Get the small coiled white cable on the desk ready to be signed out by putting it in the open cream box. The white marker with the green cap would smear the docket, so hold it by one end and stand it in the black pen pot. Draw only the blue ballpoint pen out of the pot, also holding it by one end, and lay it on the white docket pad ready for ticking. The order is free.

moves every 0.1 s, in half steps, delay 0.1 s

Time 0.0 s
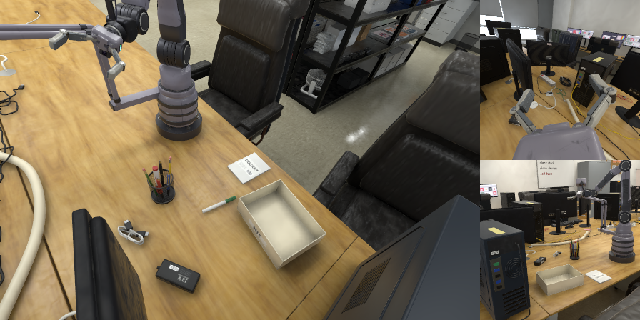C547 R433564362480507402409463516092

hold
R499504496502500499500
R500512492506500500500
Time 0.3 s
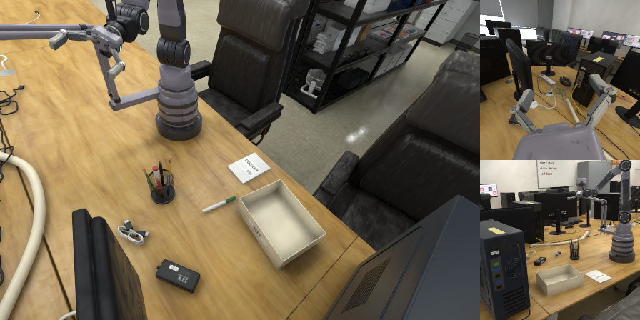C547 R433564362480507402409463516092

R499528484513498502500
R499544473522496504500
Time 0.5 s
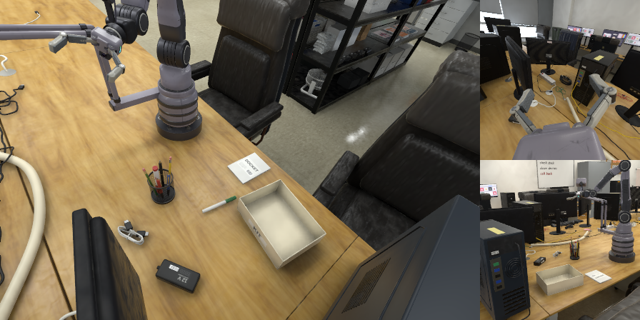C547 R433566361480510402409462514092

R498558465529496506500
R497566461534496509500
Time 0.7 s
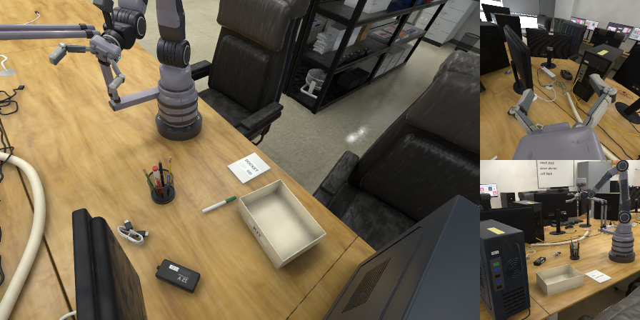C547 R433571358482519403409459509092

R499572461536494510500
R499574461538494510483
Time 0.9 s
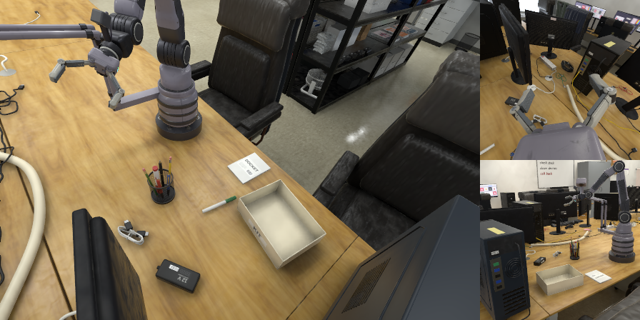C547 R432579353482530406411455502092

R498576463538494510500
R498576465536494510500
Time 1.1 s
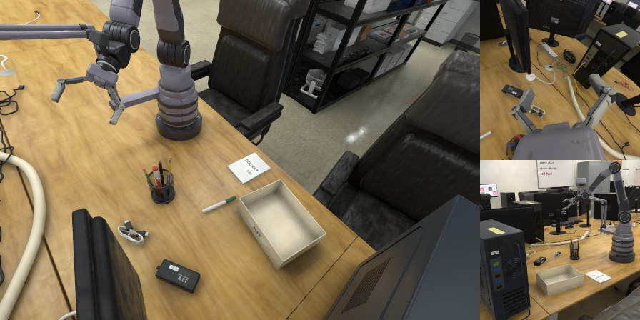C547 R432587349483542411412452494090

R499576469536492510500
R500576471536492508500
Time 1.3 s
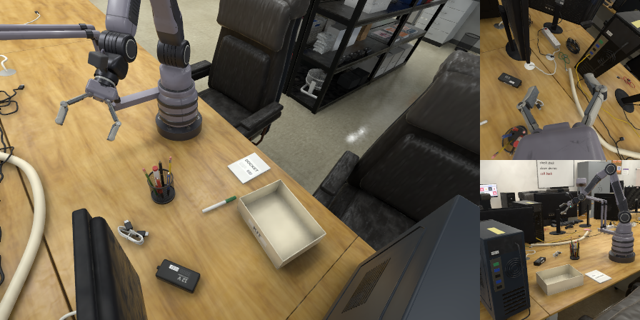C547 R432595345483553417415450485076

R501578473535490507500
R501582473537486504500
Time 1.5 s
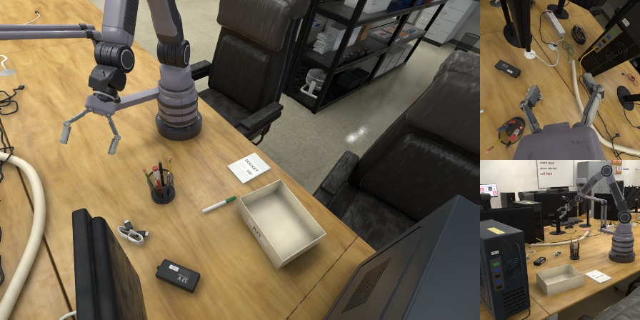C547 R432603342484563424417450476075

R503568480530488502500
R503546489519492501500
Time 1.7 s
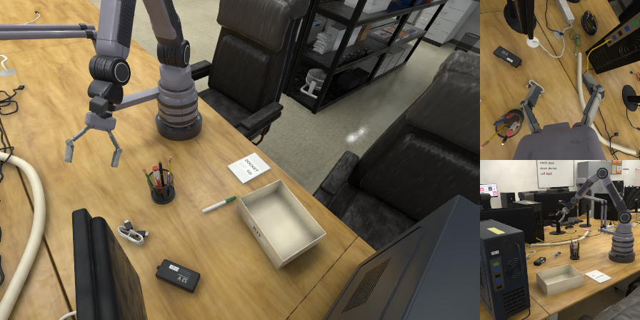C547 R432612339487573432419453465075

R500530494512494499500
R500526494510494497500
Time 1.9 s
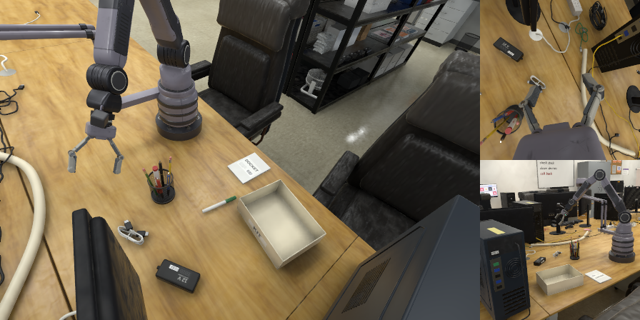C547 R433616339489576436420455460075

R500526494508494498500
R501526496508492498500
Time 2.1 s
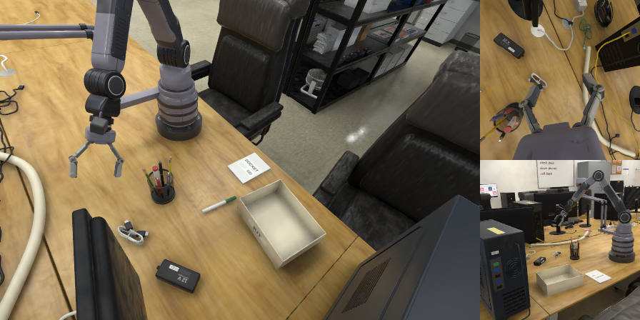C547 R433619338491579439420458457075

R500530494509492495500
R504552491514486492500
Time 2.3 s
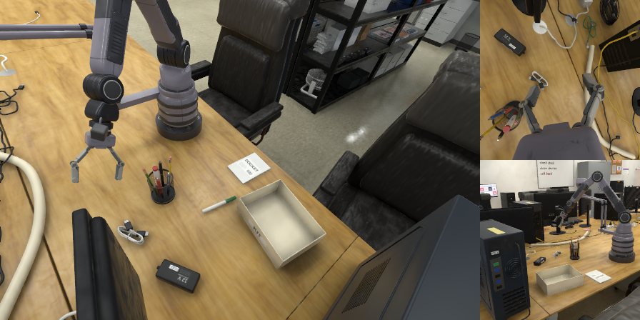C547 R433621337493581442421460453075

R507578488519480488500
R507594490522476483500
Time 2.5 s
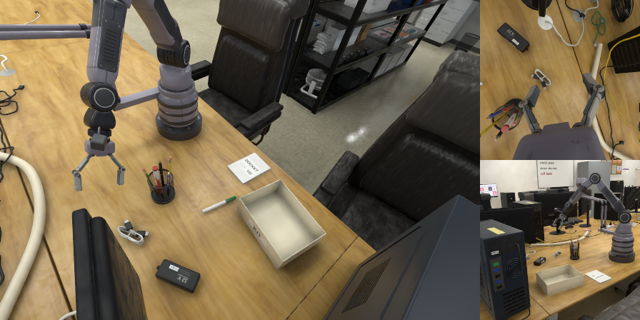C547 R433628336499584446423465447075

R506598492522474481500
R507600494519472480500
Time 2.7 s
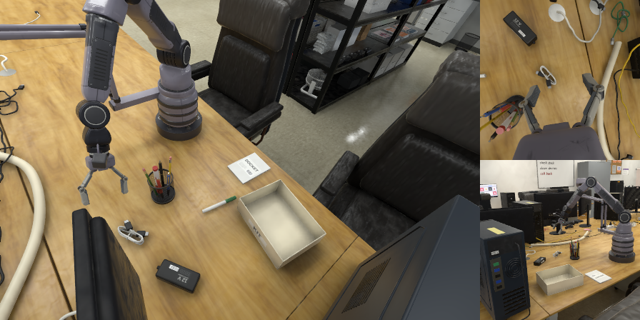C547 R434638335509588454426475437075

R508602498517472479500
R509594502515476479500
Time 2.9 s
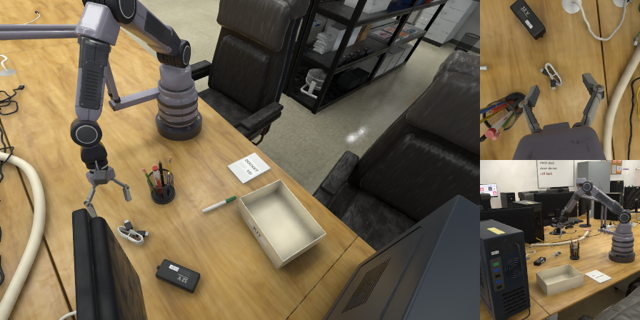C547 R435649334521590462432485429075

R506582505512480482500
R504560505509486487500
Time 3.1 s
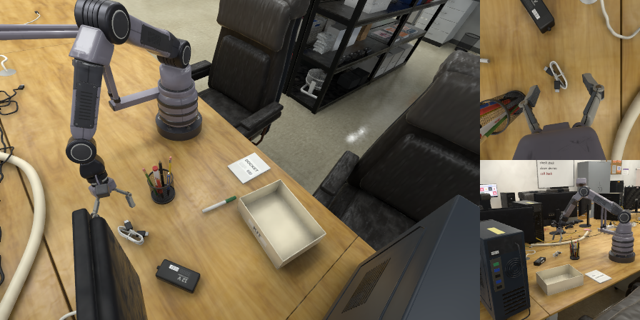C547 R436659335530590469437494422075

R503540503506492492500
R502520501503496495500
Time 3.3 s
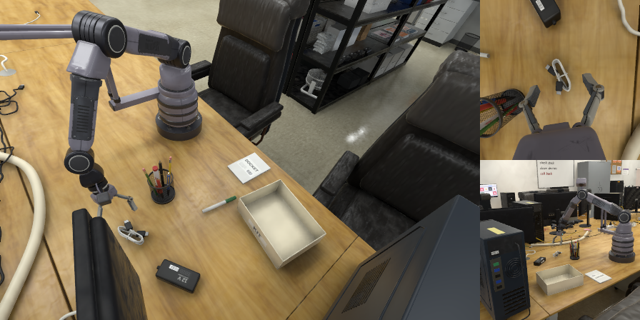C547 R436664335535589473441499419075

hold
hold
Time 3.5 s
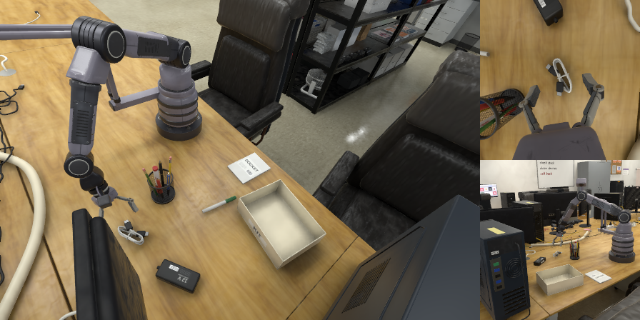C547 R436666335537589474442500419075

hold
R500508500
R502518501500502500500
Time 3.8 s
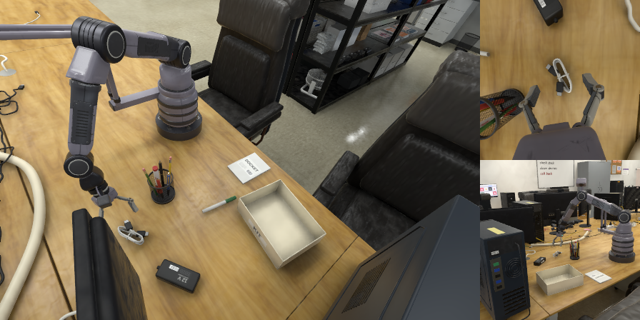C547 R436666335537589474442500419075

R506534500500504500500
R508548500500504500500
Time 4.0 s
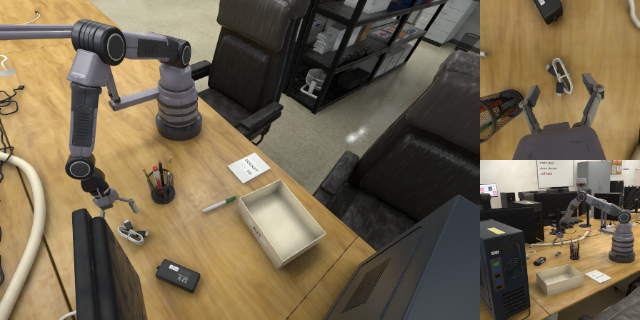C547 R436669335537589473441500419075

R510556499500504500500
R510560497500504500500
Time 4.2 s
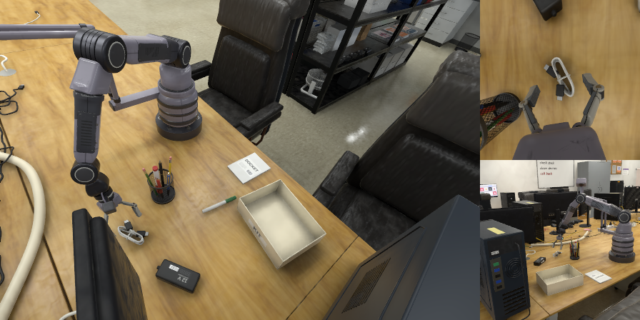C547 R437674335537589473440501420075

R509552495
R507540496
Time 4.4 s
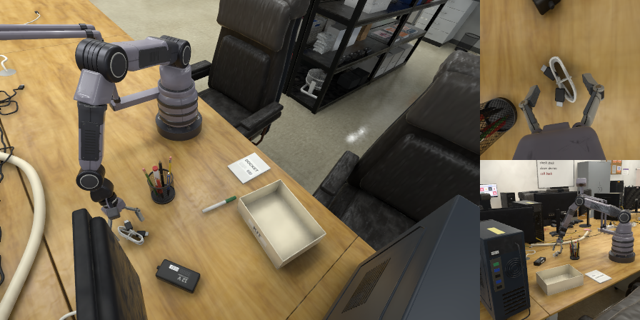C547 R439681335536589473439501421075

R505526496498502501500
R502514499
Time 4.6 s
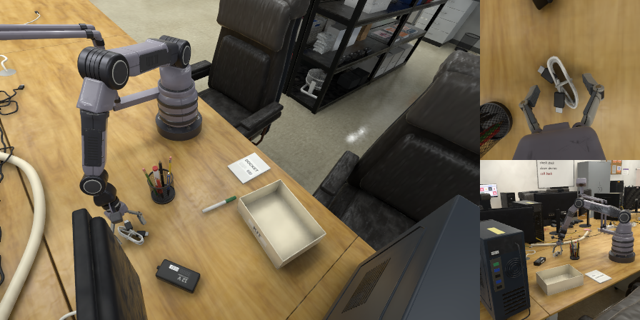C547 R439684334536589472439500421075

hold
R500500500
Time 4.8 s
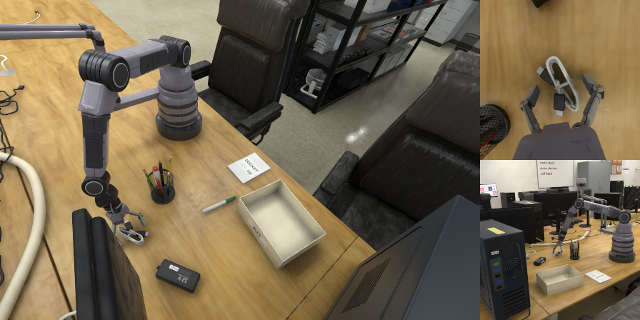C547 R439686334536589472438500421075

R500500500500500500460
R500500500500500500460
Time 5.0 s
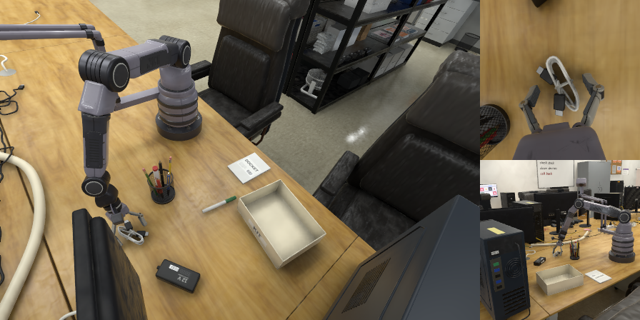C547 R439686334536589471438500422075

R500500500500500500460
R500500500500500500460
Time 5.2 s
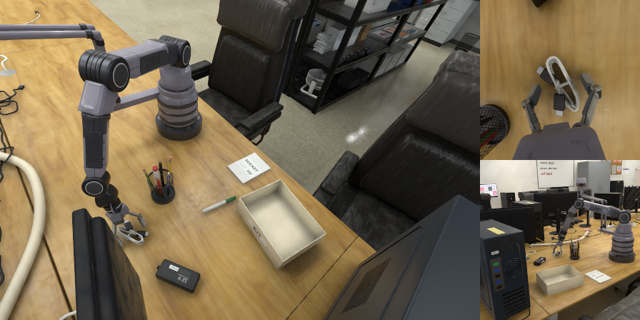C547 R439686334536589471438500422067

R500500500500500500460
R500500500500500500463
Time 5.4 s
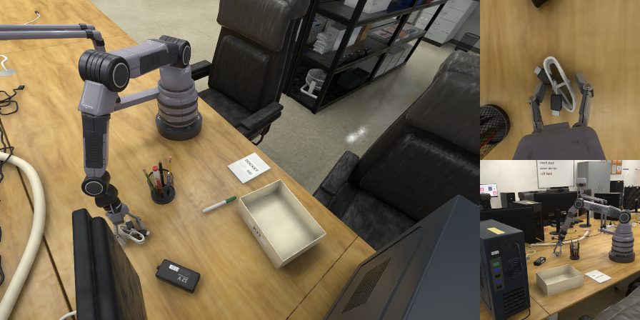C547 R439685334536589471438500422051

hold
hold
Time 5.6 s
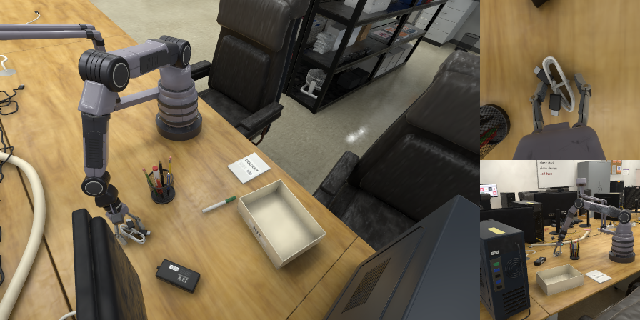C547 R439685334536589471438500422050

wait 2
R500496500
R500490500
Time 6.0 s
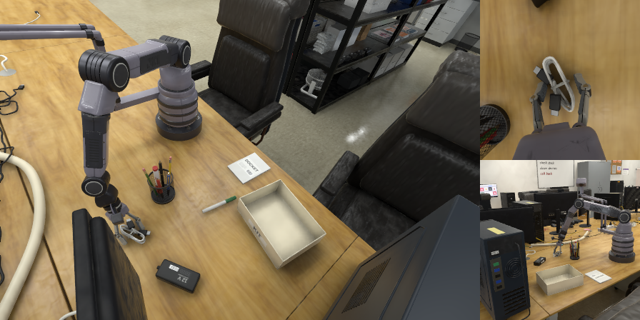C547 R439685334536589471438500422050

R500474500
R502458499
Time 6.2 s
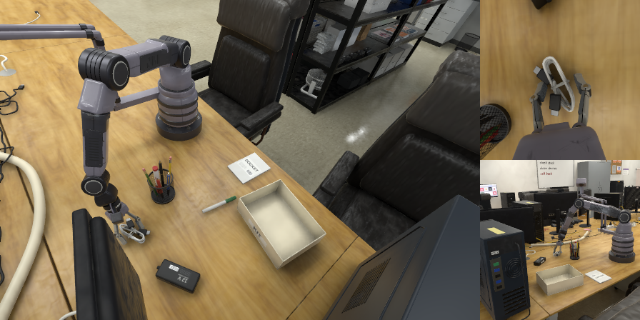C547 R439684334536589471438500422050

R508442500502500501500
R520436503504498501500
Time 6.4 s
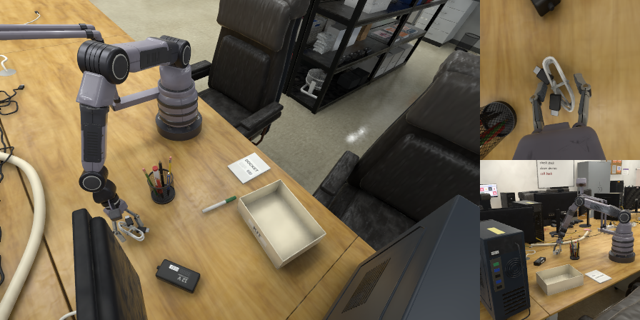C547 R440679334536589471438500422050

R539442505504498501500
R560456508506498500500
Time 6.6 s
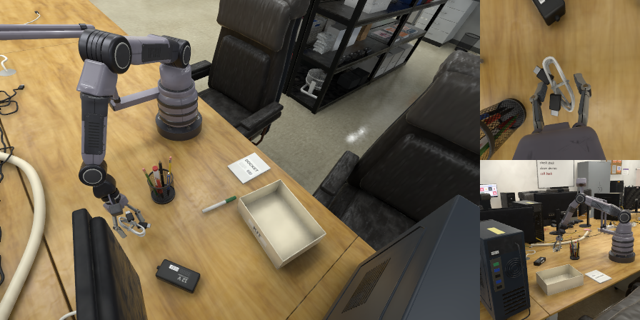C547 R442672335535590473439501421050

R584468509509498502500
R599478513511496503500
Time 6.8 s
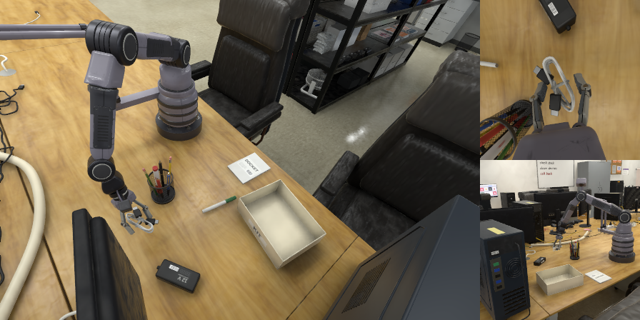C547 R450668336535590476439503421050

R608484515509496504500
R611484516507496504500
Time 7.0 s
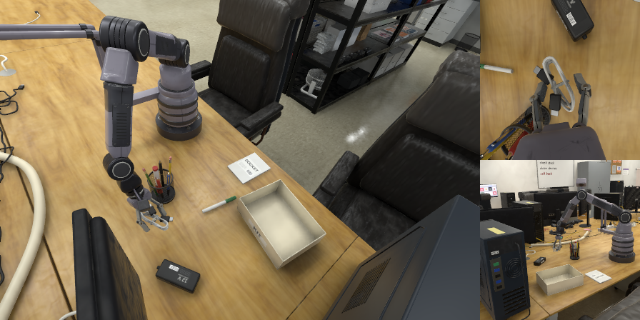C547 R461666337534592480440505420050

R608482515503496503500
R609484517503496503500
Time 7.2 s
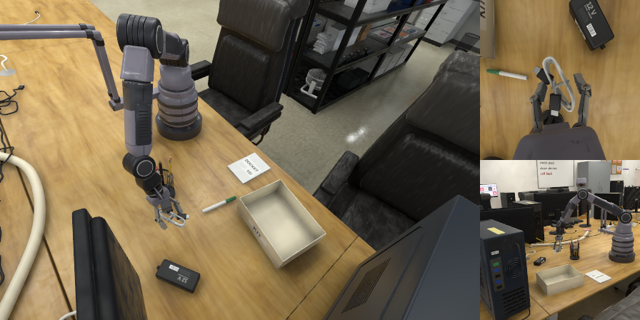C547 R473664339533593482441506419050

R611484516501496504500
R610484514
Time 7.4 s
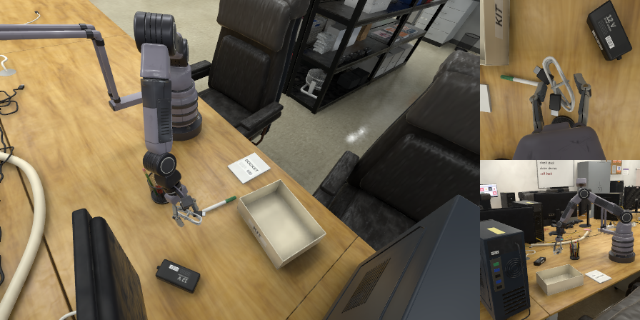C547 R484662341532593484442506419050

R610484514498498501500
R610484514496496501500
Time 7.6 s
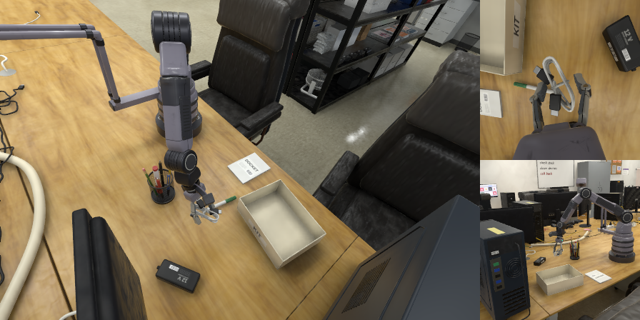C547 R496661342531594484443505418050

R611488516496496501500
R610490514494498500500
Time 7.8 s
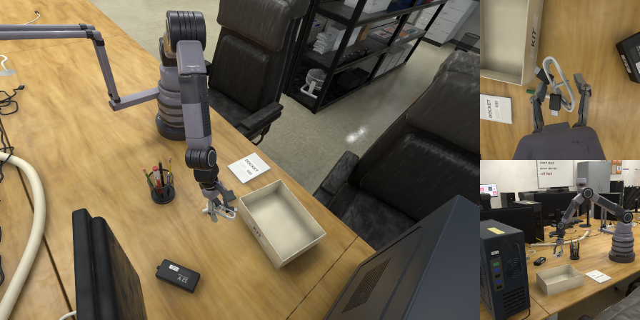C547 R508659344531594483444503417050

R610494514493500498500
R610496514494500495500
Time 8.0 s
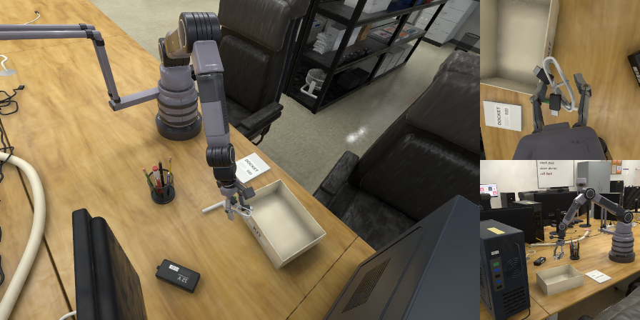C547 R520658345531593481445501417050

R612500514494500493500
R608504515494500493500
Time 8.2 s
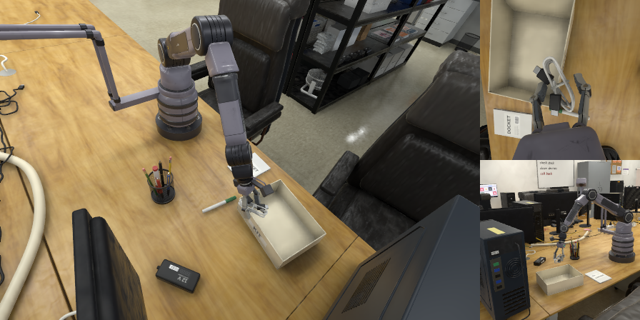C547 R532658347533592479444501417050

R598506516494502493500
R585506513494502493500
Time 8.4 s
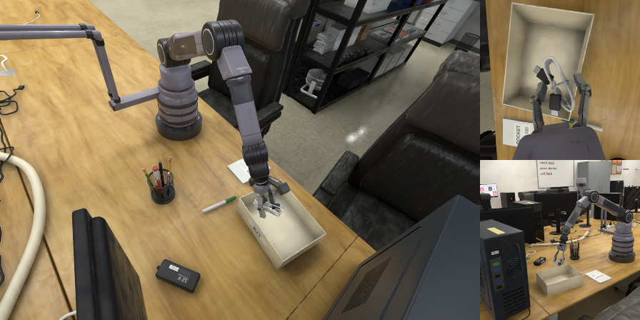C547 R543658349535591477444500417050

R563506509496502495500
R539504505497500497500
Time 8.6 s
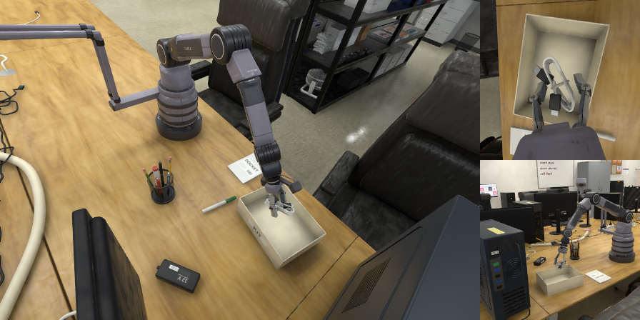C547 R551659350536590475444500417050

R517502501
hold
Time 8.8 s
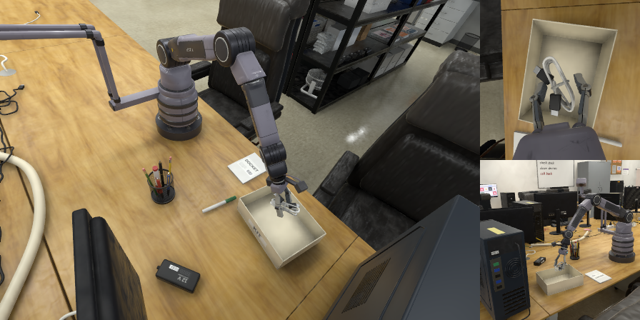C547 R555659350537589474444500417050

R500500500
hold
R500500500
R500508500
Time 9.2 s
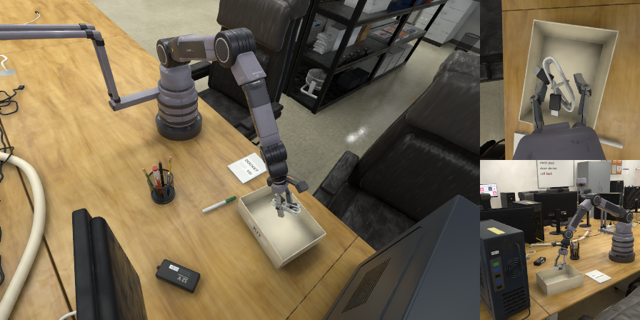C547 R555660350537589474444500417050

R500518500
R501532498
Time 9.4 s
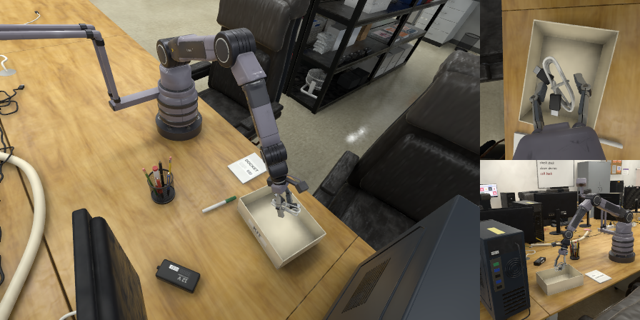C547 R555660350537589474444500417050

R501544498
R501558498
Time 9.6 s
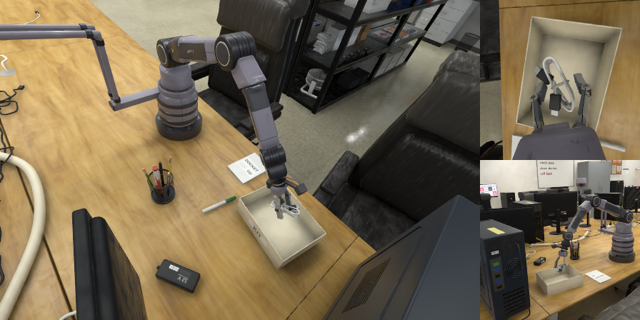C547 R555663350537589474444500417050

R501566498
R501564498
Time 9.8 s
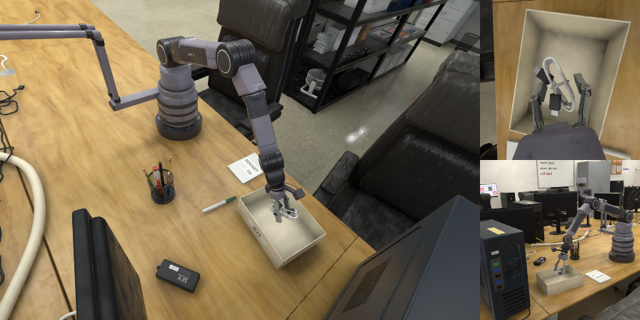C547 R555669350537589474444500417050

R499558498
R500546500
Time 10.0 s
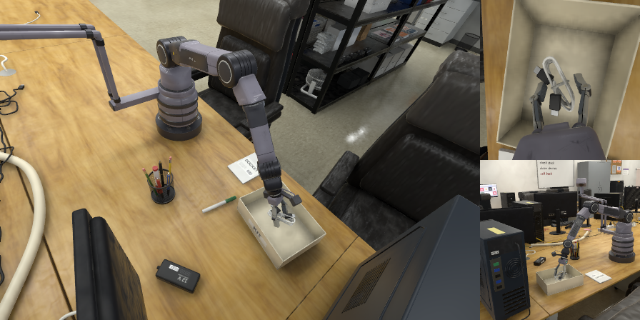C547 R555676350537589474444500417050

R500534500
R500520500
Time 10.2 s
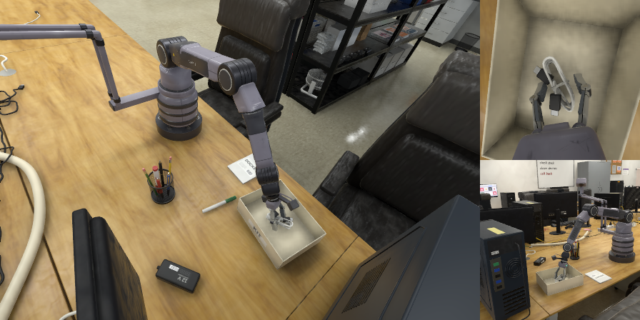C547 R555682350537589474444500417050

R500510500
hold
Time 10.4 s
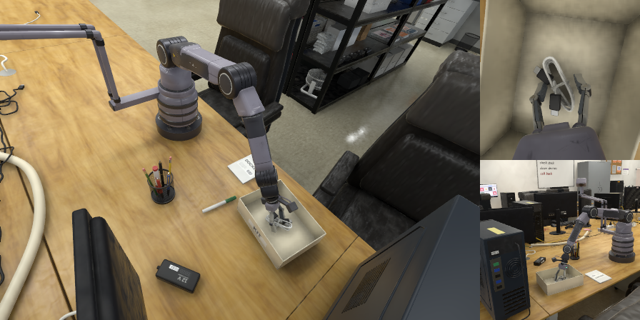C547 R555684350537589474444500417050

R500500500500500500526
hold
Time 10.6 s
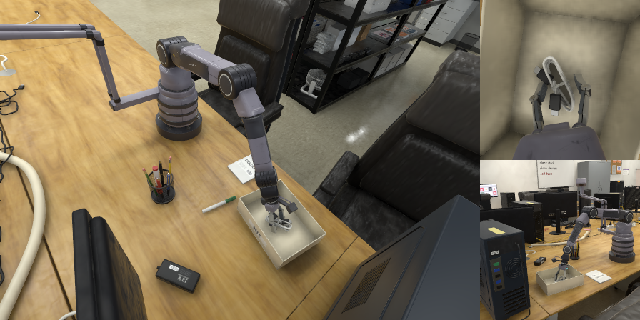C547 R555685349537589474444500417050

hold
hold
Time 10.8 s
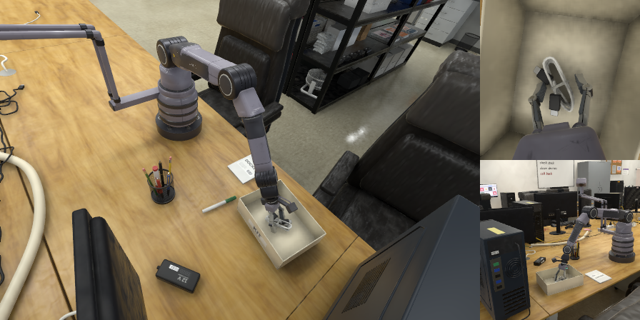C547 R555685349537589474444500417057

hold
hold
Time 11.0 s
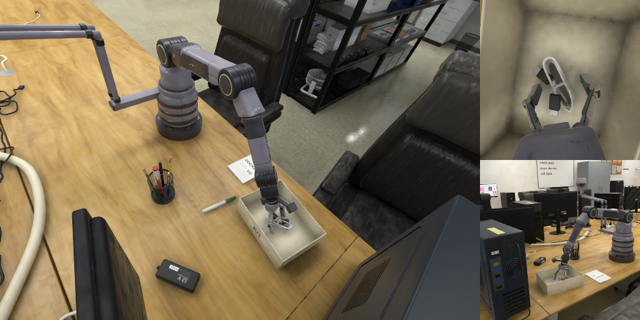C547 R555685349537589474444500417073

hold
hold
R500494500
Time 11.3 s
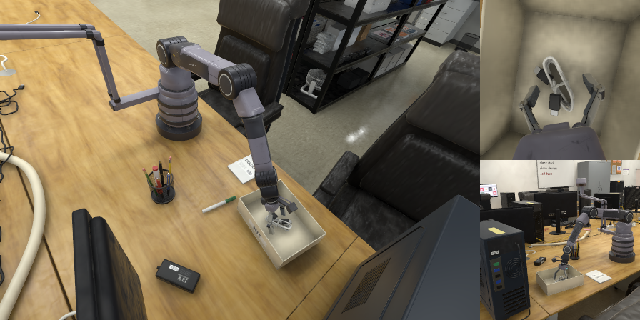C547 R555685349537589474444500417076

R500486500
R500472500
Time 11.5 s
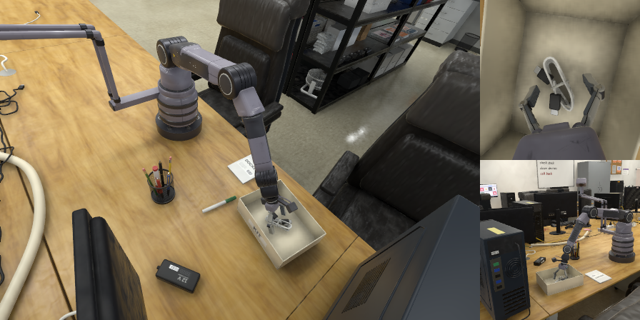C547 R555684349537589474444500417076

R500456500
R502438499
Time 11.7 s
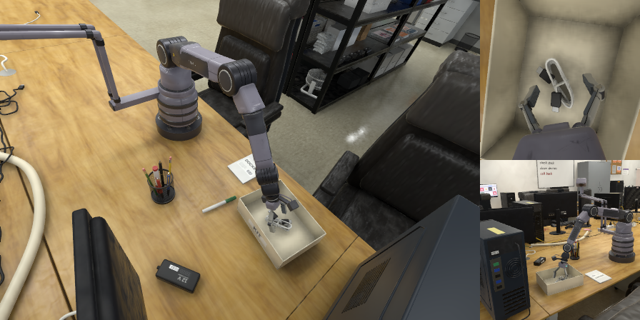C547 R555680350537589474444500417076

R500428500
R490424503503500503500
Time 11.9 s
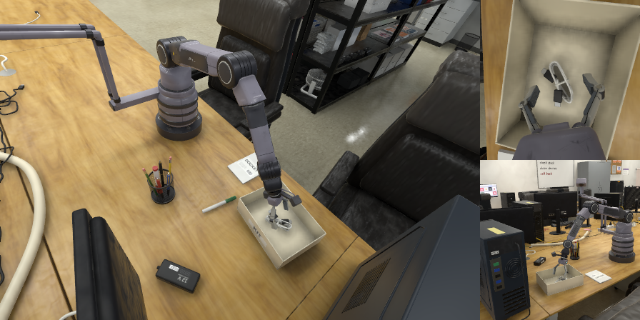C547 R555673349537589474444500417076

R479426506506498507500
R459438510508496514500
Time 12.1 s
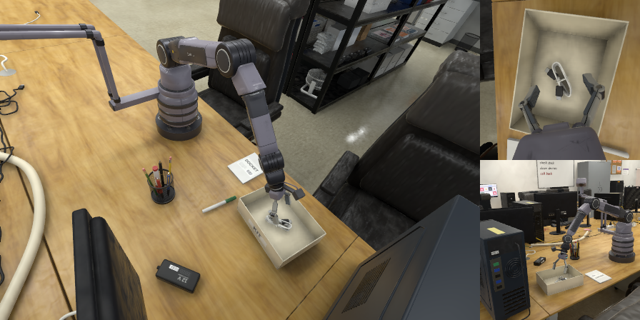C547 R554665350536590475444500417076

R437452512510494522500
R419464515515494529500
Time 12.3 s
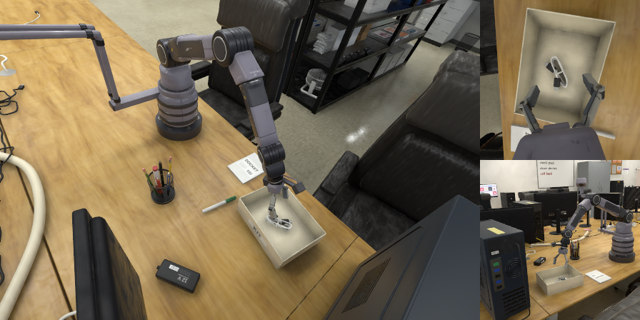C547 R549659351531593479445499416076

R409472518518492532460
R404474519518492534460
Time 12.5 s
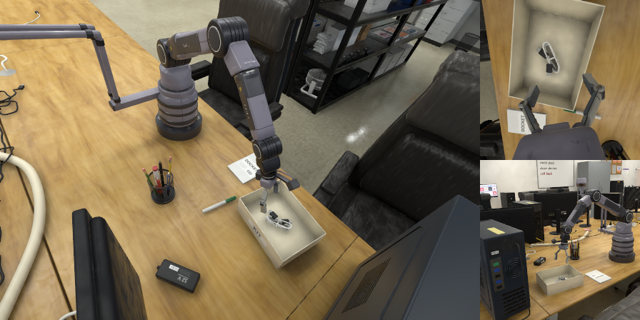C547 R540655353521597485448498415076

R404474519516492535460
R404474519516492535460
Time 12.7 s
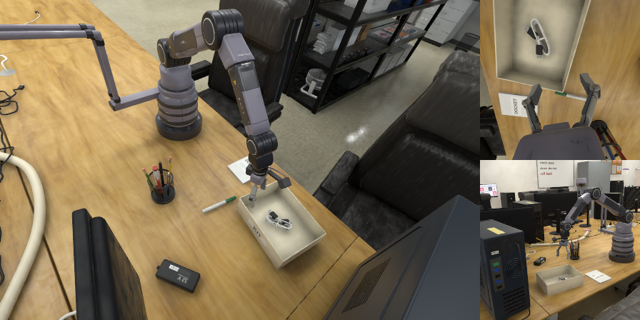C547 R530652355509599491450497413065

R404474519518492534464
R404472519518492534500
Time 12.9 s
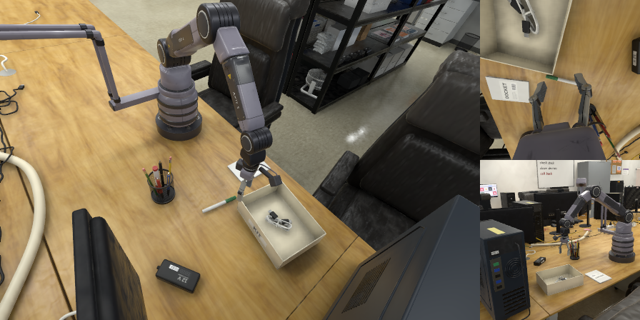C547 R519650357497600497453496412047

R404472519518492534500
R404474521518492534500
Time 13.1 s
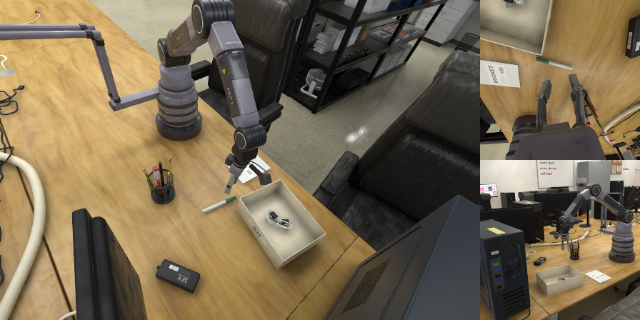C547 R509646359485599503456496410029

R404474521518492534500
R406472519518492534500
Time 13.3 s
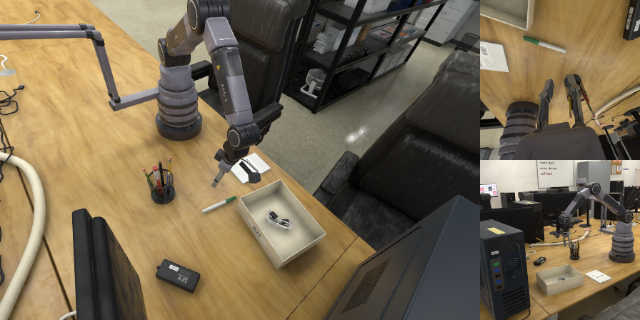C547 R499644361472596509459497409024

R407474518518492534500
R416476518515492531500
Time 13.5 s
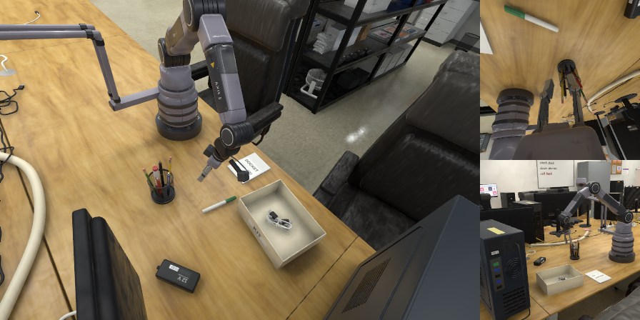C547 R488641363460591514462498407024

R428478517514494525500
R449484511509496518500
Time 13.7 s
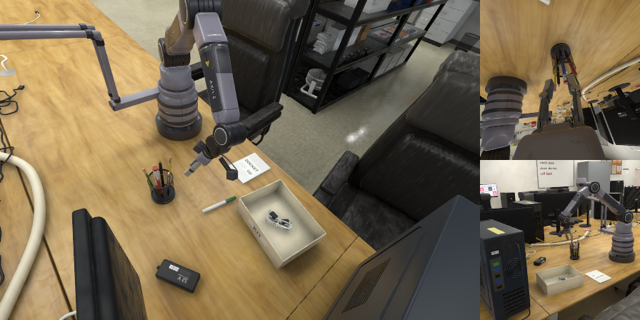C547 R480638365450585517465499406024

R468490505508496512500
R484494502504498507500
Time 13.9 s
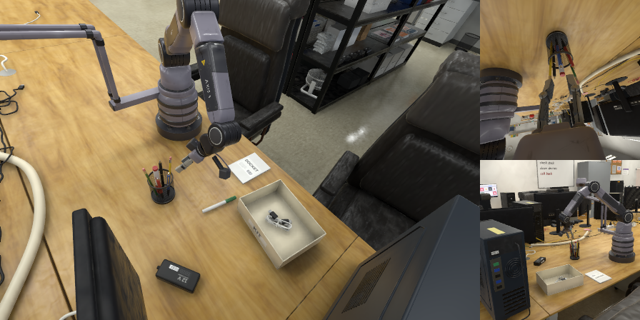C547 R475636366445581519466500406024

hold
hold
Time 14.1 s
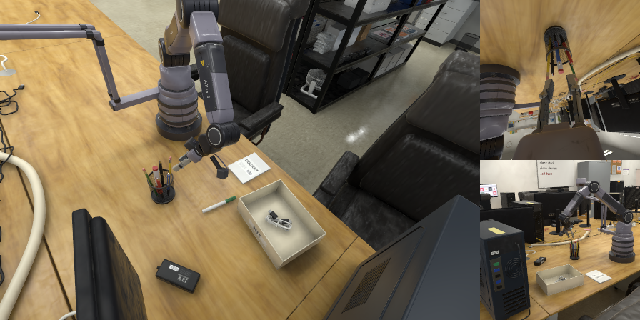C547 R474636366444580520467500406024

hold
R498508501
R492514502
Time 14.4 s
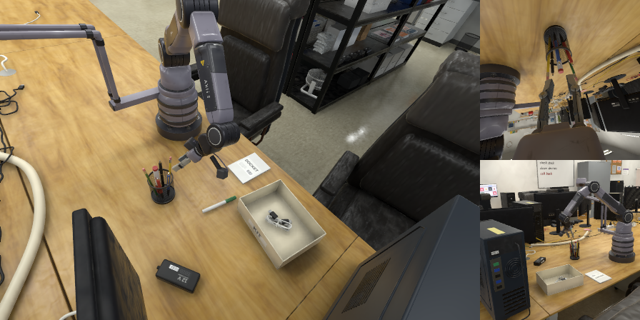C547 R474636366444580520467500406024

R485524506499500498500
R479534508
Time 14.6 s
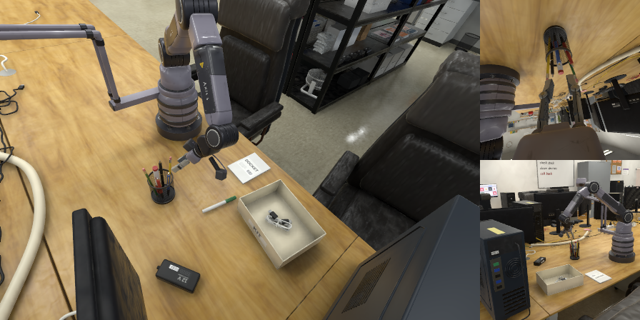C547 R472638367444580520467500406024

R476544509499500498500
R476550509499500498500
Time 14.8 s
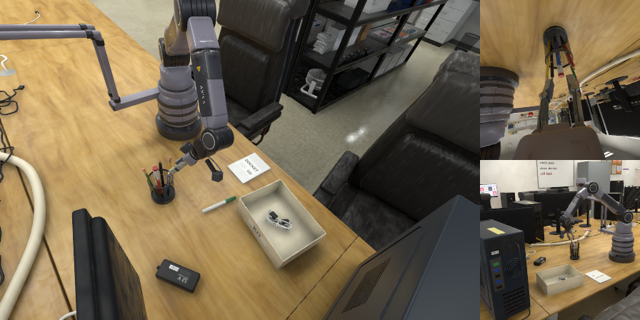C547 R470642368444581520467500406024

R477550509
R479546508
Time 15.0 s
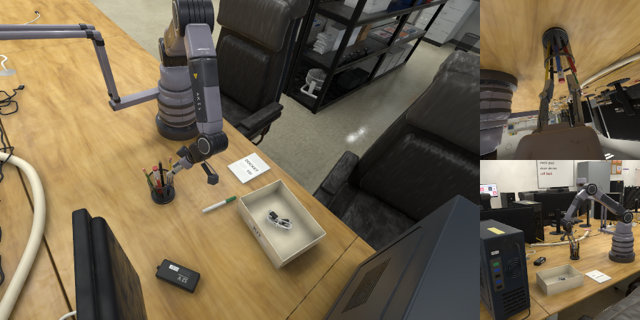C547 R467648368445581520467500406024

R485538506
R488528503
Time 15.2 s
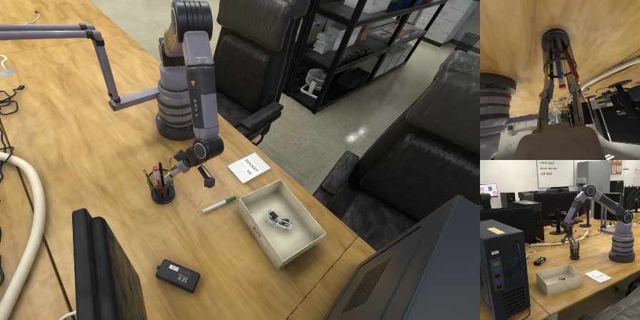C547 R465652369445581520467500406024

R492518502
R496510501
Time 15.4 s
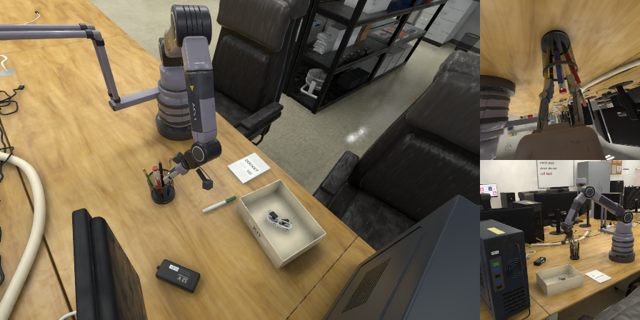C547 R464655370445581520467500406024

hold
hold
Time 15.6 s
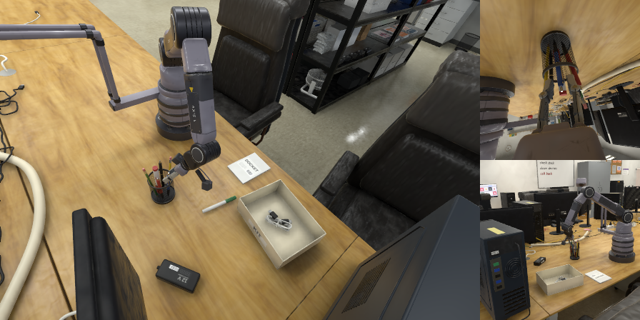C547 R464656370445581520467500406024

R500500500500500500476
hold
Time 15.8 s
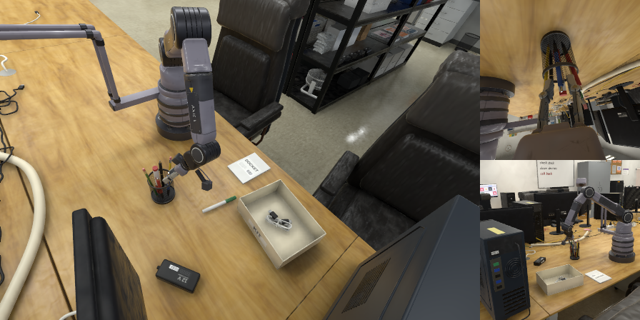C547 R464656370445581520467500406024

hold
hold
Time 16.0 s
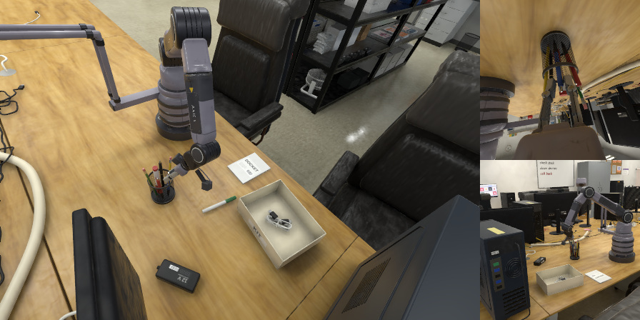C547 R464656370445581520467500406013

hold
hold
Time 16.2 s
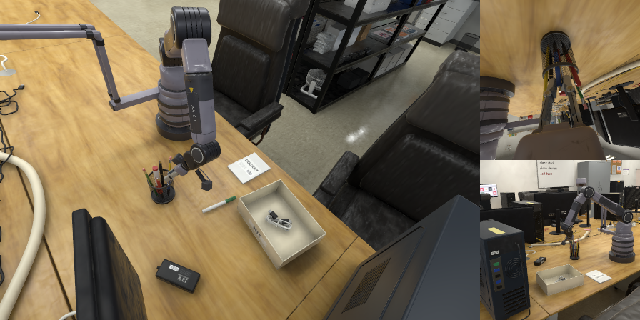C547 R464656370445581520467500406012

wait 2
R500494500
R502488499
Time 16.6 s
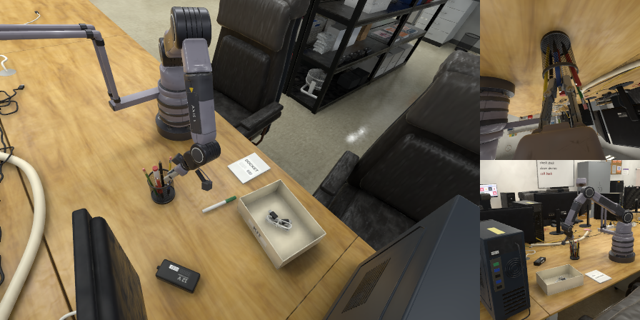C547 R464656370445581520467500406011

R502476499
R501460498
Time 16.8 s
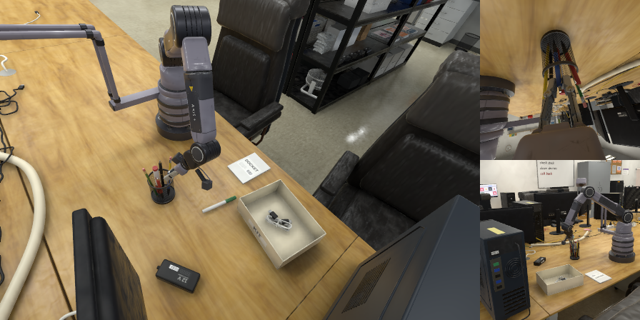C547 R464655370445581520467500406011

R501442498
R504428499
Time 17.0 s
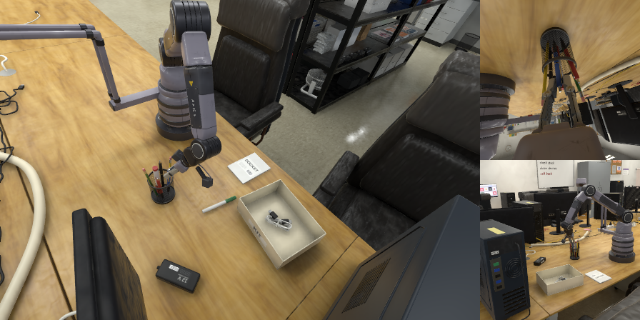C547 R464651369445581520467500406011

R506416498
R505412496
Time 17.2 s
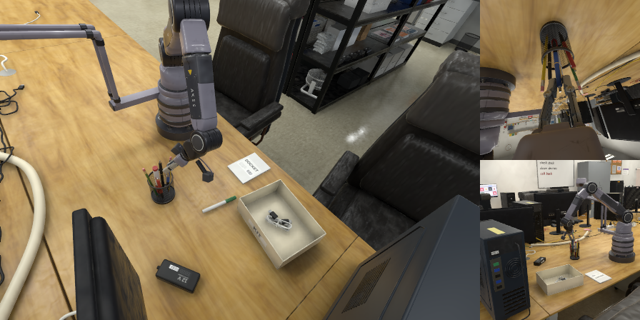C547 R465643369445581520467500406011

R508420500501498498500
R515434502502496493500
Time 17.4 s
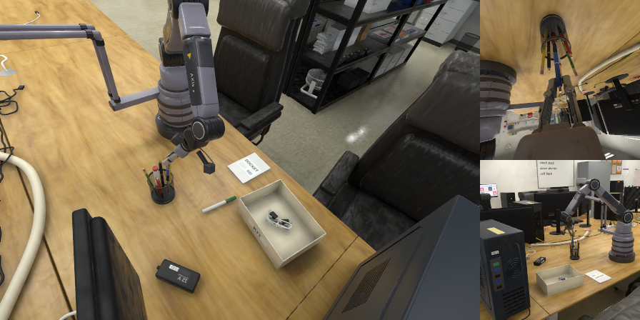C547 R465634369445581520467500406011

R526458505501490487500
R536484508501486481500
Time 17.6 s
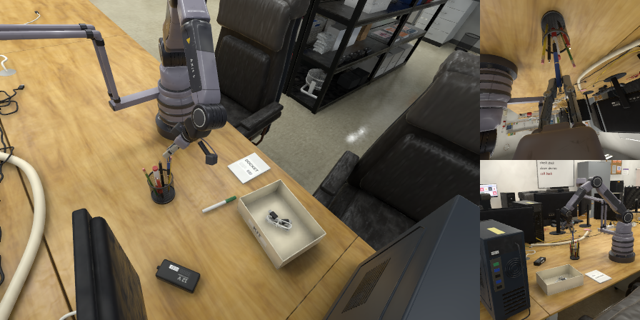C547 R467626369447582519468501405011

R548508513501482475500
R556522515500478471500
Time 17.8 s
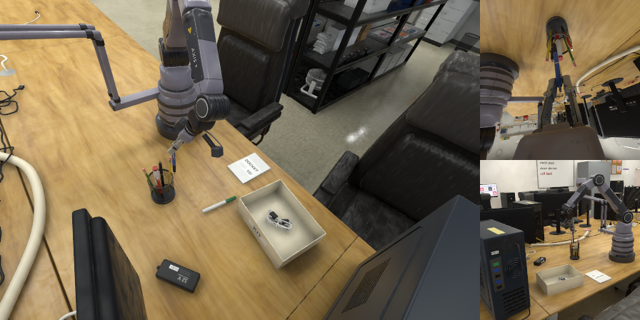C547 R470624370451586517473504404011

R561530518501476468500
R562532520501476468500
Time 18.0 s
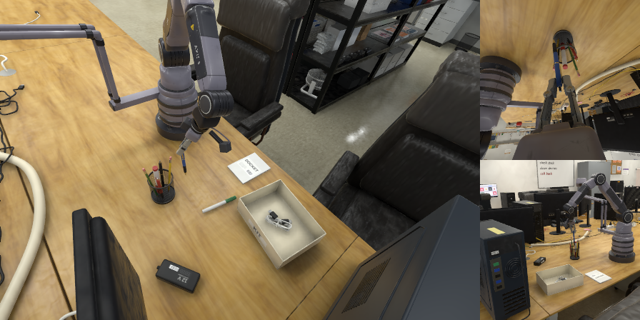C547 R476626372459590513482506402011

R561530524501478468500
R562530526502476470500
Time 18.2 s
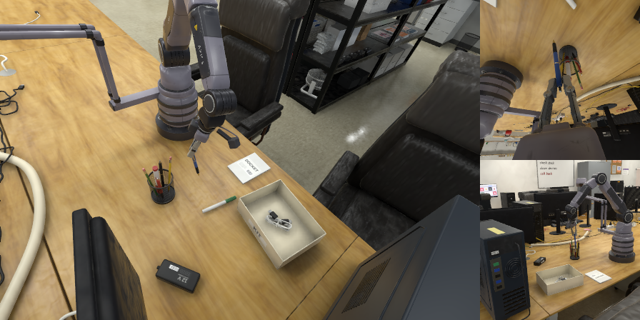C547 R483630374469594511491508401011

R562530528504476470500
R563530530504476470500
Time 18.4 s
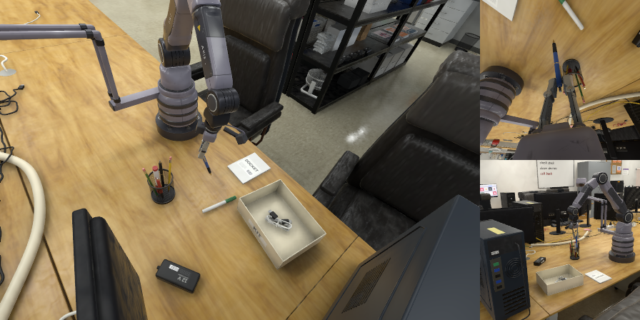C547 R490633377479597509501509400011

R561528532504476470500
R560528537504476470500
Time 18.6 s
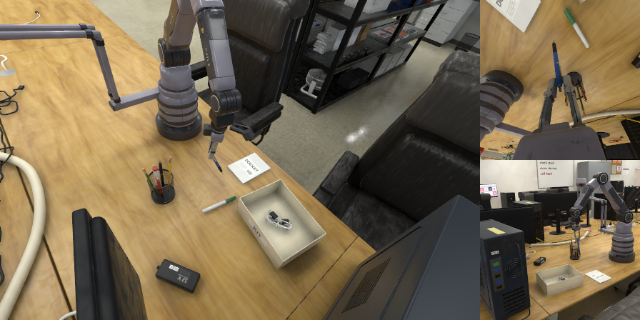C547 R496636380489599509511510401011

R557530540504474470500
R556530544506474471500
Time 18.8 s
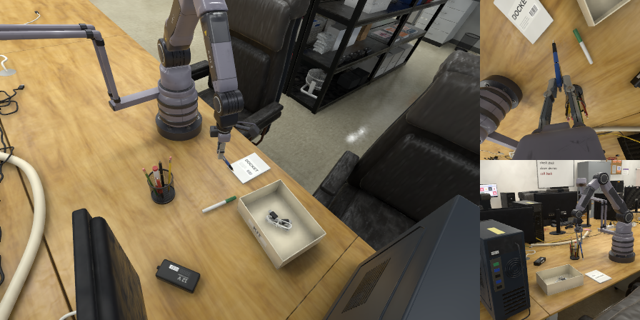C547 R503639384499600510521510403011

R553530547507474473500
R550530550507474473500
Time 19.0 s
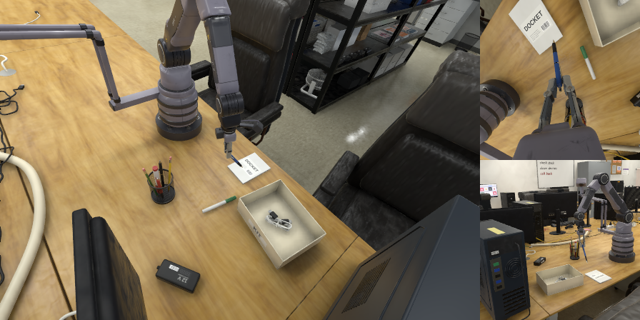C547 R509643388508599512531509405011

R549530555509472473500
R547530555509472473500
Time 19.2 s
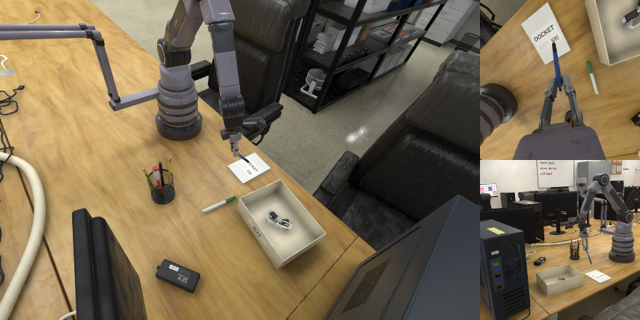C547 R515646394517597515541507409011

R543528548505476476500
R534526540504480478500
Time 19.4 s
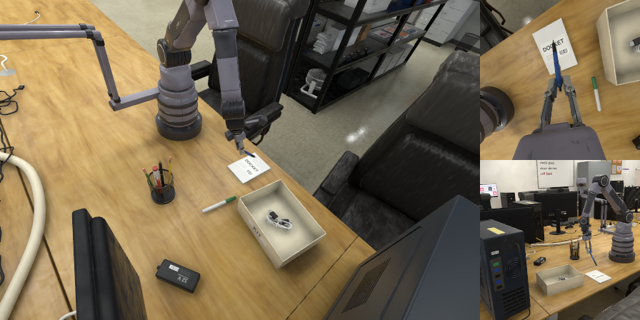C547 R520649400524595521551506414011

R525518528502486485500
R516512518501492489500
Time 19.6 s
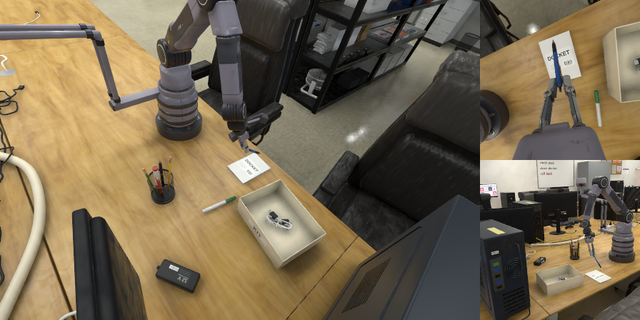C547 R524652404530592524557502418011

R509506508
hold
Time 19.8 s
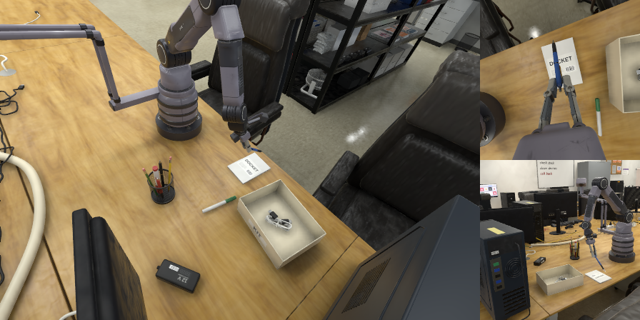C547 R525653406533591525560500420011

hold
R502508501500498500500
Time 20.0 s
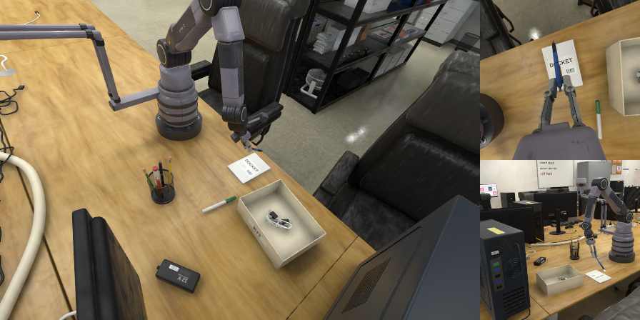C547 R526654406534591525560500420011

R503516503
R505528503
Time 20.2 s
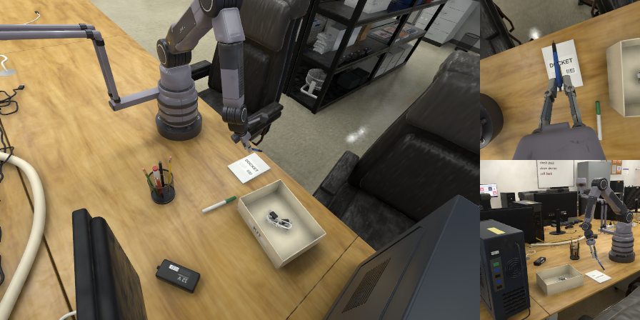C547 R526655407533591526561500421011

R504538501
R502544499
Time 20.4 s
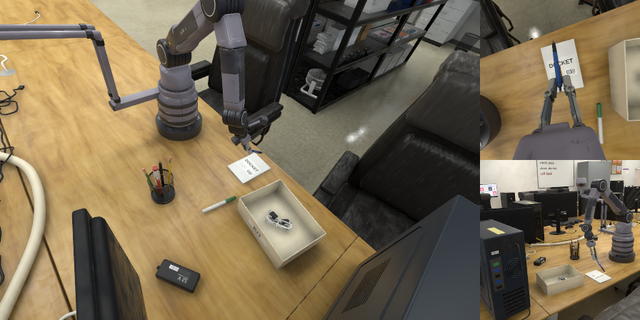C547 R527658407533591526561500421011

R499542498
R494538495
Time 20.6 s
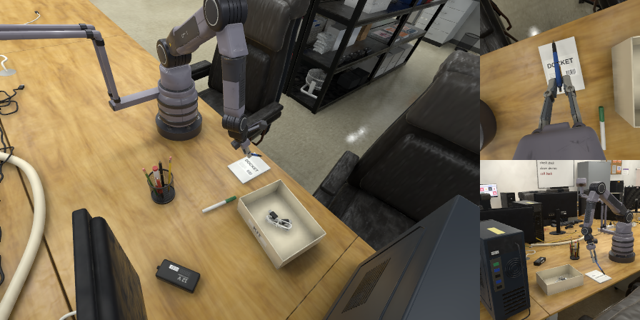C547 R527663407533591526561500421011

R490534495
R488532493
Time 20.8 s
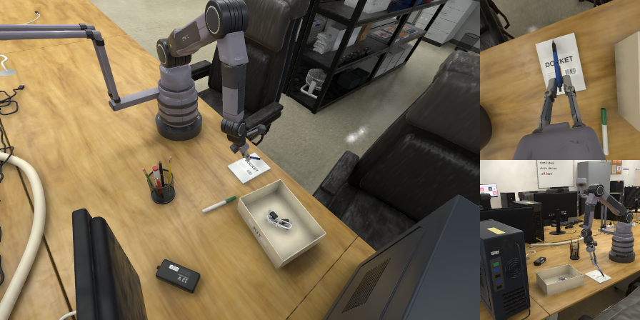C547 R526667406533591526561500421011

R489532491
R489534491
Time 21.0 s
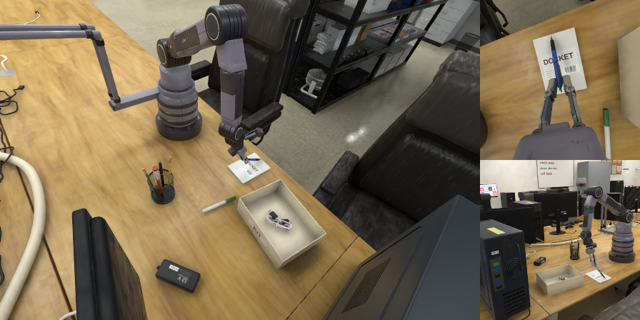C547 R525670405534591526561500421011

R490536495
R493536496
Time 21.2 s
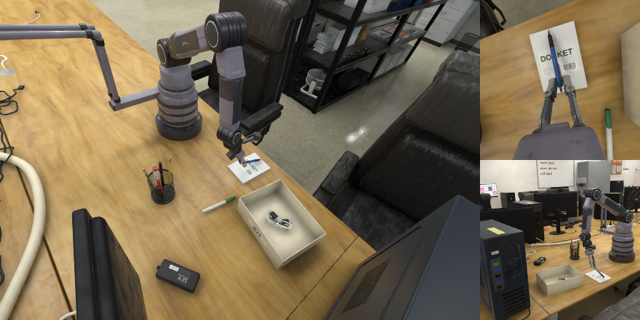C547 R524674404534591526561500421011

R494536495
R495532497
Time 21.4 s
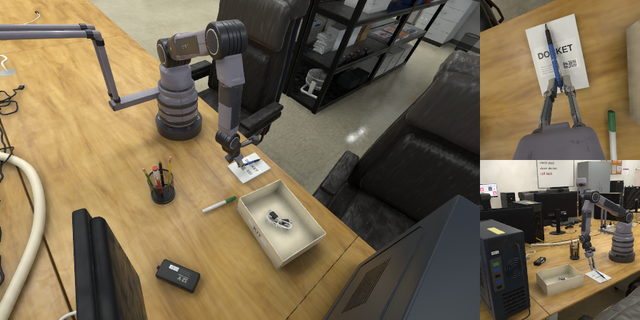C547 R523678404534591526561500421011

R498526499
R498518499
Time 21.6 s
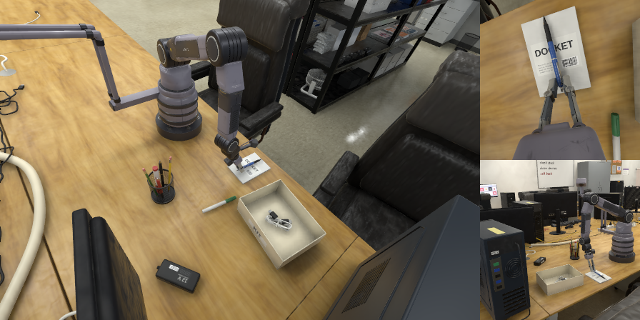C547 R523681404534591526561500421009

R499514498
hold
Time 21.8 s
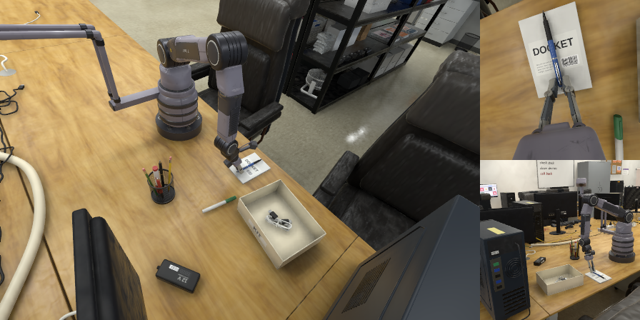C547 R522683404534591526561500421009

R500502500500500500515
hold
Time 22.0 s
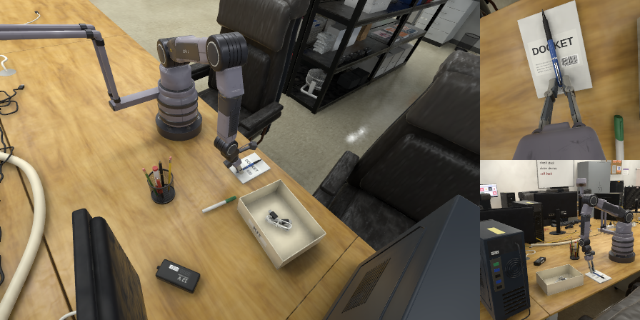C547 R522683403534591526561500421009

hold
hold
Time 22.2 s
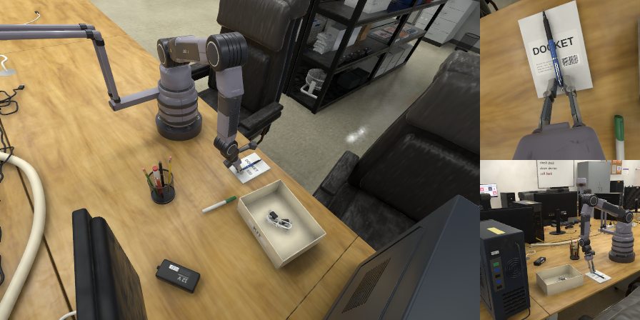C547 R522683404534591526561500421016

hold
hold
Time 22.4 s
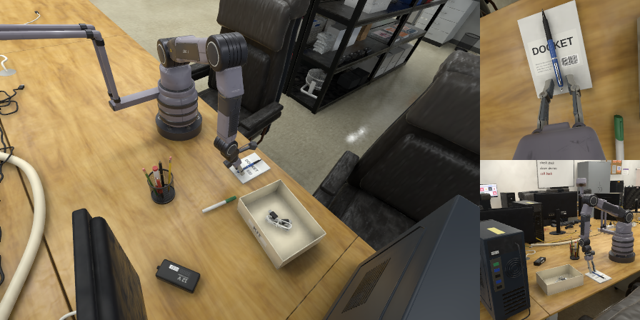C547 R522683403534591526561500421024

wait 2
R500496500
R499488498
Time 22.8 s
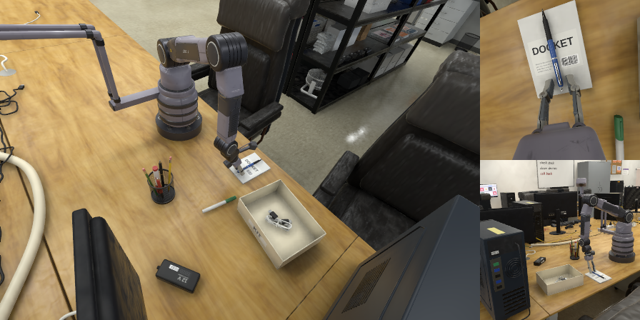C547 R522683403534591526561500421024

R496472495
R491458492
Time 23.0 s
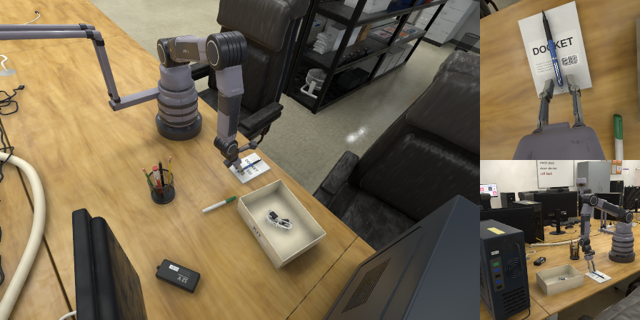C547 R522682403534591526561500421024

R485450484500502500500
R480450473
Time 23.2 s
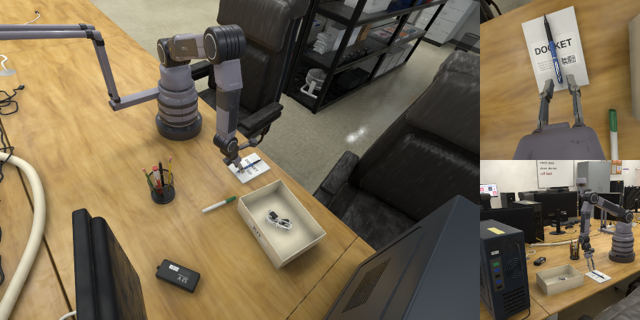C547 R521678402534591526561500421024

R469460457500502500500
R460472441500504500512
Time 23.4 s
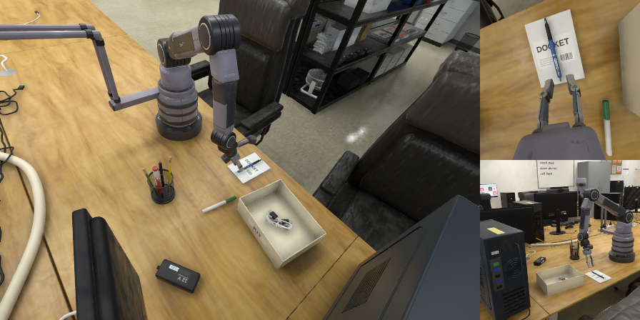C547 R519672400534591525560500420024

R452486426500506500500
R446496420500506500500
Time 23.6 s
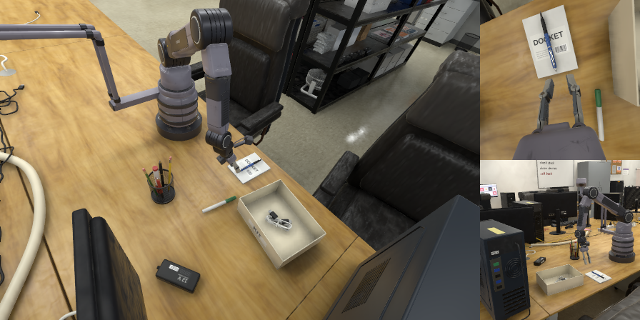C547 R515669394534591525559500419026

R443500418500506500500
R443500417500506500500
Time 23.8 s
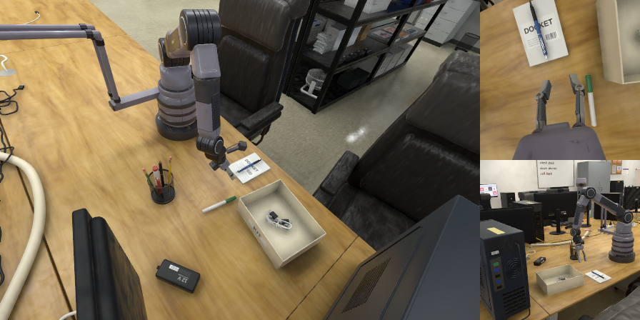C547 R509669385535591524557500418036

R445500416500506500500
R445500418500506500500
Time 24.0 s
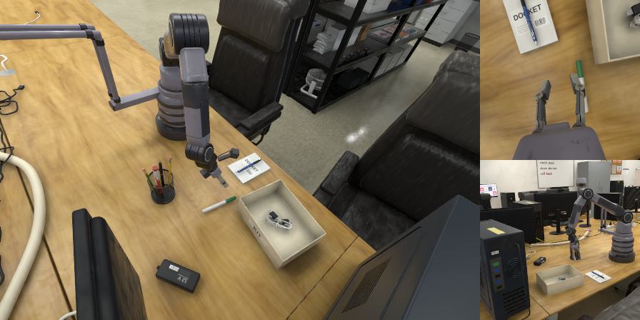C547 R503668376536590524556500417036

R447500426500506500500
R455500436
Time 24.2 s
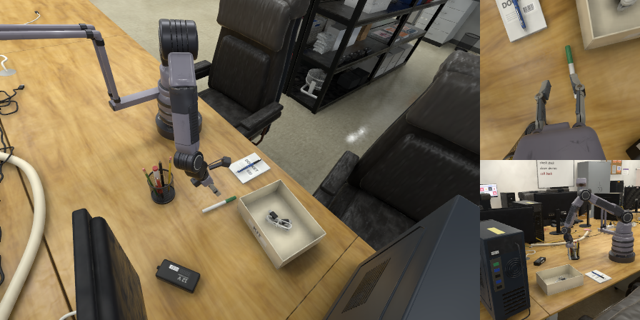C547 R497668367536590523554500416036

R468500455499502502500
R480500473499502502500
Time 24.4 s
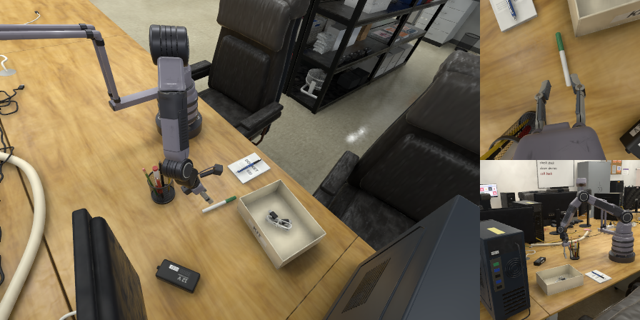C547 R492668360536590522552500415036

R490500488500502500500
hold
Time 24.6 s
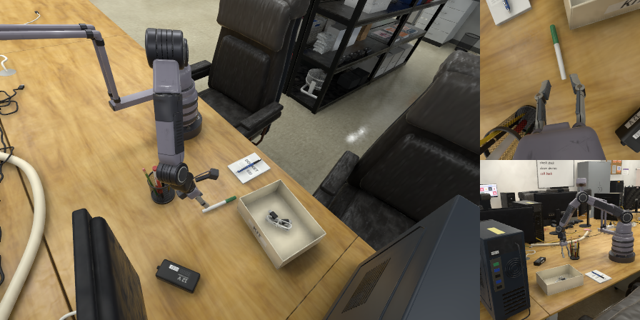C547 R490668357536591522552500415036

hold
hold
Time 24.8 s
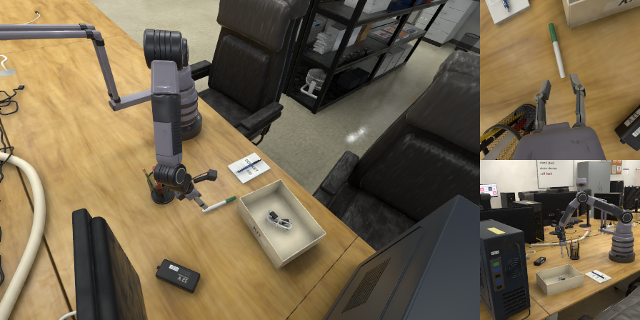C547 R489668357536591522551500414036

R500500500
R502504499
R502510501
R505522503
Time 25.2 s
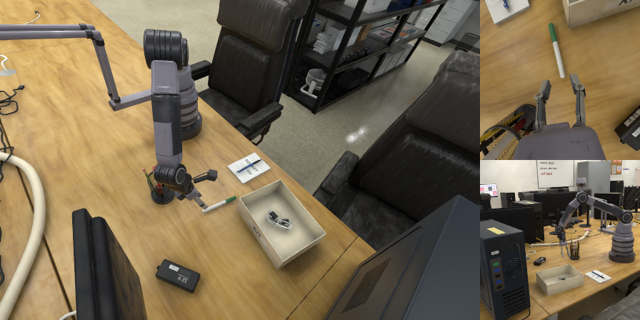C547 R489669357536591522551500414036

R507534504
R509544504
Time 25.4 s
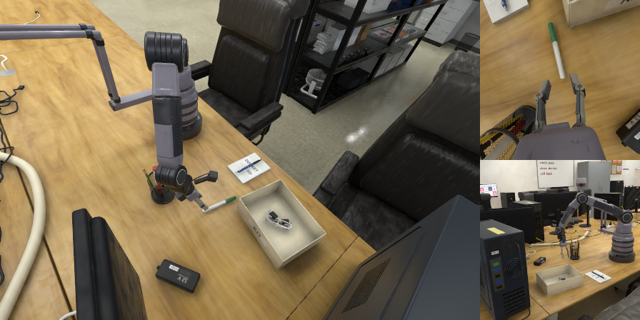C547 R490671357536591522551500414036

R510550505500502500500
R508548506
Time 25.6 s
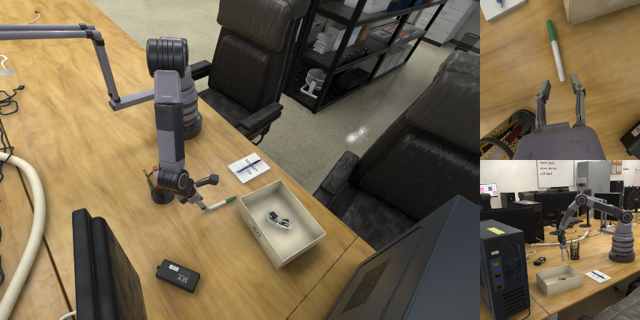C547 R491675357536591522552500414036

R506540505
R505526503
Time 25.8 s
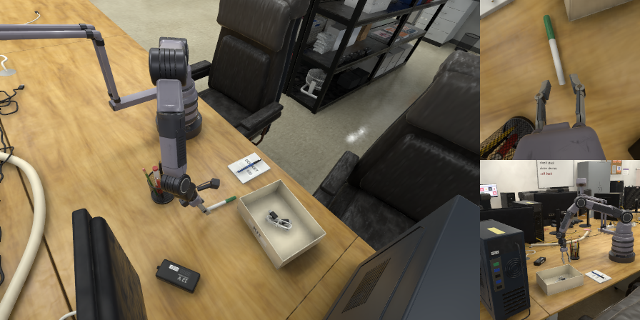C547 R492681358536591522551500414036

R503514503
R502508501
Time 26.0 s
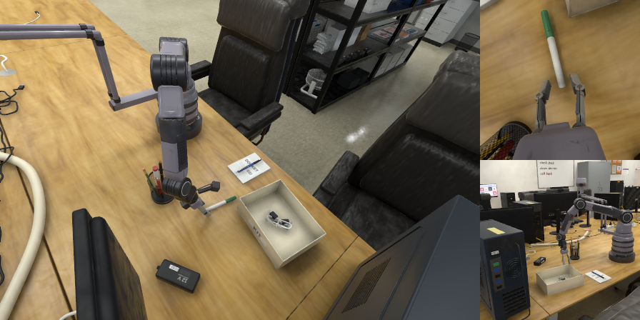C547 R492684358536591522551500414036

hold
hold
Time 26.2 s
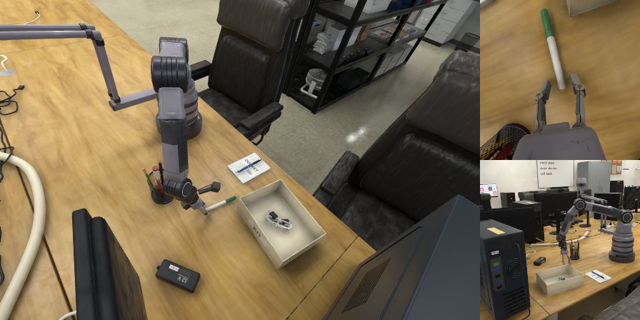C547 R492685359536591522551500414036

R500498500500500500464
hold
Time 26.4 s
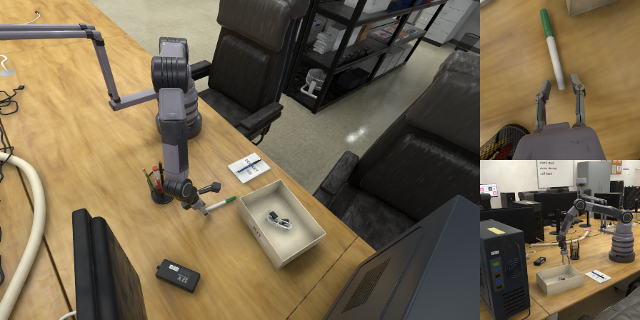C547 R493685359536591522551500414036

hold
hold
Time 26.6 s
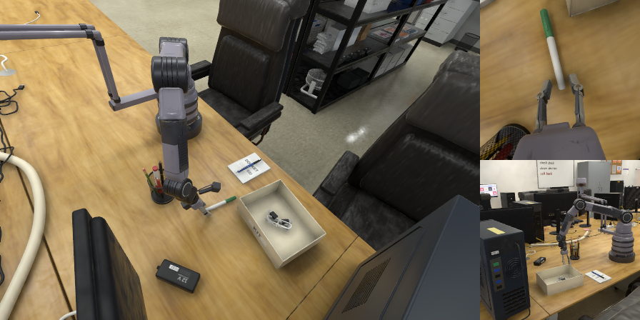C547 R493685359536591522551500414029

hold
hold
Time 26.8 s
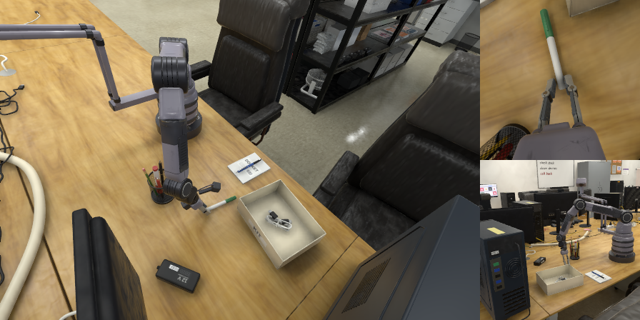C547 R493685359536591522551500414013

hold
hold
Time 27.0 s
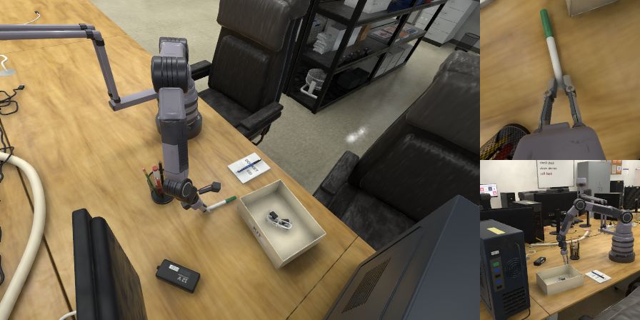C547 R493685359536591522551500414012

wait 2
R500496500
R500488500
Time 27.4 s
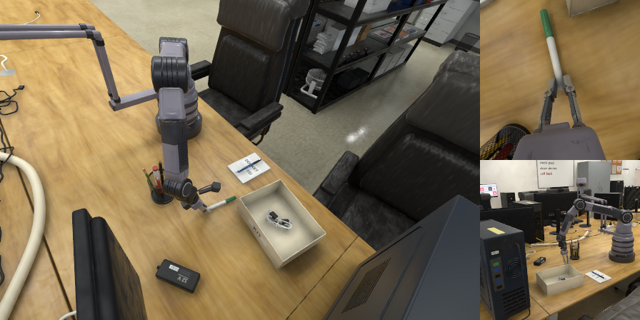C547 R493685359536591522551500414012

R499474498
R499458498
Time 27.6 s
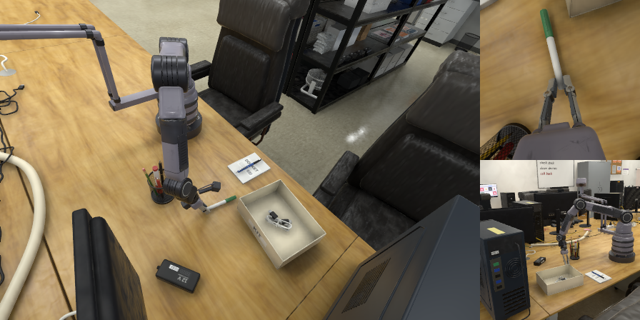C547 R493683359536591522551500414012

R496444501499500504500
R492438502500502508500
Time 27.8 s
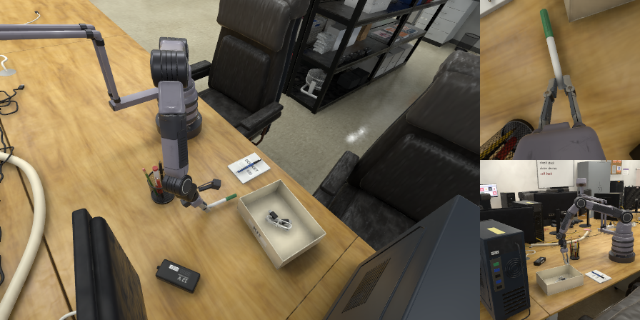C547 R493679358536591522551500414012

R488442503501504516500
R484448502498506523500
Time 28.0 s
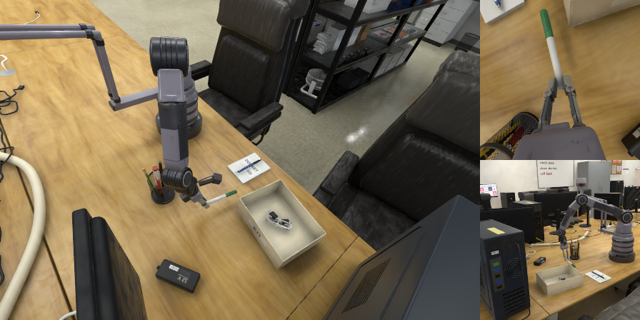C547 R492673359534592521550501414012

R477454500496508530500
R475458499495510533500
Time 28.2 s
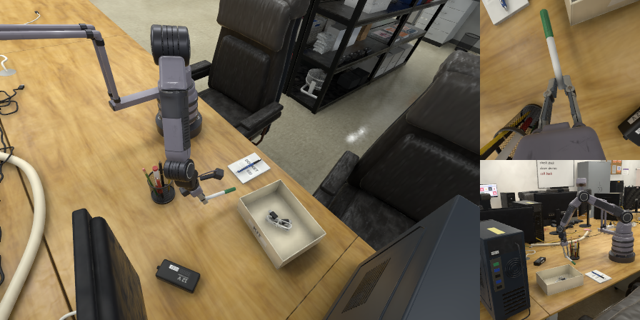C547 R490667359526594520548505412012

R474460497493510535500
R474460497492512536500
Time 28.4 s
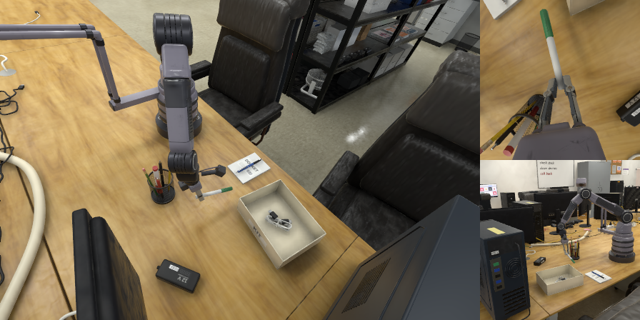C547 R487662359516597517544509411012

R476460496491512534500
R476458496491512534500
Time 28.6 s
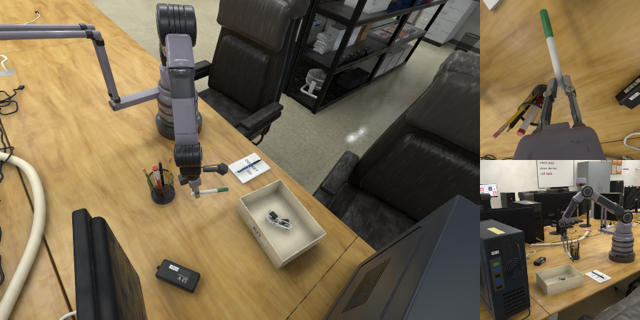C547 R484658359503599514539512409012

R475458499491512534500
R473458501491512534500
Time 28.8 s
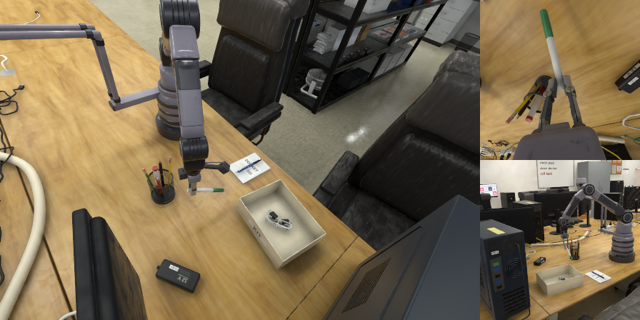C547 R482654358492599511533513407012

R473456501491512534500
R472456504491512534500
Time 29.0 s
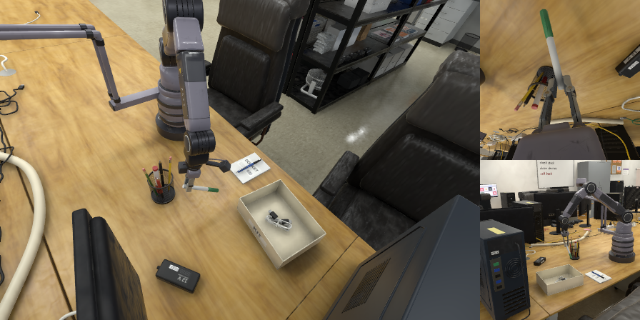C547 R479649358480598508528514405012

R473458506492512536500
R473458506493512535500
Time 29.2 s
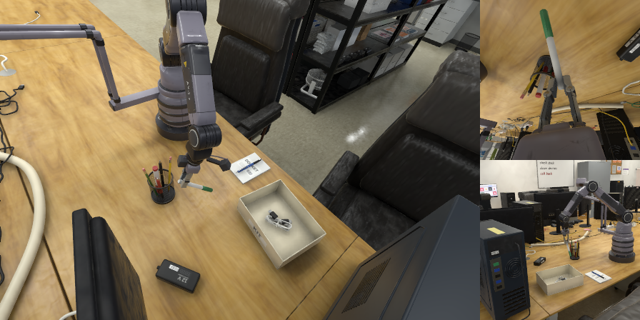C547 R476644359468595506522513403012

R475456507493512535500
R476456509493512535500
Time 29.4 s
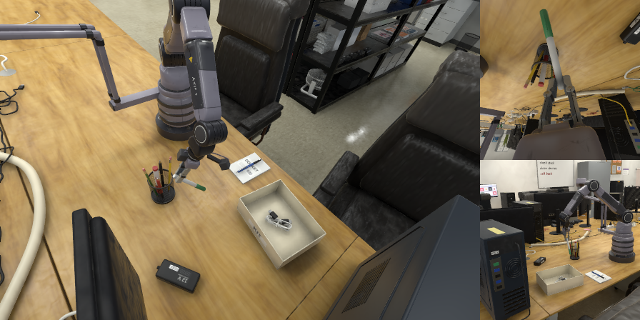C547 R473640359456590505515513402012

R478458510493512535500
R478456510493512535500
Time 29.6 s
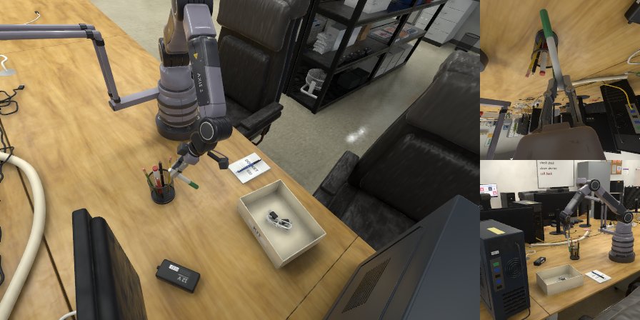C547 R470635360445584505509512401012

R483456513493512535500
R484456515495512535500
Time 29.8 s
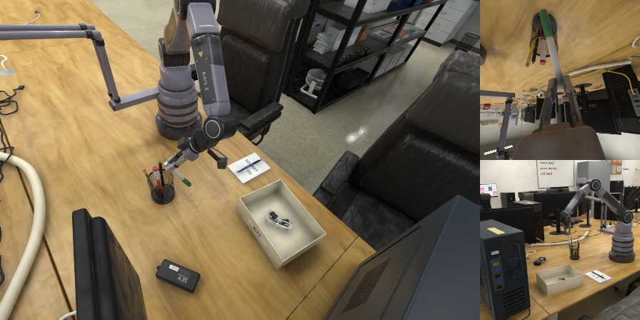C547 R468631361435576506504511401012

R488458518496510537500
R491458519498510536500
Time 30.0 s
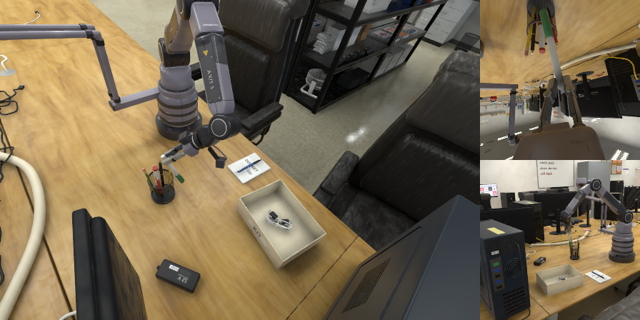C547 R466626363426567507498509400012

R493458521498512536500
R497462520498510536500
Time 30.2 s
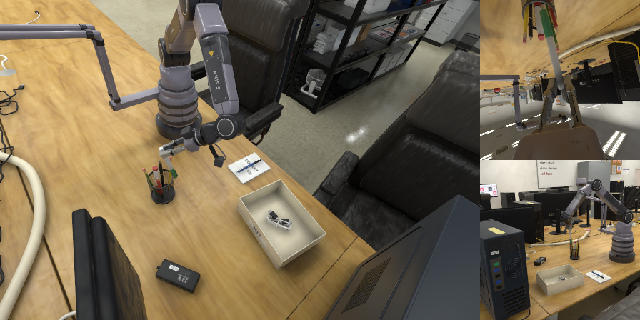C547 R465621365418557510493507400012

R499466519499508534500
R501472516499508527500
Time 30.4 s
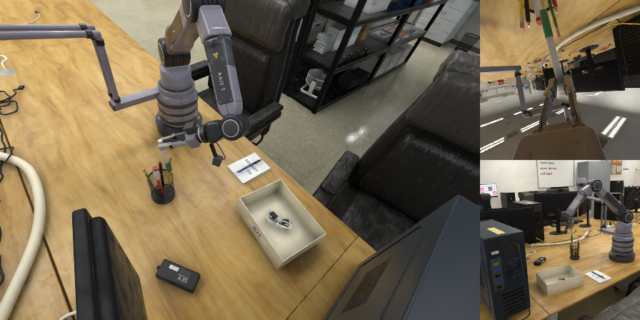C547 R465617367412546512488505401012

R501480512499506519500
R502488508499504513500
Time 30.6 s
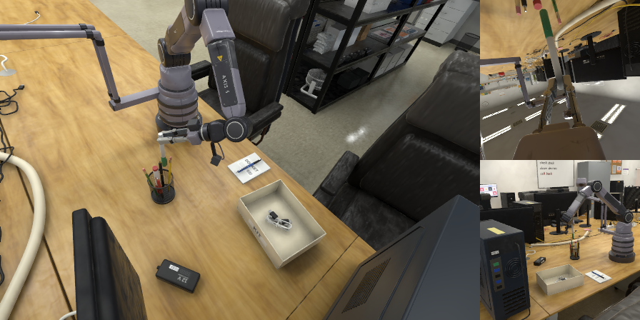C547 R465614369408536515485503401012

hold
R501500502501500502500
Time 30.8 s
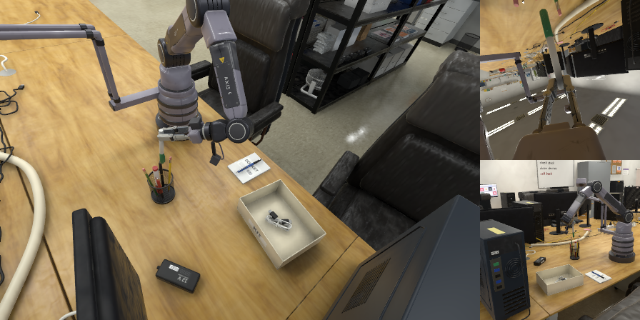C547 R465612370407532516484502401012

hold
hold
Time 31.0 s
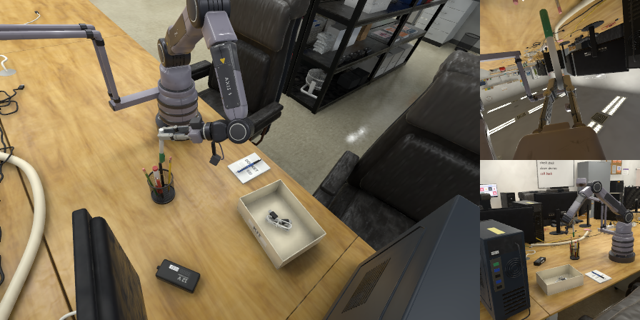C547 R465612370406531516483502401012

R500508500
R500516500
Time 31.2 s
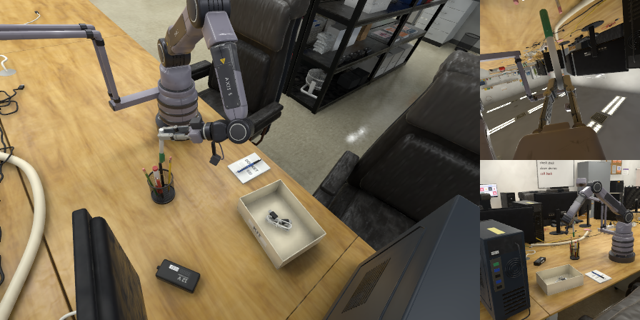C547 R465612370406531516483502401012

R500530500
R500544500
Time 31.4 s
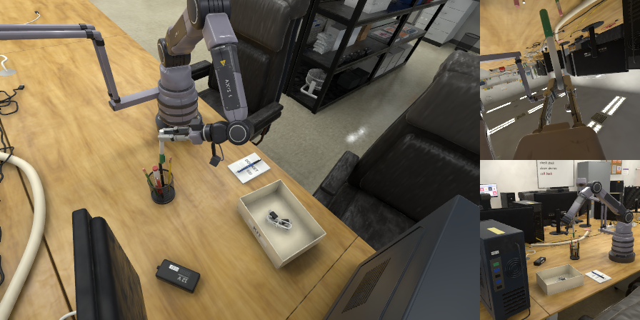C547 R465614370406531516484502401012

R500558500
R500564500
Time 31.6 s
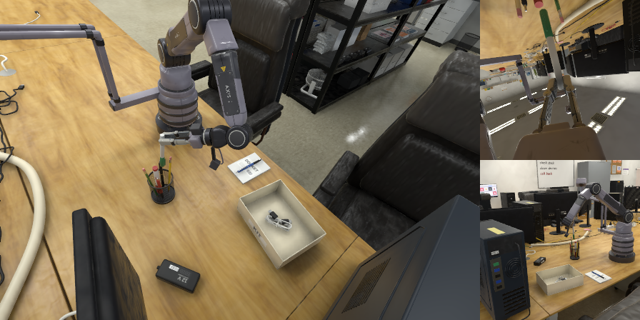C547 R465618370406531516483502401012

R500566500
R500568500
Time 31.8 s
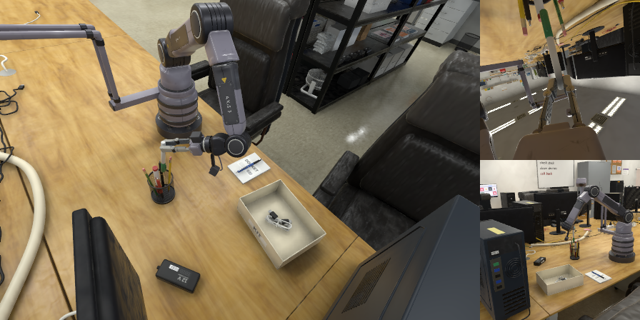C547 R465625370406531516483502401012

R498568501
R498568501
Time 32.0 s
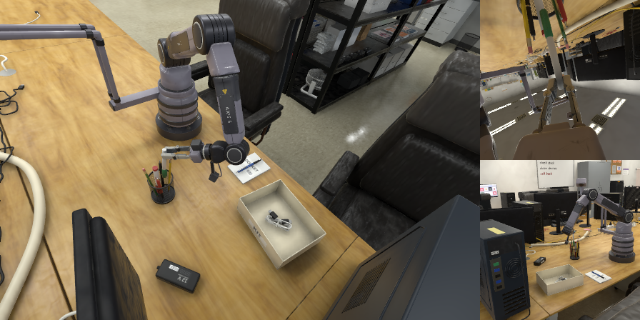C547 R465632370406531516483502401012

R500568500
R500566500
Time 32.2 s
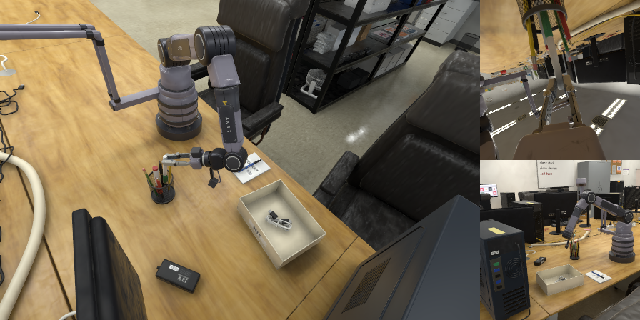C547 R465640370406531516483502401012

R500562500
R500556500
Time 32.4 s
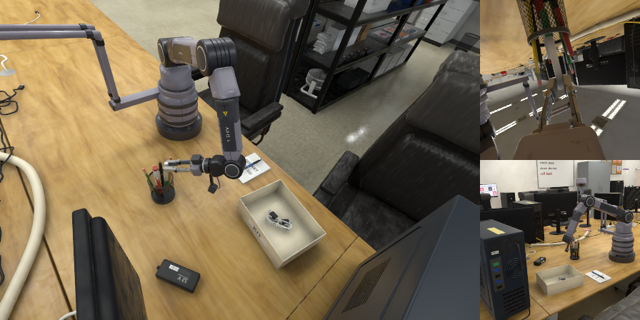C547 R465647370406531516483502401012

R501544502
R501532502
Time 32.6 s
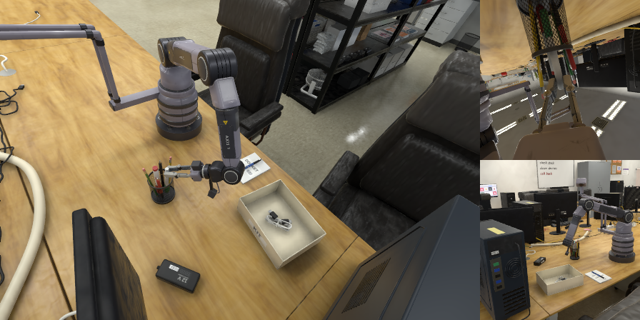C547 R465653370406531516483502401012

R500518500
R500510500
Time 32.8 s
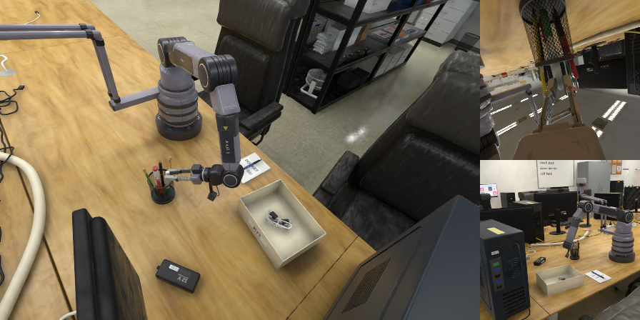C547 R465657370406531516484502401012

hold
R500500500500500500510
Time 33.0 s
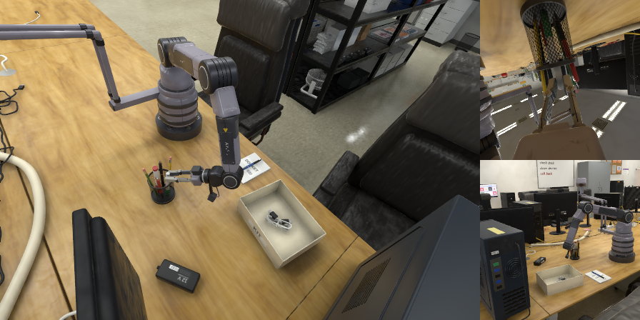C547 R465658370406531516484502401012

R500500500500500500507
hold
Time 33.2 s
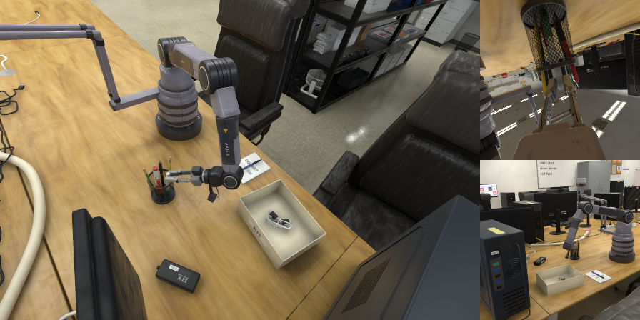C547 R465658370406531516484502401013

hold
hold
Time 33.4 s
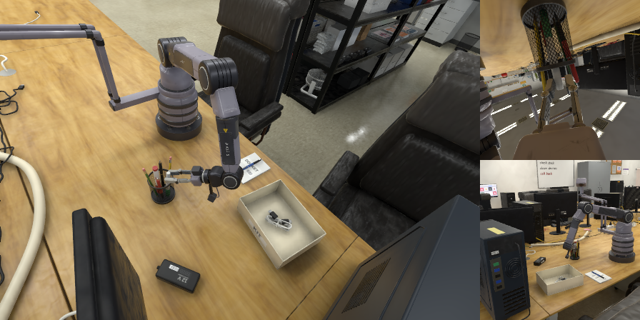C547 R465658370406531516484502401019

hold
R502496499
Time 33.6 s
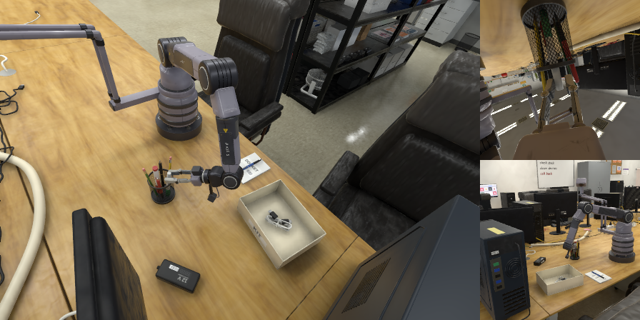C547 R465658370406531516484502401019

R508490498
R517478495
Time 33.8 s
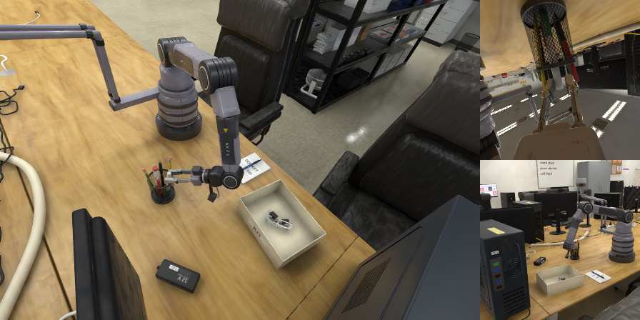C547 R466657370406531516484502401019

R526468495
R535456492
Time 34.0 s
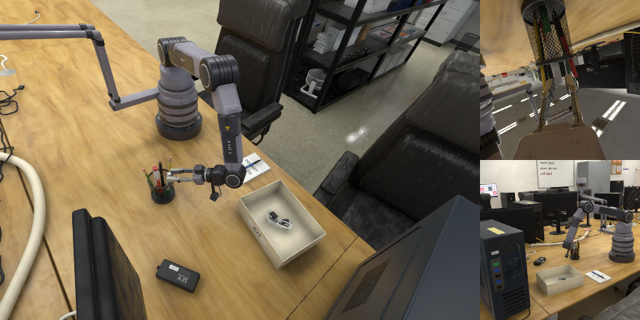C547 R468655370406531516484502401019

R543448490500500500540
R545442491500500500540
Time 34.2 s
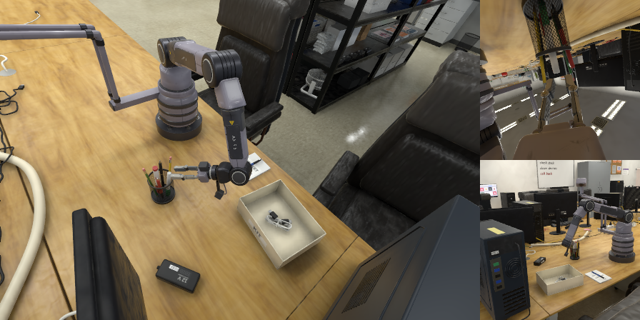C547 R472650369406531516484502401019

R547438491500500500540
R541444492500500500540
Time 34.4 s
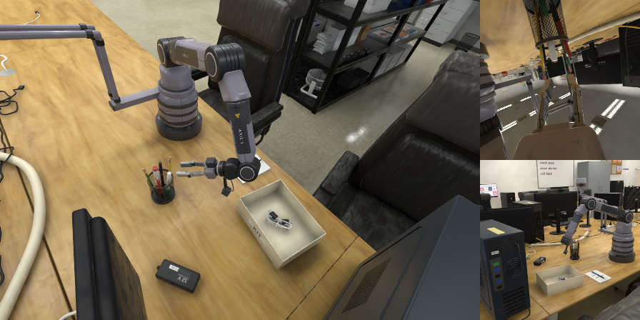C547 R477643368406531516484502401029

R536452494500500500540
R526464497501500502540
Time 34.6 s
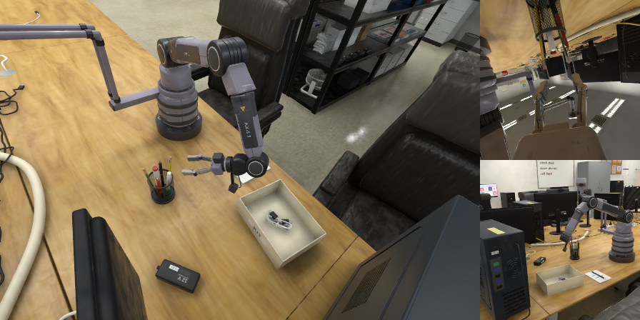C547 R481638367406531516484502401046

R516478498501500502540
R508490500500500500533
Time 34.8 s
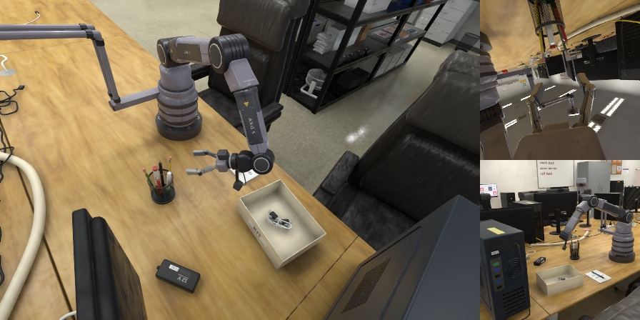C547 R484634367406531516484502401064

hold
R500500500
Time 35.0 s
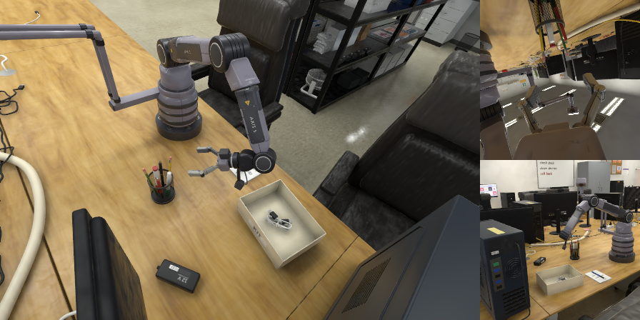C547 R484633367406531516484502401081

hold
hold
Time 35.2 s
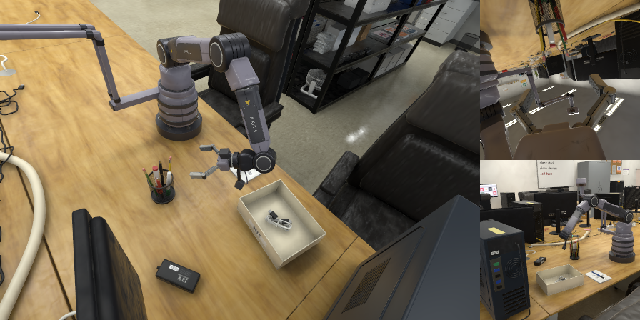C547 R484633367406531516484502401092

hold
hold
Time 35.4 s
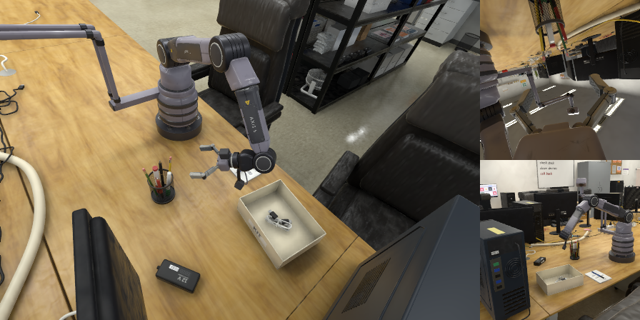C547 R484633367406531516484502401092

hold
hold
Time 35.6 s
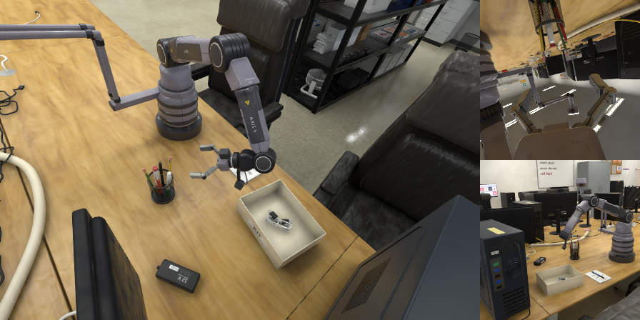C547 R484633367406531516484502401092

hold
hold
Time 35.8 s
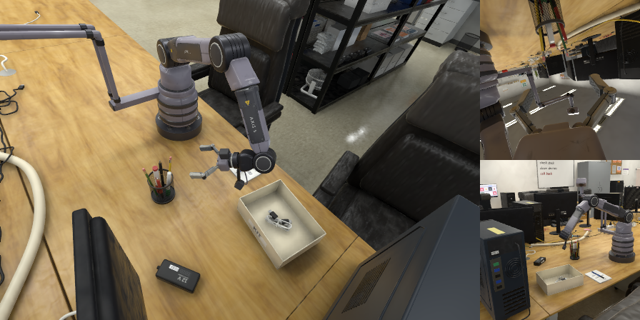C547 R484633367406531516484502401092

hold
hold
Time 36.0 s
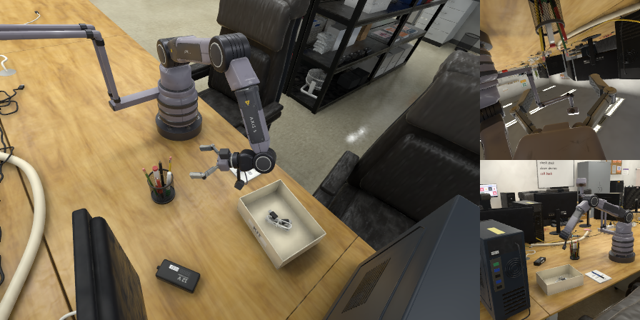C547 R484633367406531516484502401092

done
